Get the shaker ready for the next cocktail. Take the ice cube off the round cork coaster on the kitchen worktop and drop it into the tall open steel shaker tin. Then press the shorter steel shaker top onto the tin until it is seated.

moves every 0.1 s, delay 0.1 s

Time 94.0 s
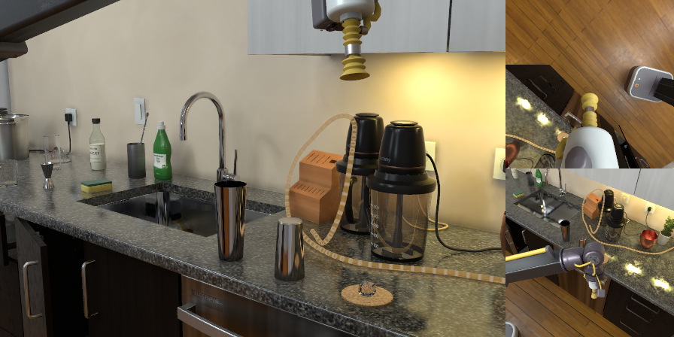C511 R522504365505596472407494464040e496466380

hold
R501502504500499498500
R502504510500497496500
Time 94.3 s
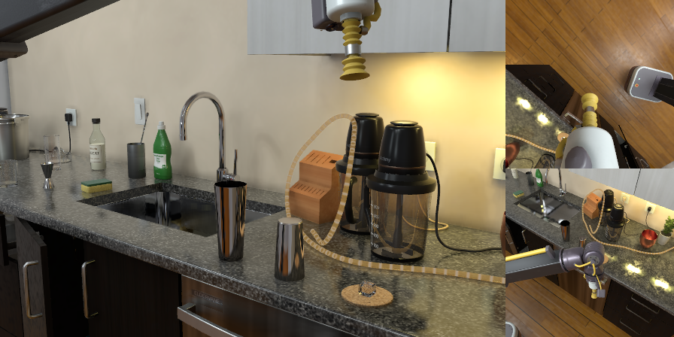C511 R522504365505596472407495464040e496466380

R505509520501495493500
R508515530501493490500
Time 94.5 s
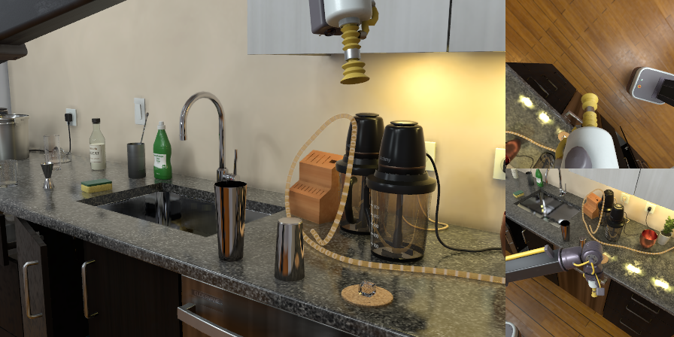C511 R523505368510596472408498461040e495467382

R510520539501492488500
R512522546501491488500
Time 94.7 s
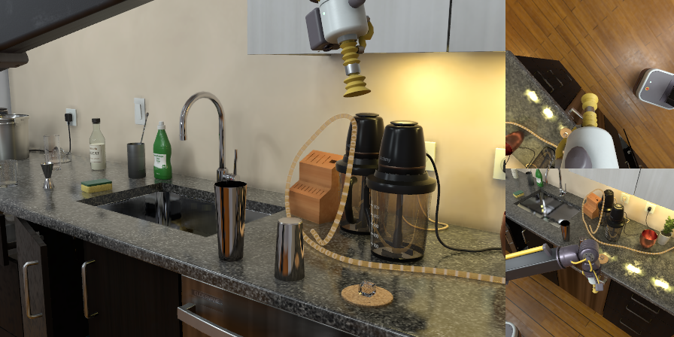C511 R525509375519595474410506456040e493470387

R513524549502491489500
R514525550502491489500
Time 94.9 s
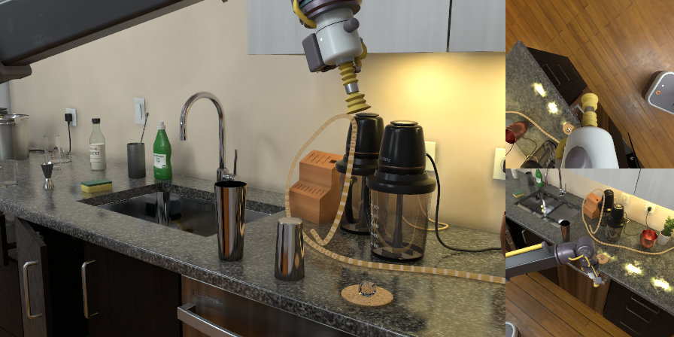C511 R527513386529593476414514450040e490475394

R513524549503491488500
R513524550503490488500
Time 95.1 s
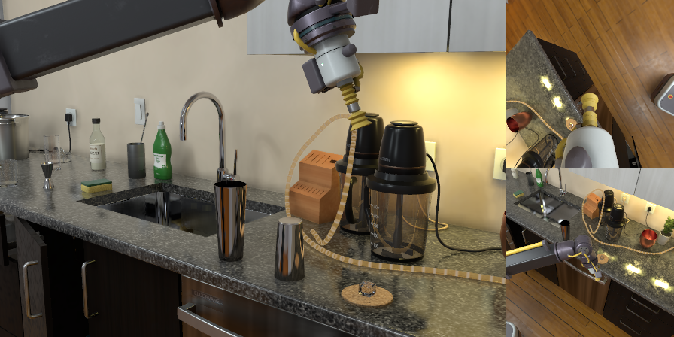C511 R530519396537591480419521445040e489481402

R513524550503491488500
R513525550503491488500
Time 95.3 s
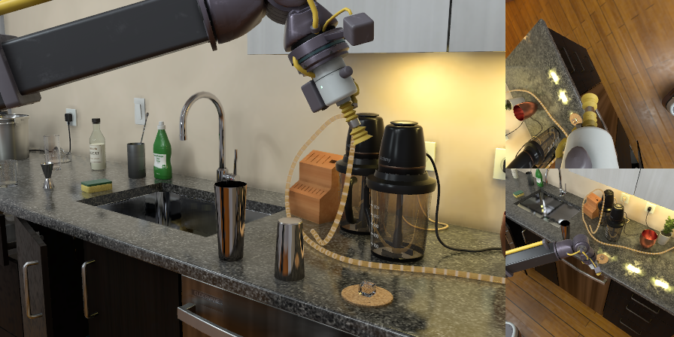C511 R533524407546587485425529440040e487487410

R513524549504492489500
R513524549504492491500
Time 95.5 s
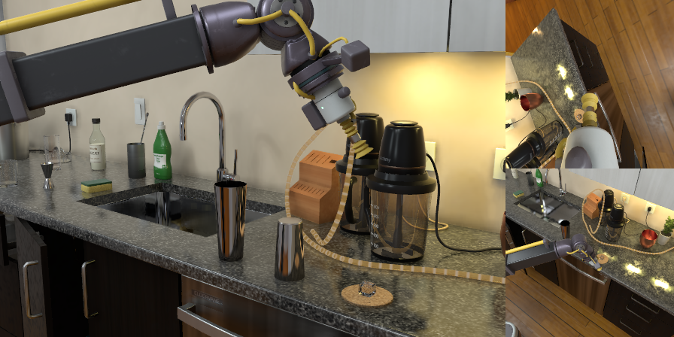C511 R535529418555583490432537437040e485494417

R513524550504493495500
R513524550503494498500
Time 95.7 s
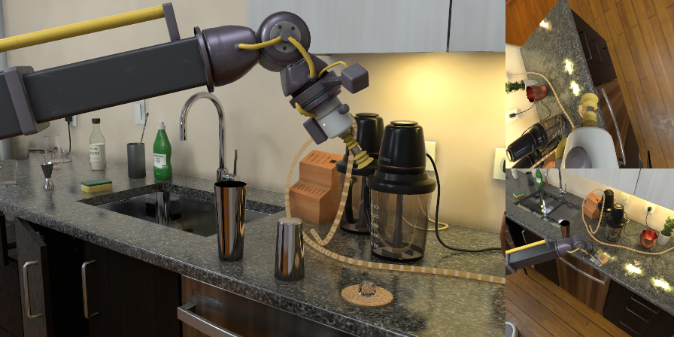C511 R538534428560580496438543434040e485500424

R513524550503494500500
R514525550503494500500
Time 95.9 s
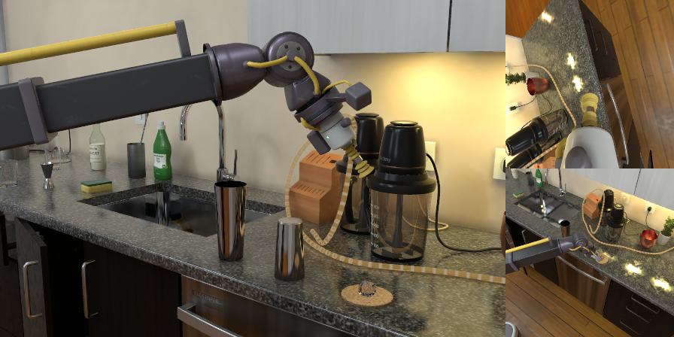C511 R541540439560580500441545433040e487504432

R513524549502495502500
R513524549501495506500
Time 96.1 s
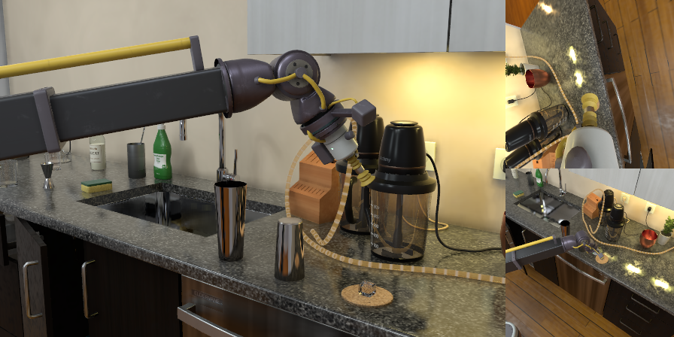C511 R544545450560580504444546431040e490509440

R513525548500495510500
R513526548500496512500
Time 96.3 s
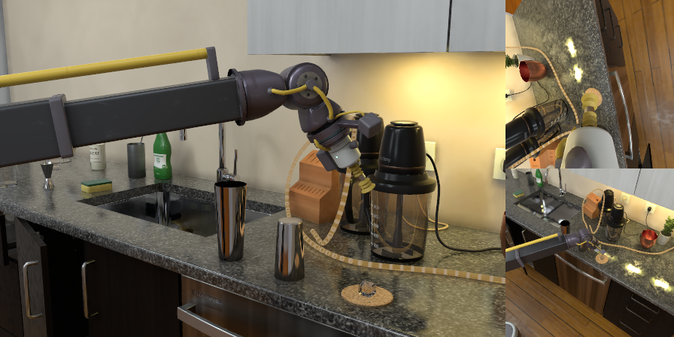C511 R546550461555583506444543429040e494513448

R512529547499497514500
R512532547498496515500
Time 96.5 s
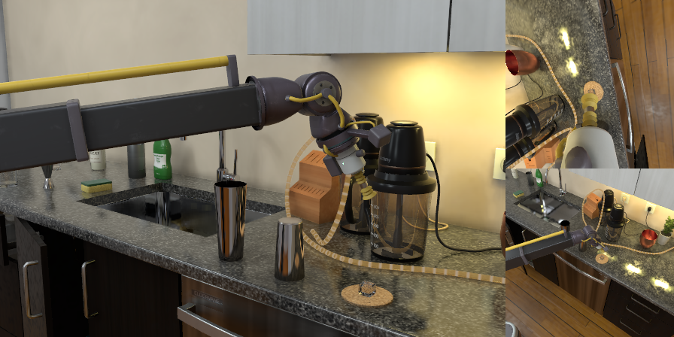C511 R549556471547588507442537427040e501516457

R512534543498496514500
R511537540498497514500
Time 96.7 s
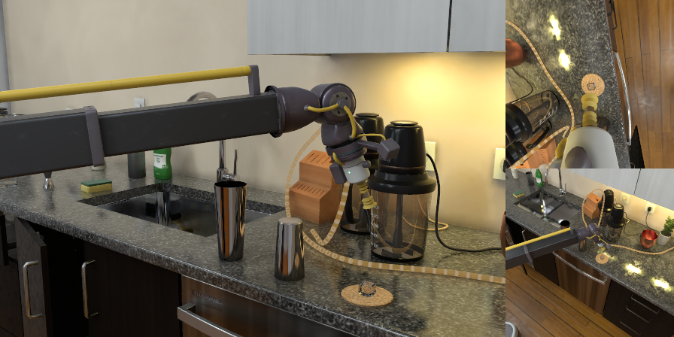C511 R551563481537593507441529425040e509520466

R510541537497497514500
R509545534497497514500
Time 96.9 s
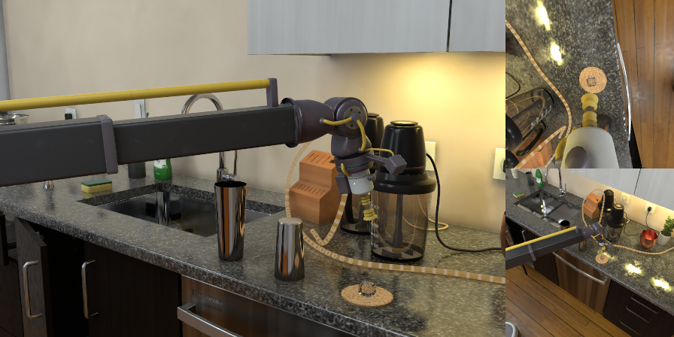C511 R554571489527596506440522423040e516525475

R506545526497498514500
R505543518497499514500
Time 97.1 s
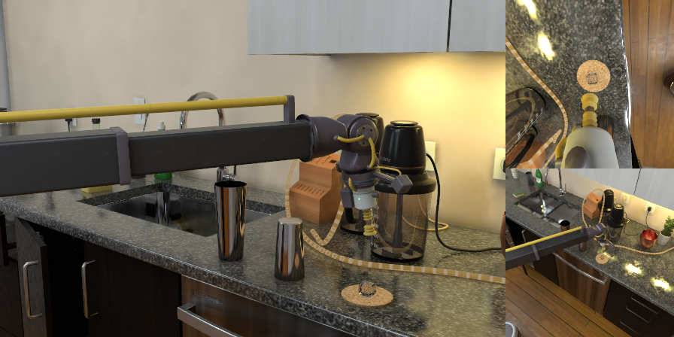C511 R555581496517598504439513422040e523532483

R503537511498499512500
R501529505498499509500
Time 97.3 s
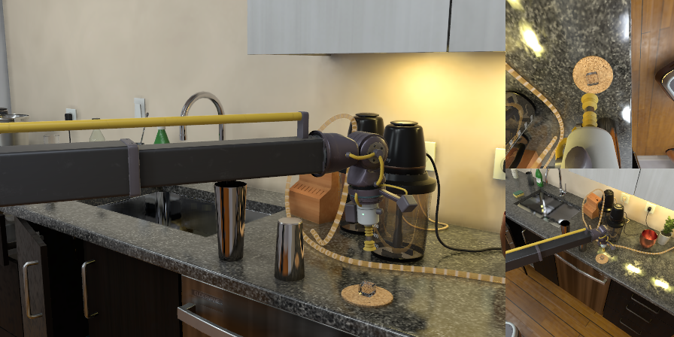C511 R556590500507600502439505421040e529540488

R500518501499500506500
R500510501
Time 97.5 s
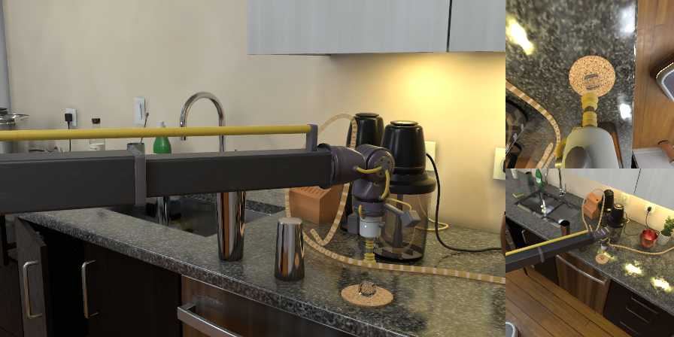C511 R556596500501600500439501421040e532546490

R500505500
hold
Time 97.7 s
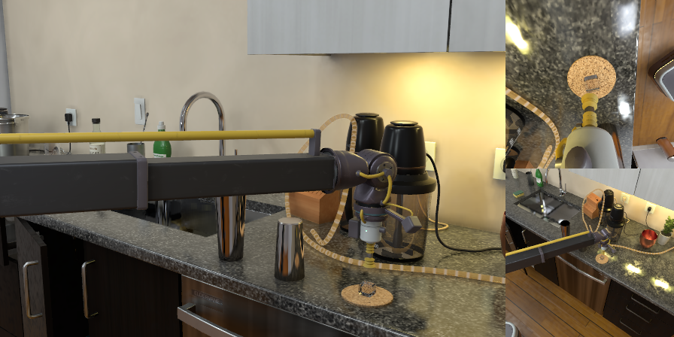C511 R556598500500600500439500421040e534548490

hold
hold
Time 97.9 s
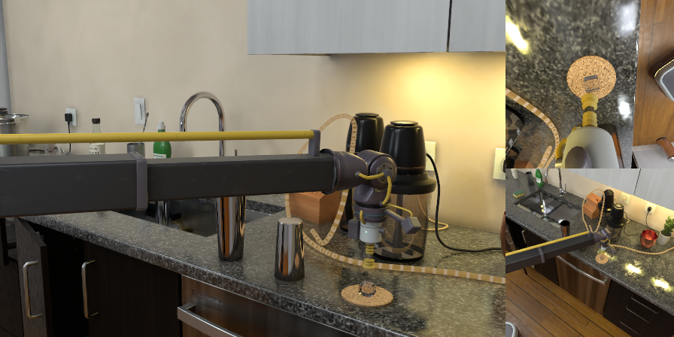C511 R556598500500600500439500421040e534549490

R499504499500500500460
R499508498
R499513497
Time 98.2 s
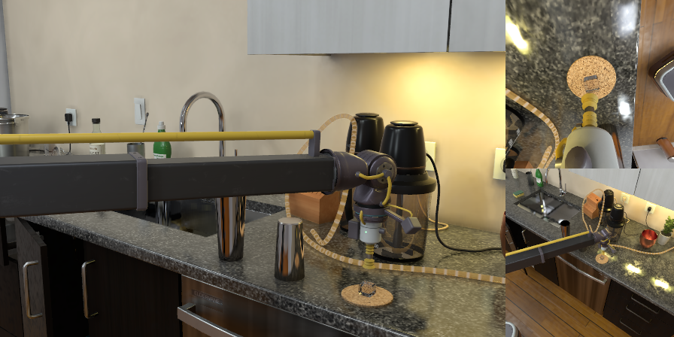C511 R556598500500600500439500421040e533549490

R499516498
R499514499
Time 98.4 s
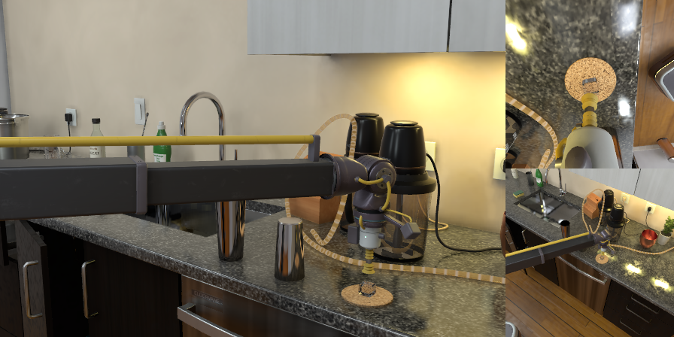C511 R556601500500600500439500421000e533552490

R499510499
R500506499
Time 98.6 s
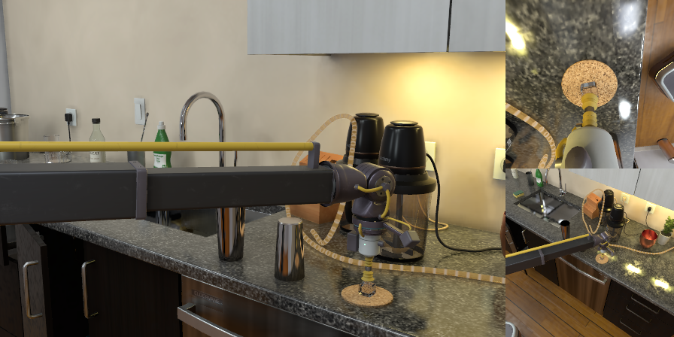C511 R556604499500600500439500421000e533555489

R500505500
hold
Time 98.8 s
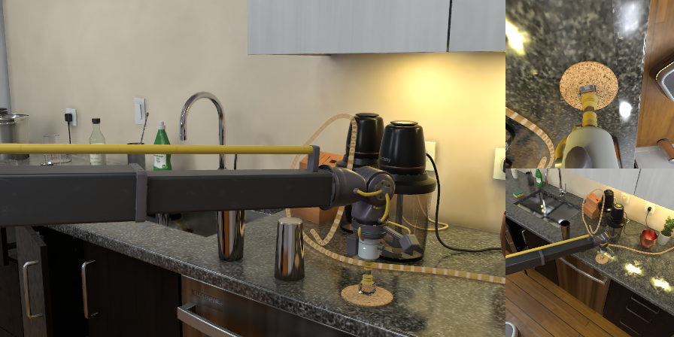C511 R556606499500600500439500421000e533556489

hold
hold
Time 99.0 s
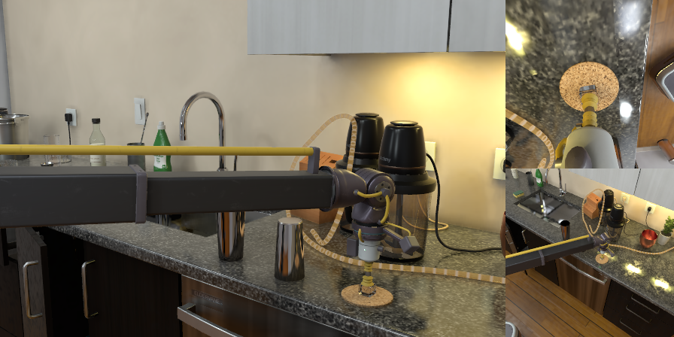C511 R556606499500600500439500421000e533557489

R500494500
R500486500
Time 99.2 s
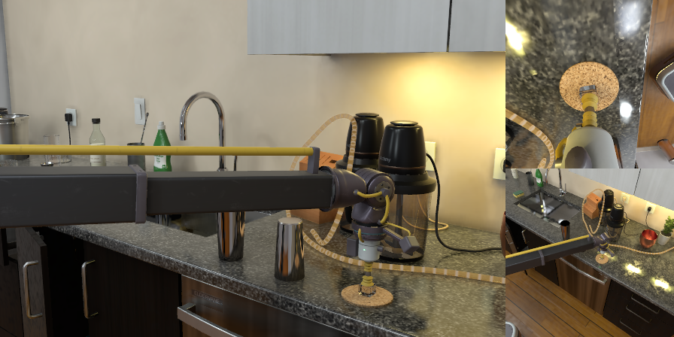C511 R556606499500600500439500421000e533557489

R499474500500500498500
R498464501501500496500
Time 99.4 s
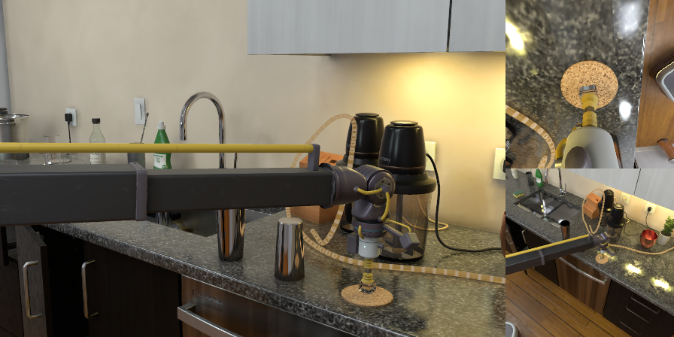C511 R556604499500600500439500421000e533554489

R495454504502499494500
R492449506503499493500
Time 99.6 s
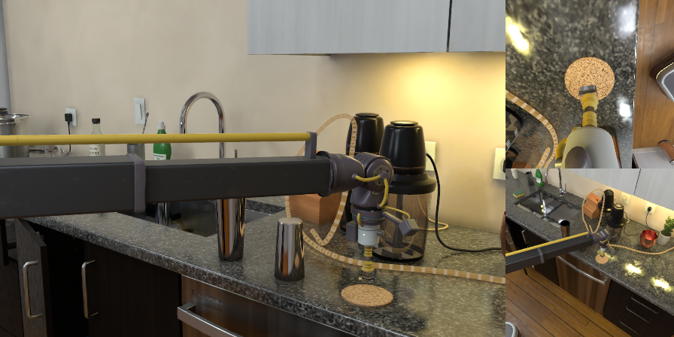C511 R555596500503600501439502421000e531547489

R489447509503499493500
R485449511503498493500
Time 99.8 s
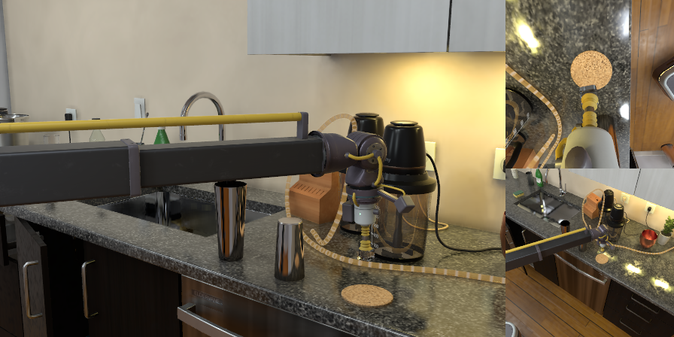C511 R554586501508600503440507420000e527538489

R480453515503498493500
R475455519504497493500
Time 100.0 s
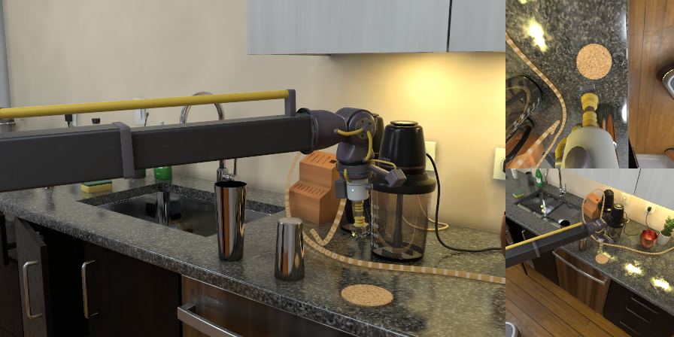C511 R551575503513599505441512420000e522528490

R470462523504496493500
R466469526503496493500
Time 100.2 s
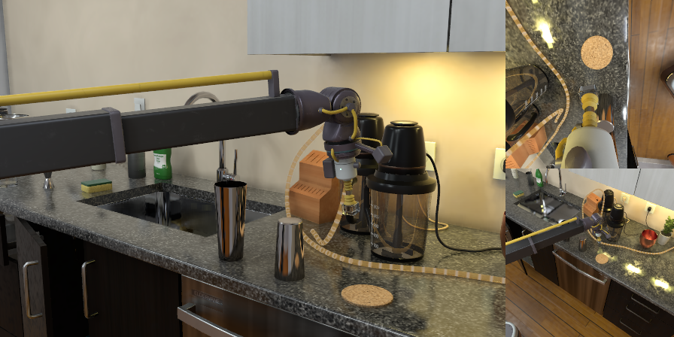C511 R545565507518598508444517419000e514520492

R462477529503495493500
R459483532504495493500
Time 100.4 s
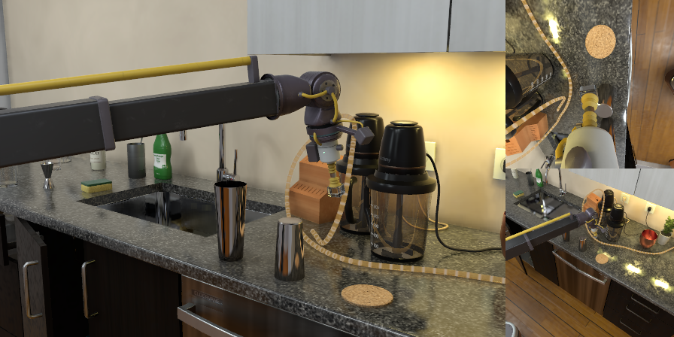C511 R538558512523597511447522418000e505514495

R458490533505495493500
R458495533504494493500
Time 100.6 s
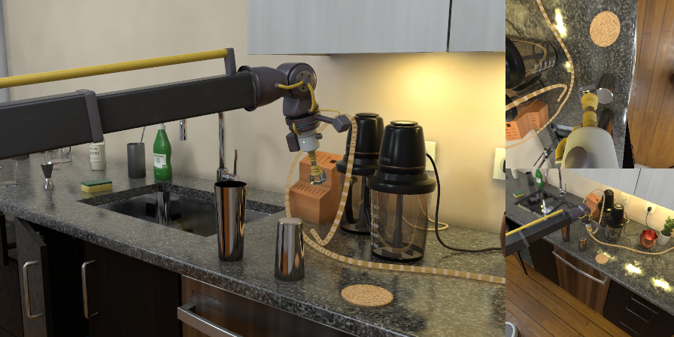C511 R529554519527595515452527417000e495512500

R456498533504494493500
R456500533505494493500
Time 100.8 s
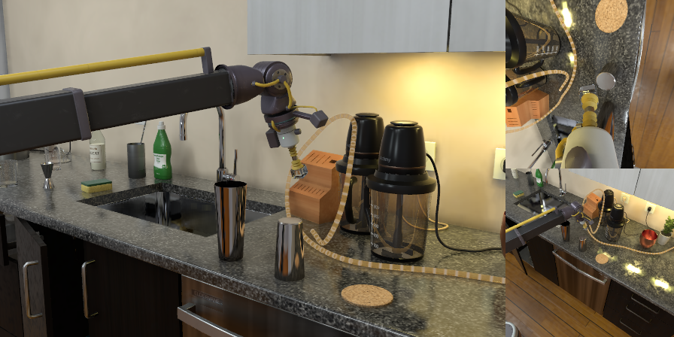C511 R520553526531593519457532416000e484511504

R457500533505494494500
R457501533505494494500
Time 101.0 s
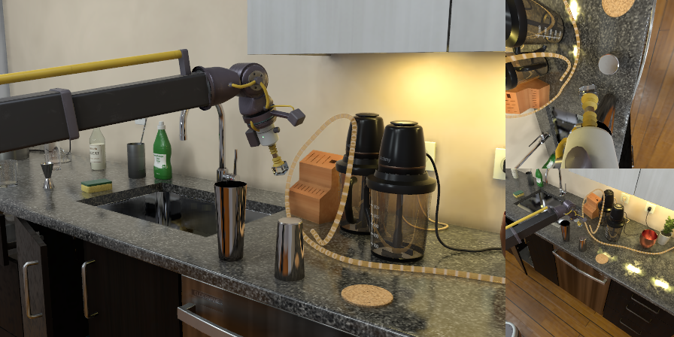C511 R511553533535591524462537415000e473513508

R457504533505494494500
R459510532505494494500
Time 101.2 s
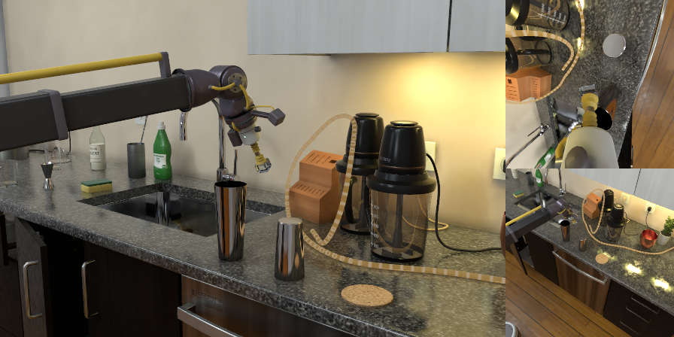C511 R502553540538588528468541415000e463514511

R467519526505495494500
R477526518505496494500
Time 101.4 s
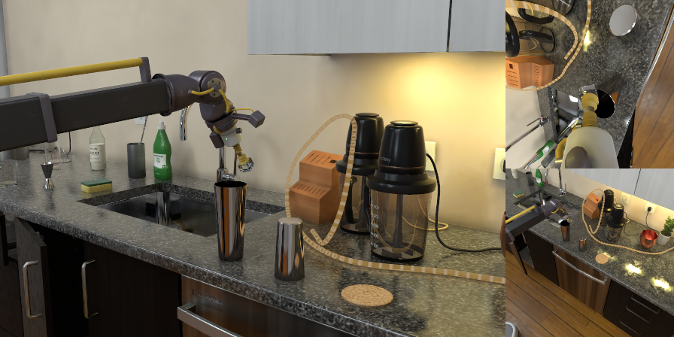C511 R492555547541585533474546415000e454517515

R486525510504498495500
R494520504503499496500
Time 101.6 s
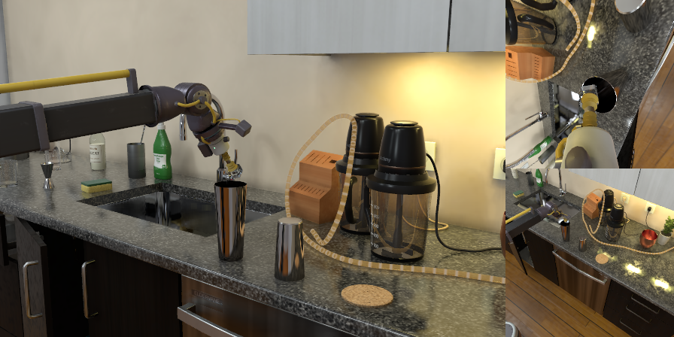C511 R487560551543582538478550416000e447523516

R498513502
R500507500
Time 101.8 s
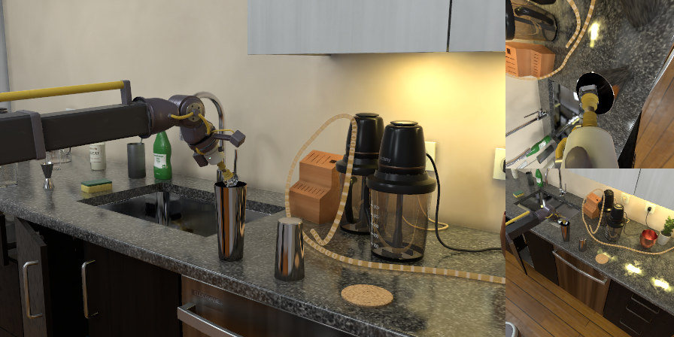C511 R485565552546580540481553417000e445528516

R500503500
hold
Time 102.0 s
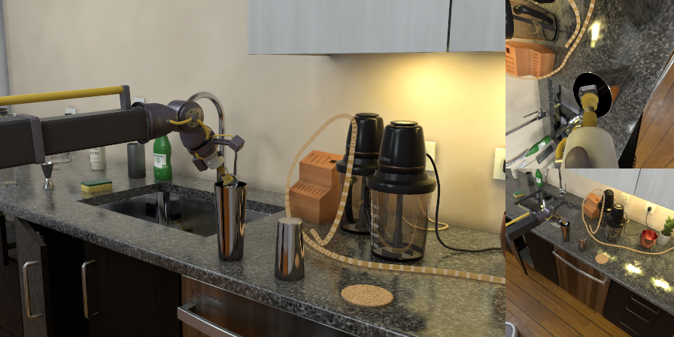C511 R485566552546579540481553417000e444530516

hold
hold
R500500500500500500530
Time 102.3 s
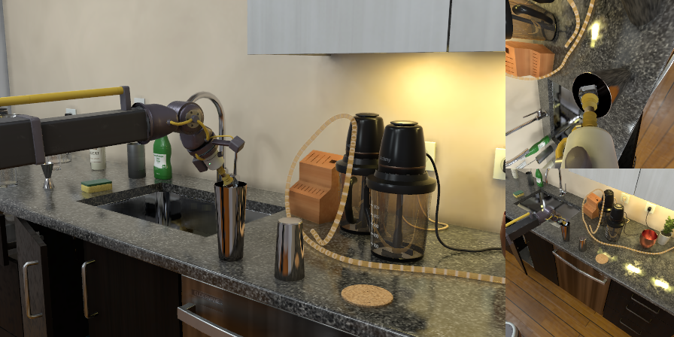C511 R485567552546579540481553417000e444530516

hold
hold
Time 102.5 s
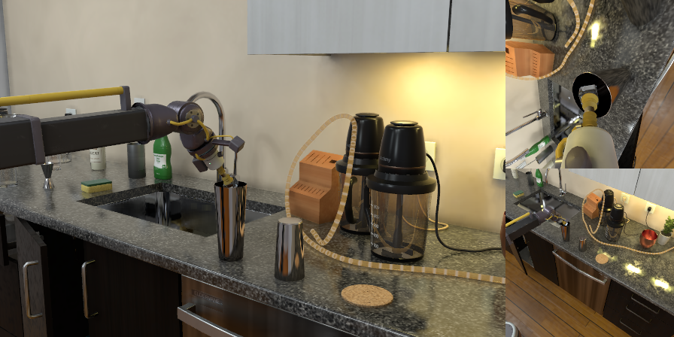C511 R485567552546579540481553417000e444530516

hold
hold
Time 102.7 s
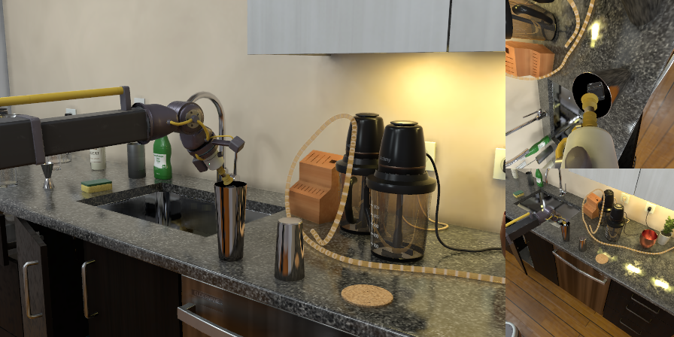C511 R485567552546579540481553417040e444530516

hold
R501497499499500501500
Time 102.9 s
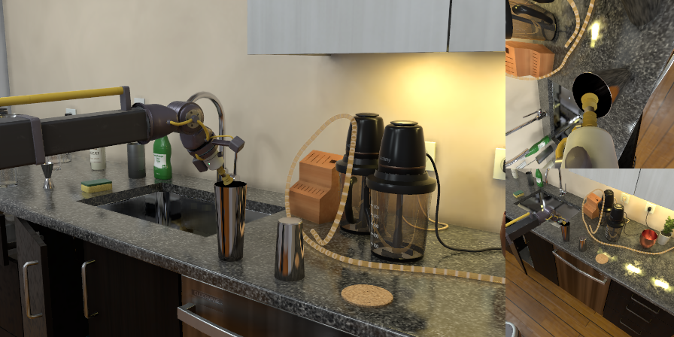C511 R485567552546579540481553417040e444530516

R501493499497500504500
R505489496495501507500
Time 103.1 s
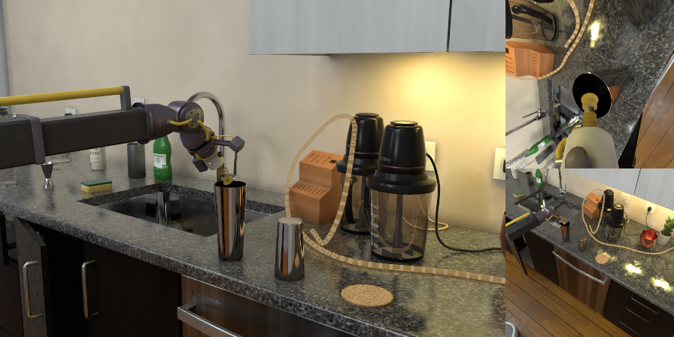C511 R485566552546580540481552417040e445529516

R512487491492502509500
R520488484491503511500
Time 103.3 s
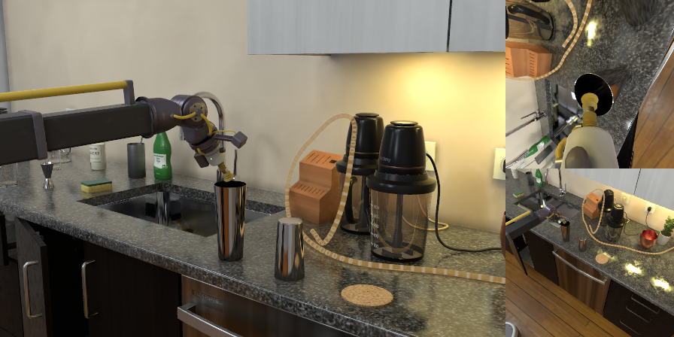C511 R486564552542583537478548415040e447526517

R528492478491504511500
R535498472491505511500
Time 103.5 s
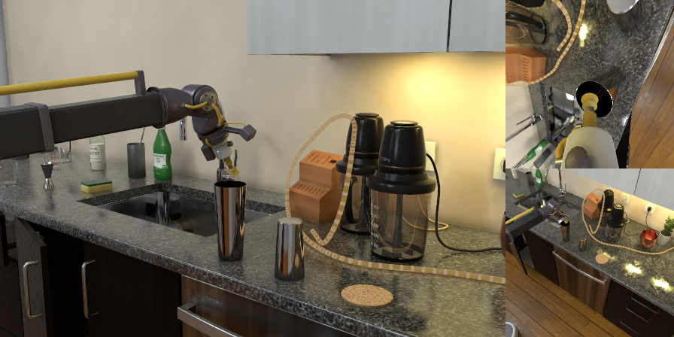C511 R490561549536588530473541413040e454521518

R539501469491506512500
R540505468491506512500
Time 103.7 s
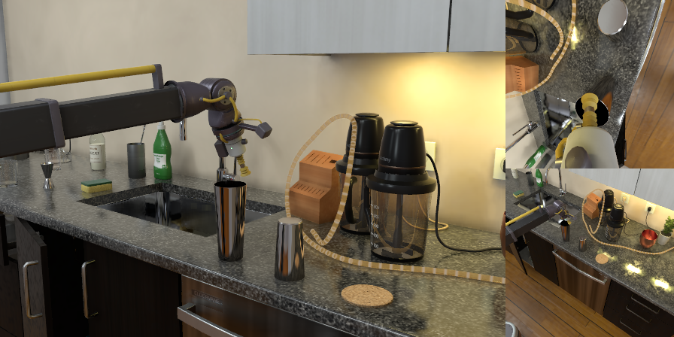C511 R497561543530593523467532412040e464519517

R540509468492506512500
R535515472492505512500
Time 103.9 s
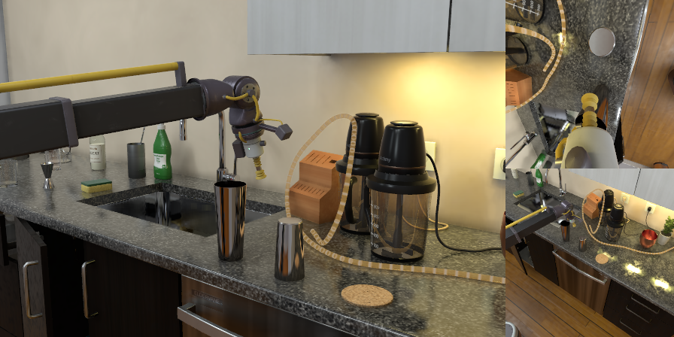C511 R506562536522596515460523411040e475518514

R527521478492504512500
R518523486493502511500
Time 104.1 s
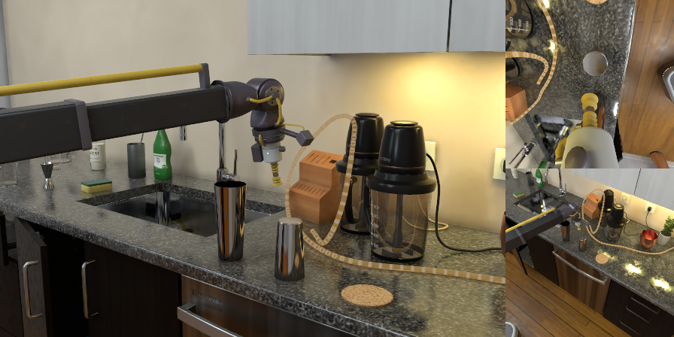C511 R514565530514599509455515412040e487519512

R510520493494501509500
R503514497496500506500
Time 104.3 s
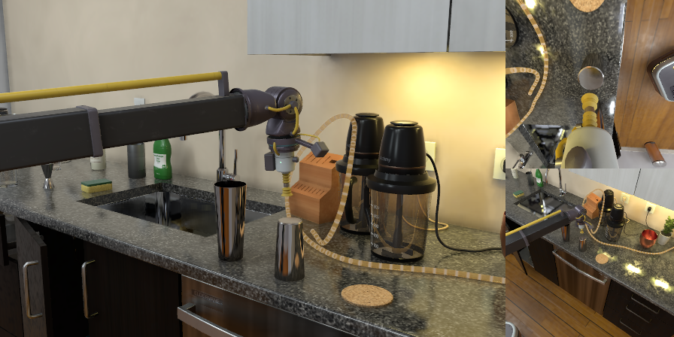C511 R518570527505600504452506412040e495524512

R500509499
R500504500
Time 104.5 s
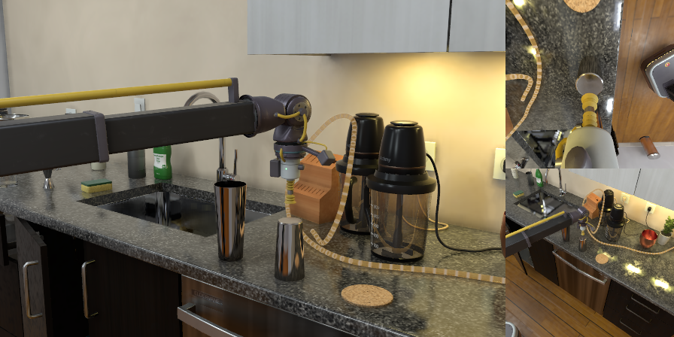C511 R519573526501600500452500412040e498526513

R500501500
hold
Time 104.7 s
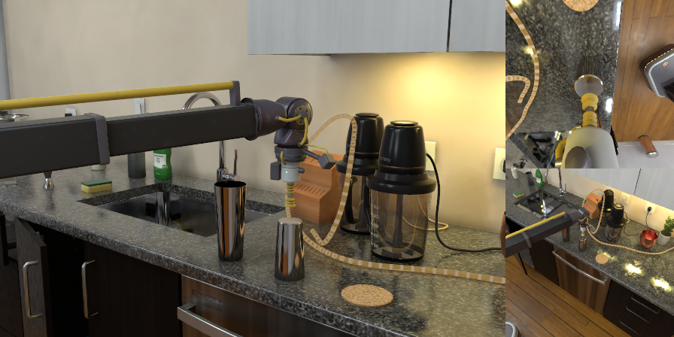C511 R519574526500600500452500412040e498527513

hold
R500504500500500500460
R500508501
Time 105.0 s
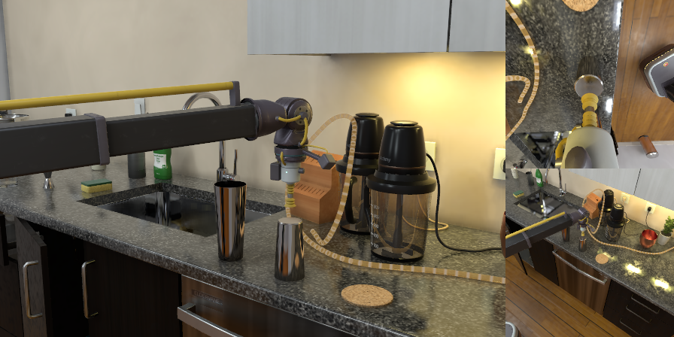C511 R519574526500600500452500412040e498527513

R501513501
R501514500
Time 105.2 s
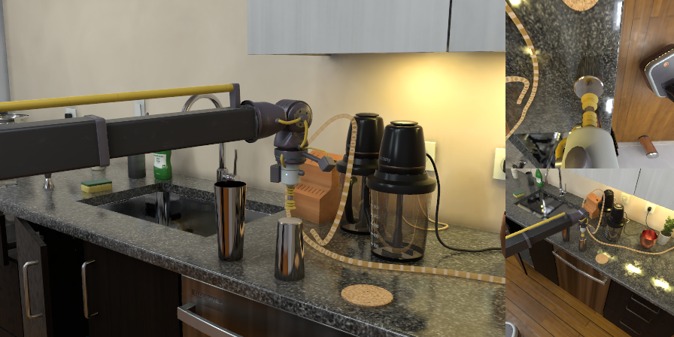C511 R519576526500600500452500412040e498529513

R500513500
R500510500
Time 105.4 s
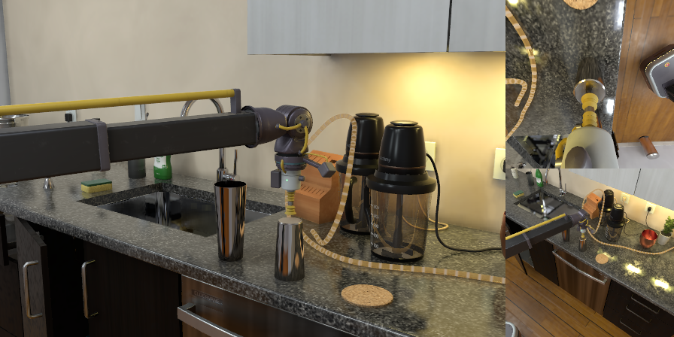C511 R519579526500600500452500412000e498532513

R500507500
R500504500
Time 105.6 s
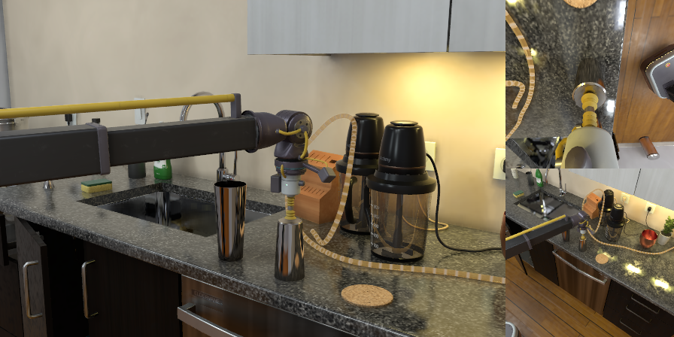C511 R519581526500600500452500412000e498534513

hold
R500501500
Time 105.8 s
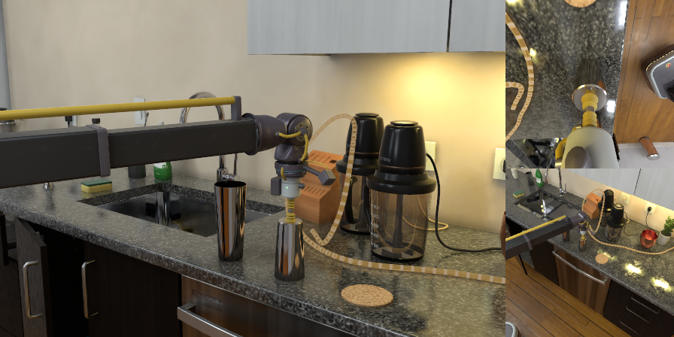C511 R519582526500600500452500412000e498535513

hold
hold
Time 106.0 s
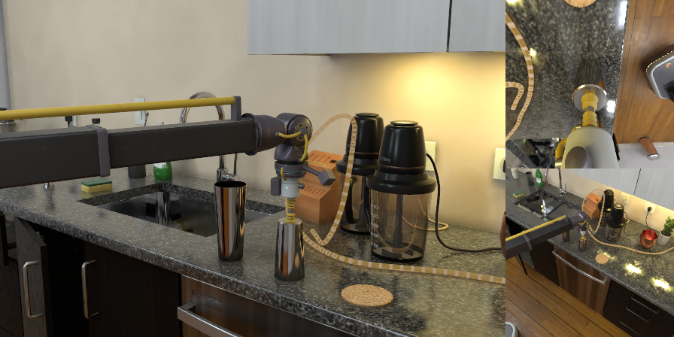C511 R519582526500600500452500412000e498535513

R500494500
R500486500
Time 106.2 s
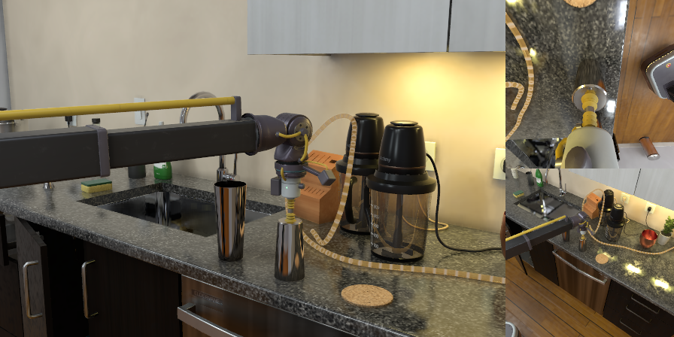C511 R519582526500600500452500412000e498535513

R500472500
R500461500
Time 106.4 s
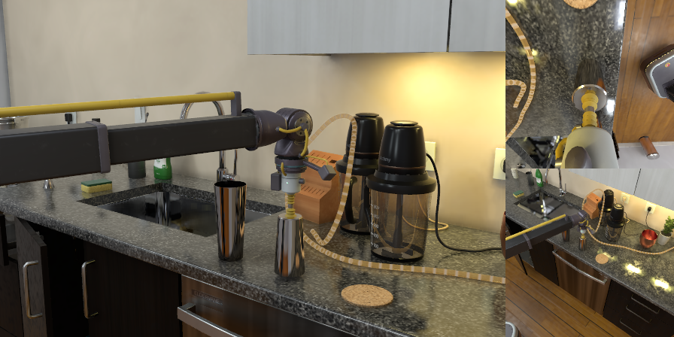C511 R519578526500600500452500412000e498532513

R500451500
R499446500
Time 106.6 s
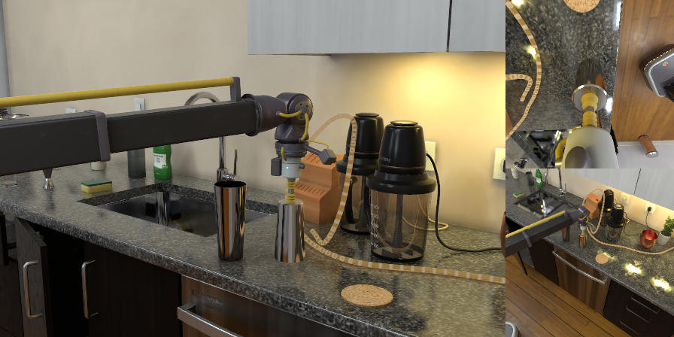C511 R519569526500600500452500412000e498525513

R497443502
R493444504
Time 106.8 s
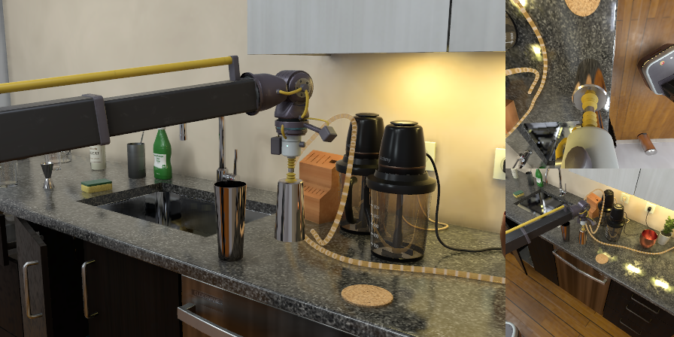C511 R519557526500600500452500412000e498515513

R486448509501499499500
R479451515501497498500
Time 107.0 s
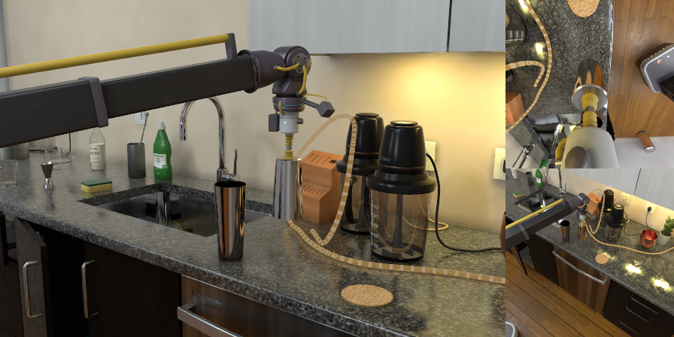C511 R518549527500600500452500412000e497504514

R470462521502496497500
R463475526503495496500
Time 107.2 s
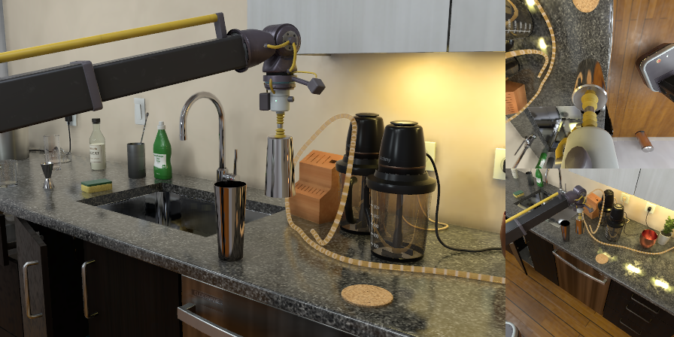C511 R512536531502600501455502411000e492495516

R457487530503494496500
R455495531503494496500
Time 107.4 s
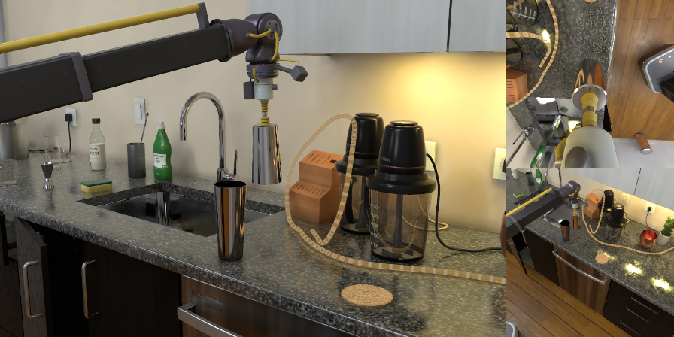C511 R504532537505600504458506409000e484490520

R458501529503494496500
R464504524503495496500
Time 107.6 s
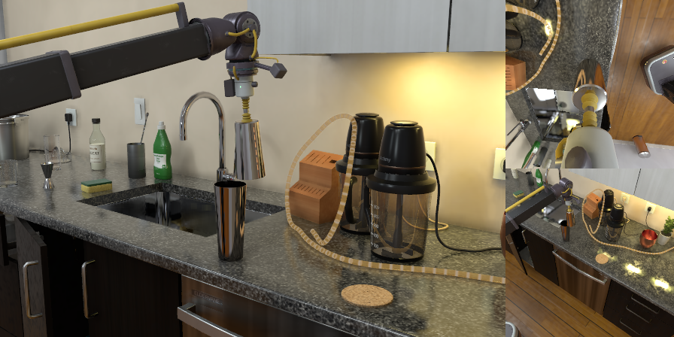C511 R494531544508599506463509408000e474489525

R475507518503496497500
R483509512503498498500
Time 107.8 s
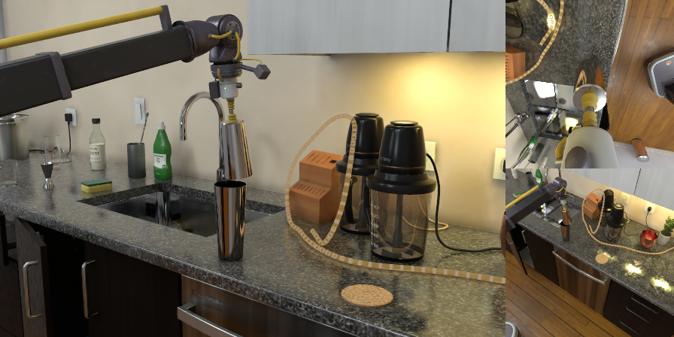C511 R487532548511599508466512407000e465490528

R492508506
R497506502
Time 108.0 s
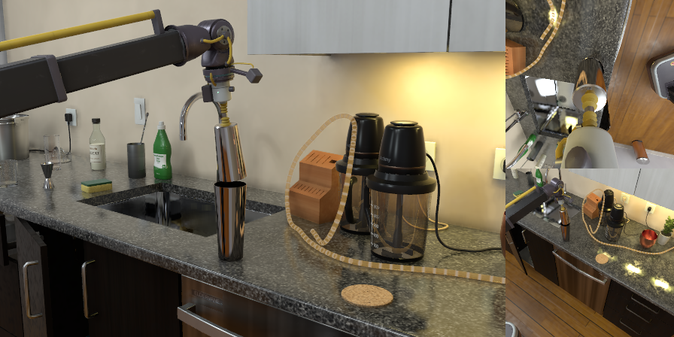C511 R484534551512599510468514406000e461492529

hold
hold
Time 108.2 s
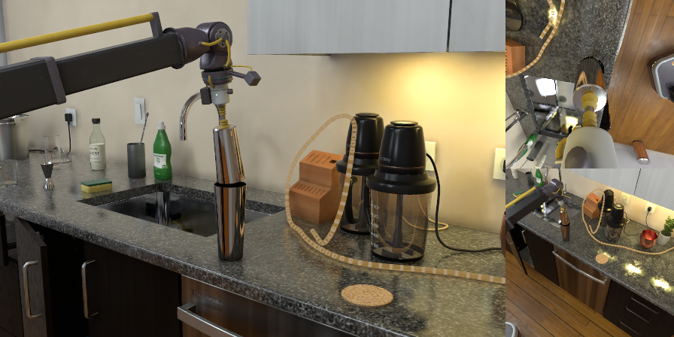C511 R483535551512599511467514406000e460493529

hold
R500500499
R500502499500499500500
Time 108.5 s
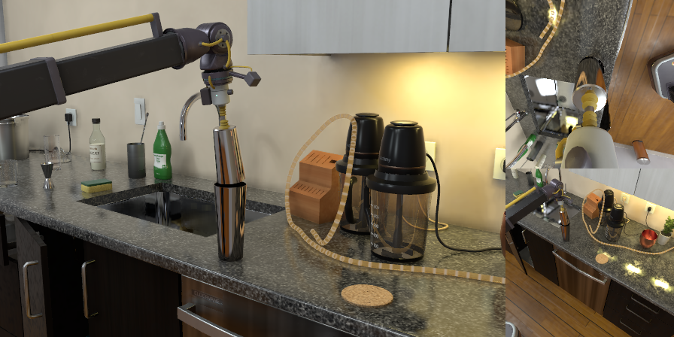C511 R483536551512599511467514406000e460493529

R500504499
R499505499
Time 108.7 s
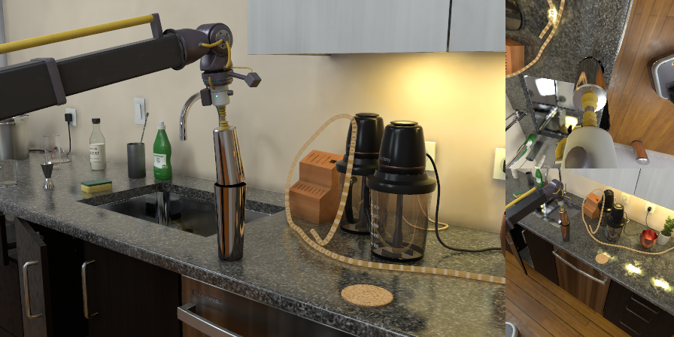C511 R483536551512599511468514406000e460494529

R498504498
R497502498499500500500
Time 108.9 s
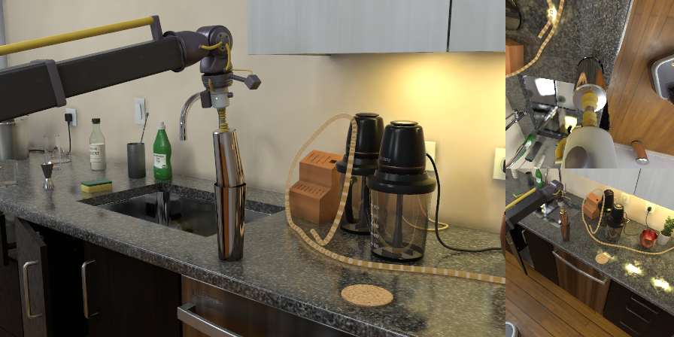C511 R483537550511599511468514406000e460495529

R499502499
R501503501499500501500
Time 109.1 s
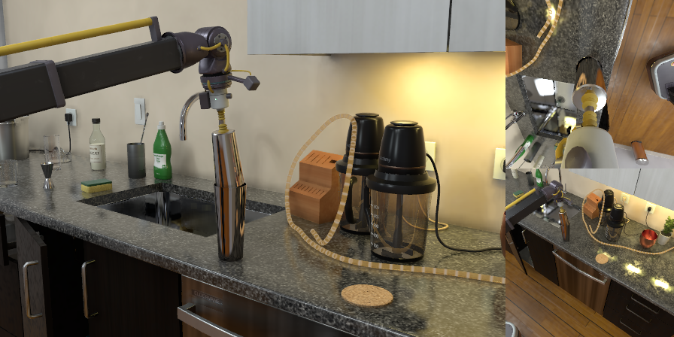C511 R483538550512599510468513406000e459495529

R503504502498500503500
R503504503497500503500
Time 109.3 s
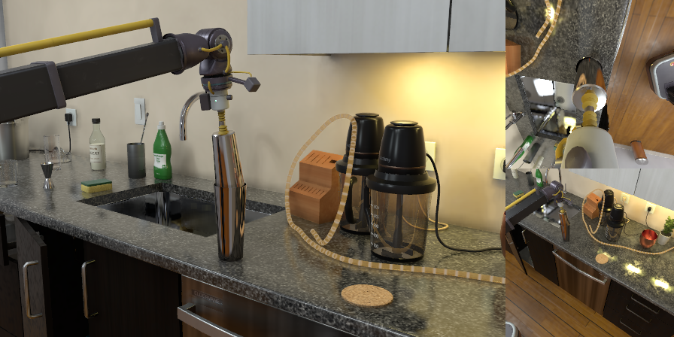C511 R483539550510599509468512406000e459496529

R503503503497500503500
R503503503498500503500
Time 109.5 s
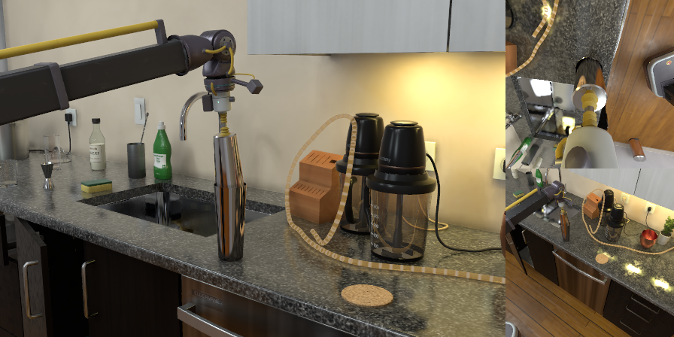C511 R484540551508599507468509406000e461497531

R503503502498500503500
R503503502498500502500
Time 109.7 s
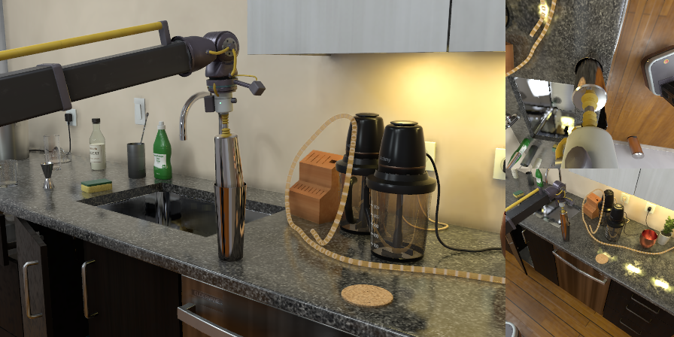C511 R484540552506600506468507406000e463497532

R503503503498500502500
R503503503498500503500
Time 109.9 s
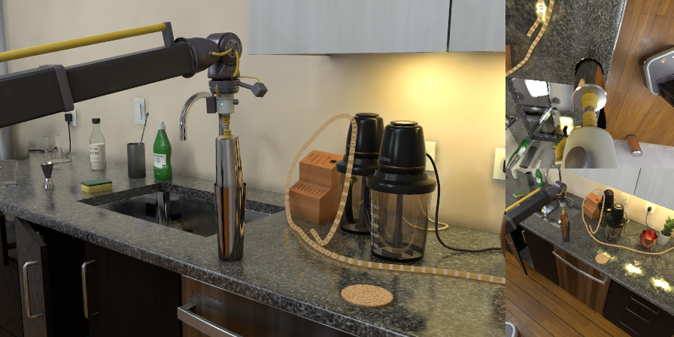C511 R485541552504600504468505406000e464498534

R503504502497500503500
R503504502498500502500
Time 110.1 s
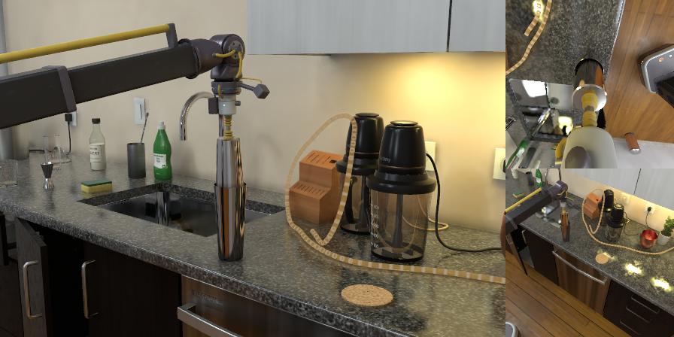C511 R486542553502600502468503405000e466498535

R502504502499500501500
R501505501499500501500
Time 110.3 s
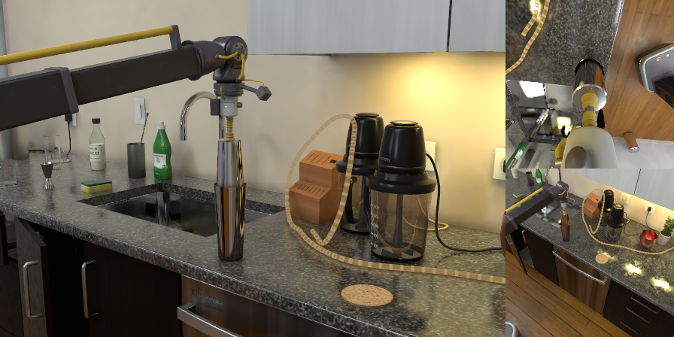C511 R486543553501600501468501405000e467499536

R501505500
R500505500
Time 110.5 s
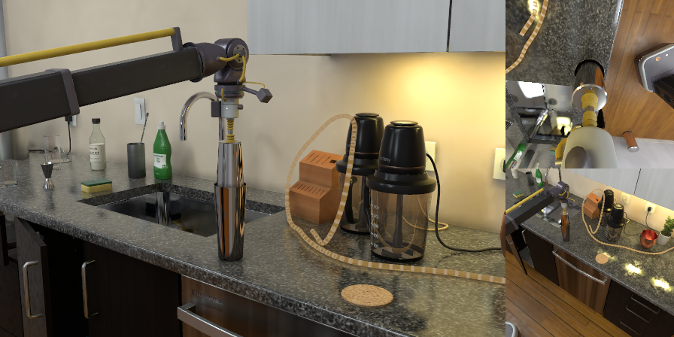C511 R487544554500600500468500405000e468500537

R500505499
R500505500
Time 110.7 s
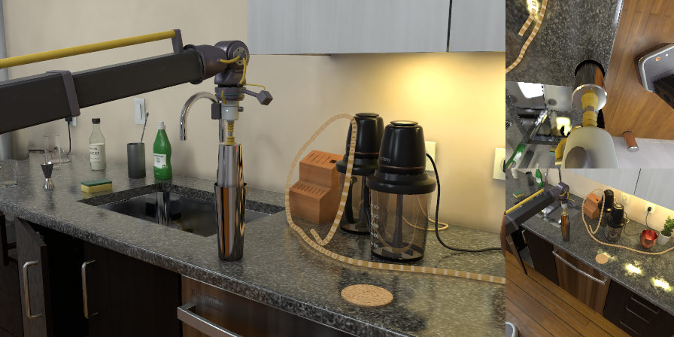C511 R487545554500600500468500405000e468501537

R500500500
hold
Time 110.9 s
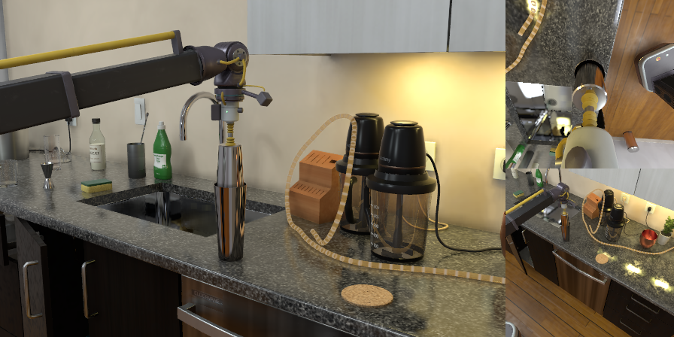C511 R486546553500600500468500405000e468502537

hold
hold
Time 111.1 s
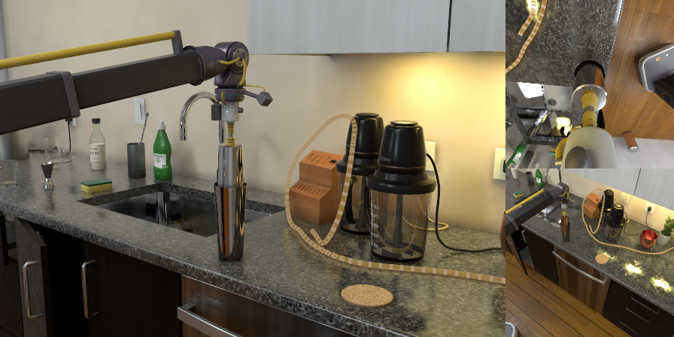C511 R487546554500600500468500405000e468502537

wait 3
R500502500500503500500
R500504500499506500500
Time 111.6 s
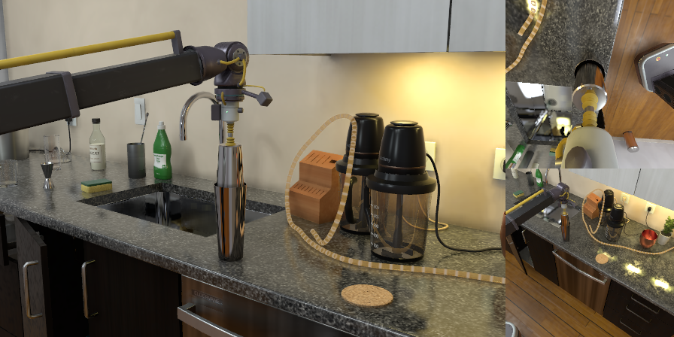C511 R487546554500600500468500405000e468502537

R500507499499507500500
R501510500500507500500
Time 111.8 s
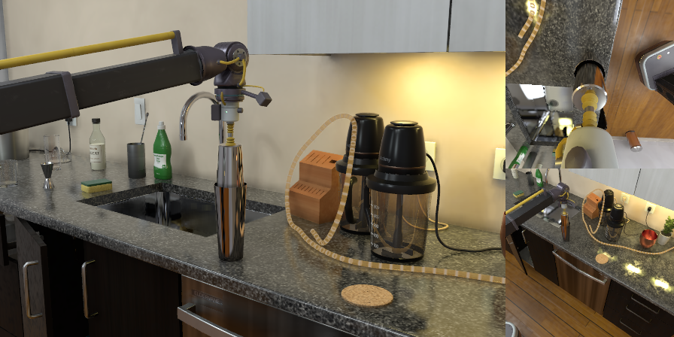C511 R486546553500600500464500407000e468502537

R501512500500502500500
R501513501500496501500
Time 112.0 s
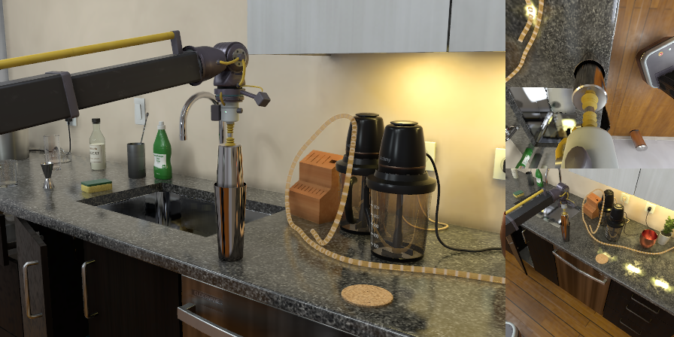C511 R486546553500600500459500409000e468502537

R501513501499493501500
R501512501499493500500
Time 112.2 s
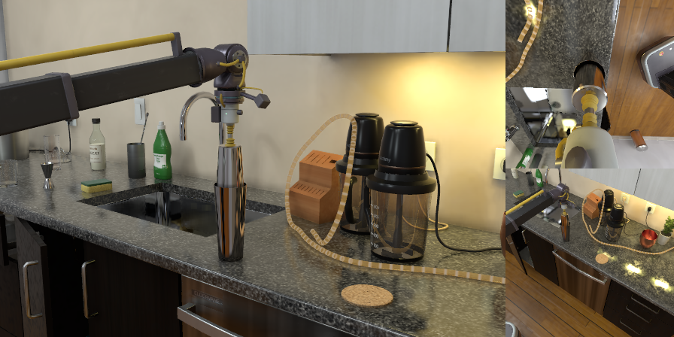C511 R486547553500600500462500408000e468503537

hold
R501508501500498500500
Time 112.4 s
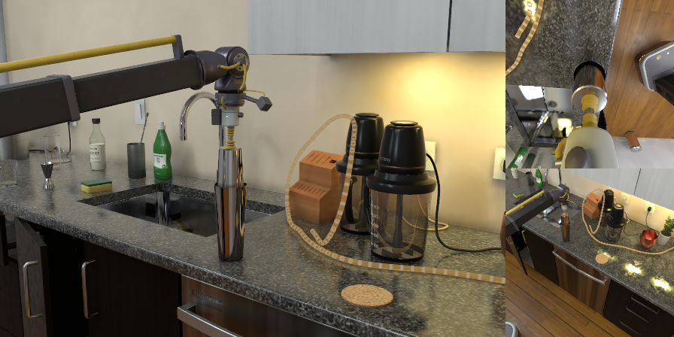C511 R487548553500600500466500406000e468504537

R501508501
hold
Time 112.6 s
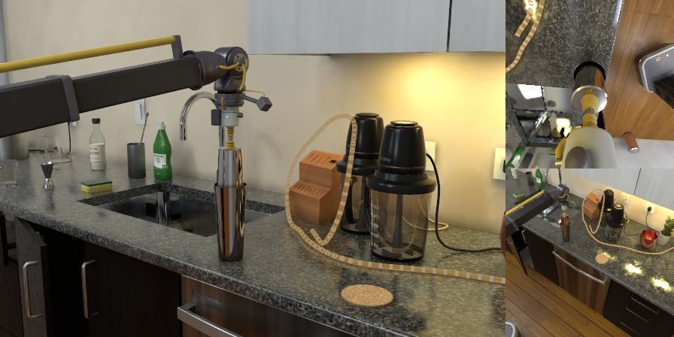C511 R487548553500600500467500406000e468505537

hold
R501505500
R501502500
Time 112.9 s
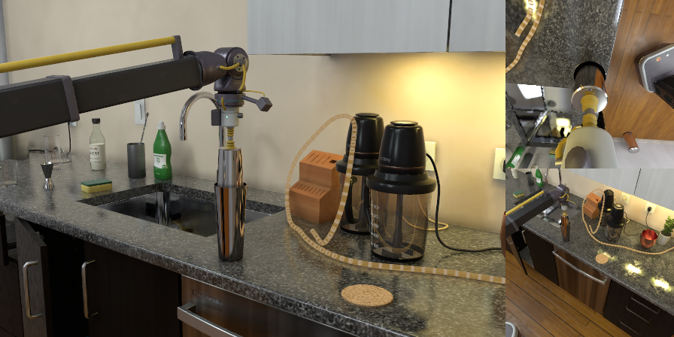C511 R486549553500600500467500405000e468505537

R501498501
R500495501
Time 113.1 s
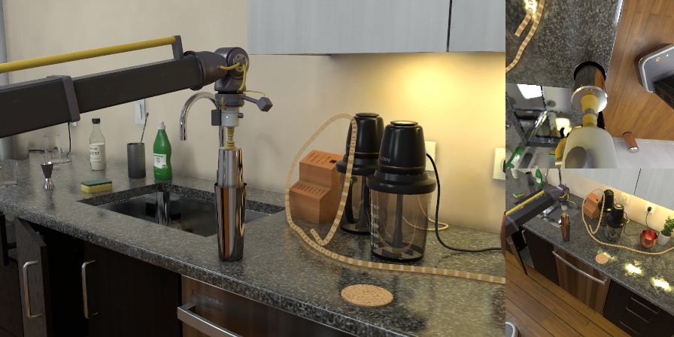C511 R487549553500600500468500405000e468504537

R500495500
hold
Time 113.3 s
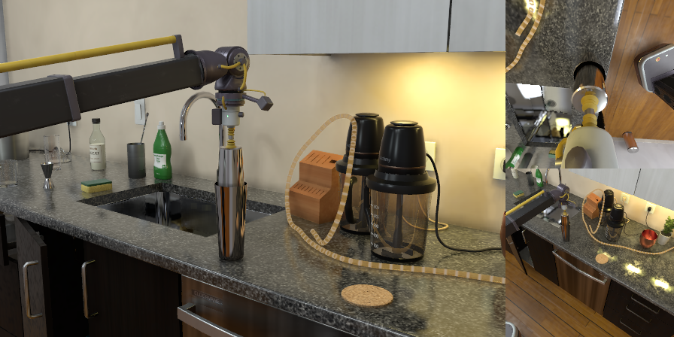C511 R487548554500600500468500405000e468504537

hold
hold
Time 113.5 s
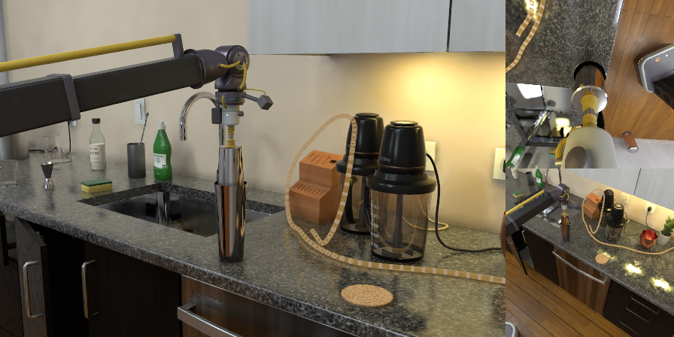C511 R487548553500600500468500405000e468504537

hold
R499501500
R499503500
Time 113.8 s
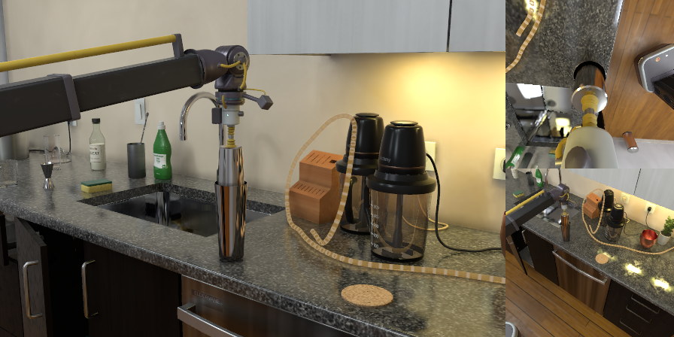C511 R487548553500600500468500405000e468503537

hold
hold
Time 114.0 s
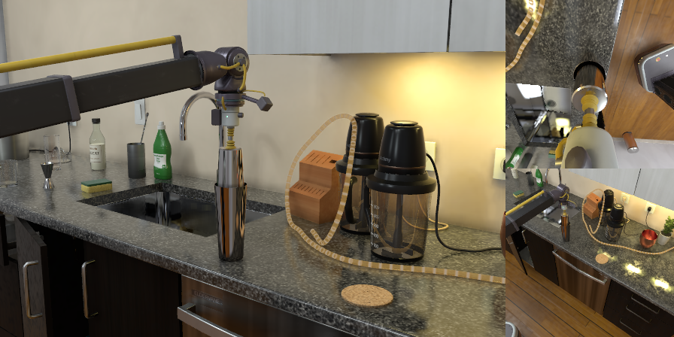C511 R487548554500600500468500405000e468504537

hold
R500501500500500500530
hold
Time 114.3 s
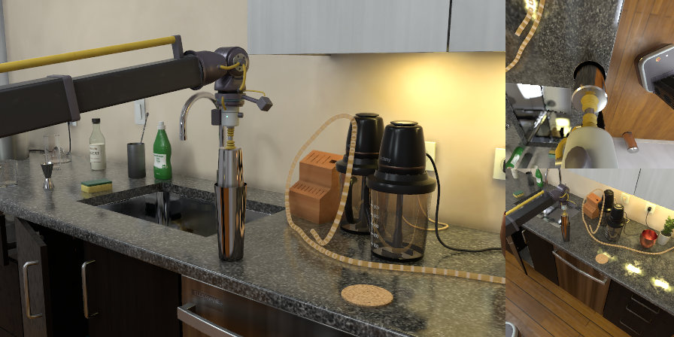C511 R487548553500600500468500405000e468504537

hold
hold
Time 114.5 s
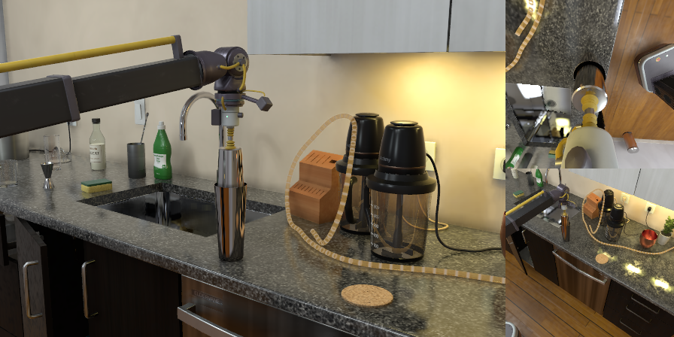C511 R487548553500600500468500405040e468504537

hold
hold
R500498500
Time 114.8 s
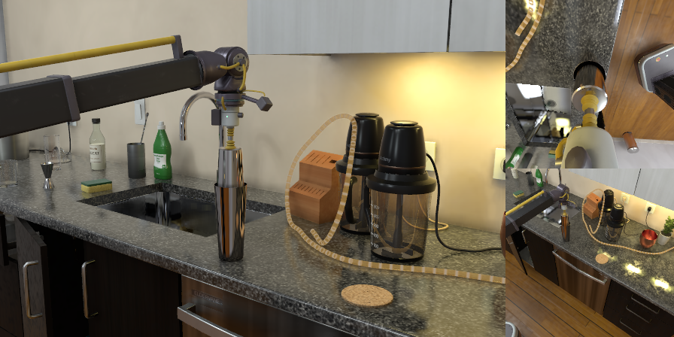C511 R487548553500600500468500405040e468504537

R500494500
R500487500501500499500
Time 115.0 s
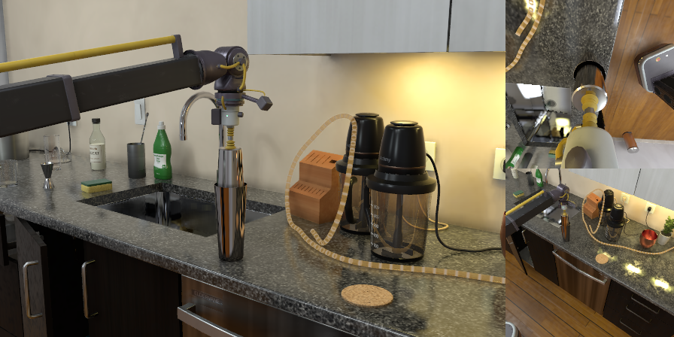C511 R487548553500600500468500405040e468504537

R500478500504500496500
R497470497507500493500
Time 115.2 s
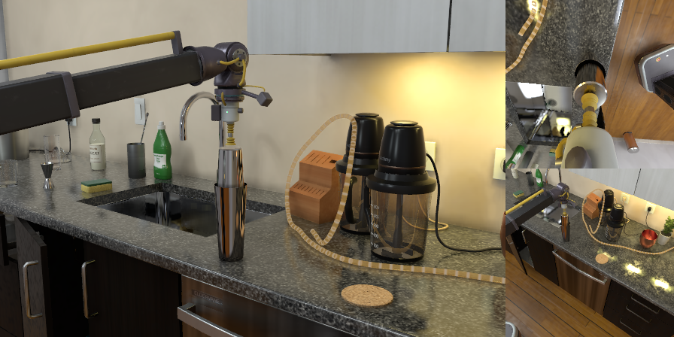C511 R487545554501600501468501405040e468502537

R492464493509500490500
R485463487510500488500
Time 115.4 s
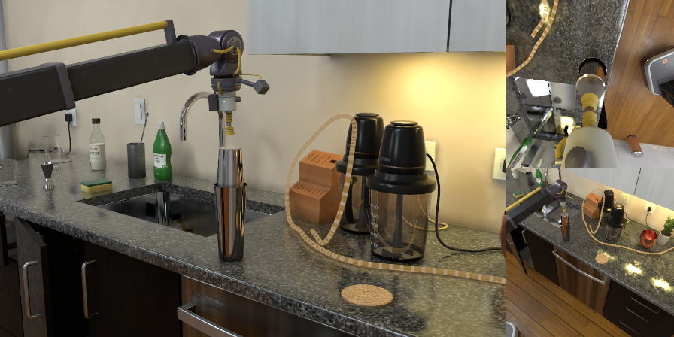C511 R486538553507600507468509406040e465496534

R477468480510500487500
R475476478510500488500
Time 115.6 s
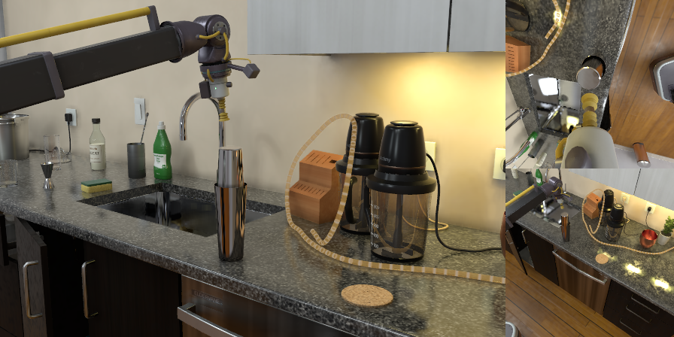C511 R482530550516598514469519407040e459490529

R479485481510500488500
R486491487510500489500
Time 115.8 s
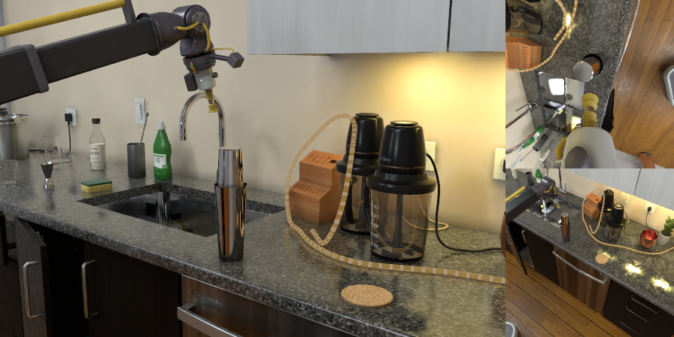C511 R477525545525594521471528408040e449487520

R491496493508500491500
R496498497505500494500
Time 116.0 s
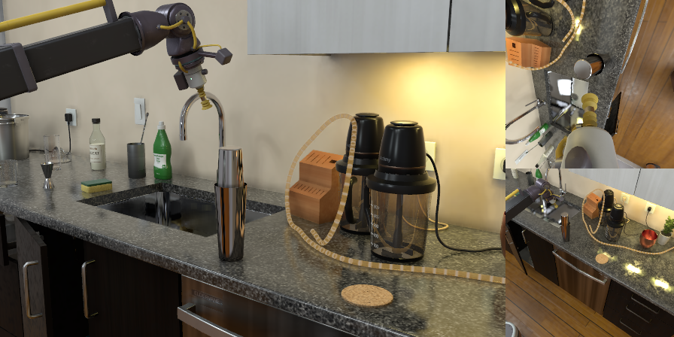C511 R474524542532590528474537411040e442487514

hold
hold
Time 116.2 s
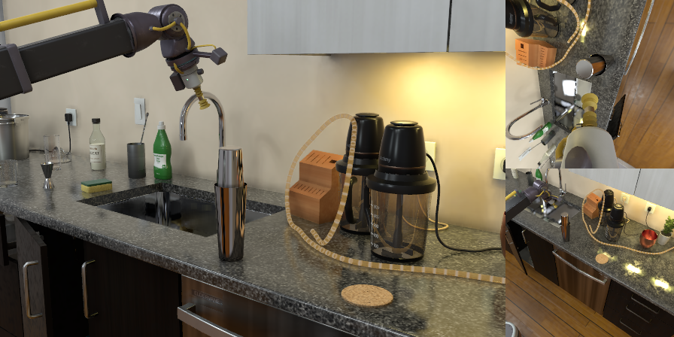C511 R473523542535588531475540412040e439488511

hold
hold
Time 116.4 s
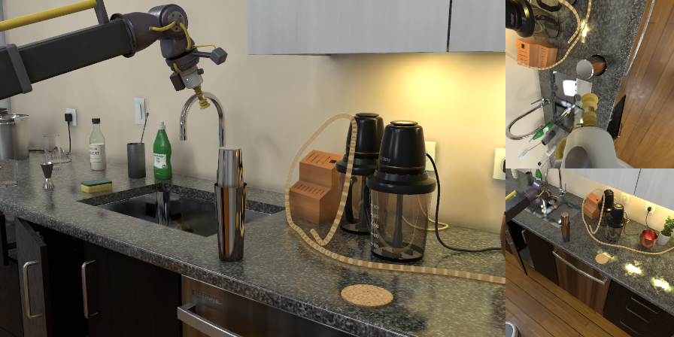C511 R474523542535588531475540412040e439488511

hold
hold
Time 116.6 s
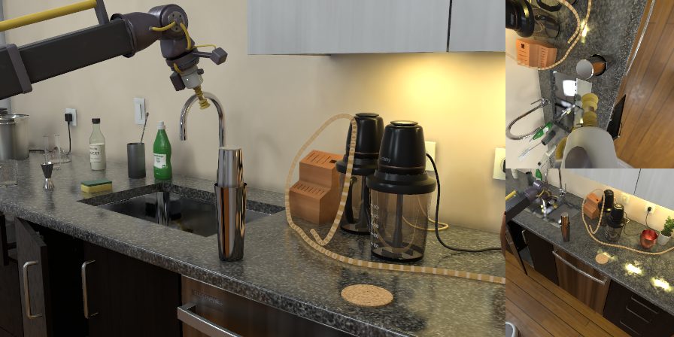C511 R474523542535588531475540412040e439488511

hold
hold
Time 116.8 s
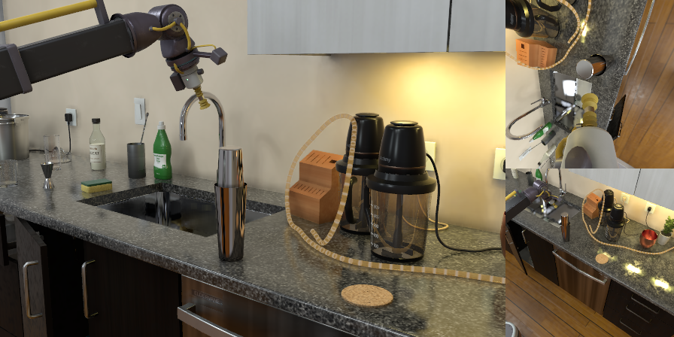C511 R474523542535588531475540412040e439488511

hold
hold
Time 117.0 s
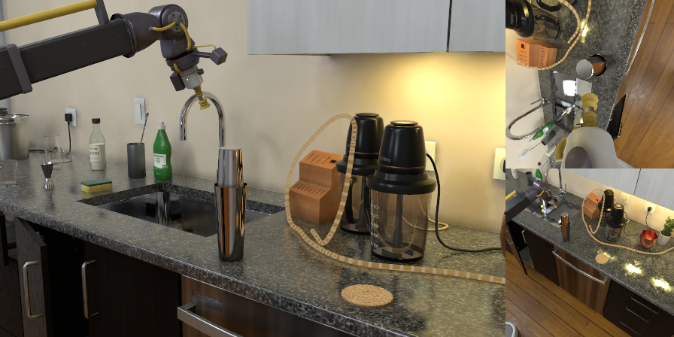C511 R474523542535588531475540412040e439488511

done
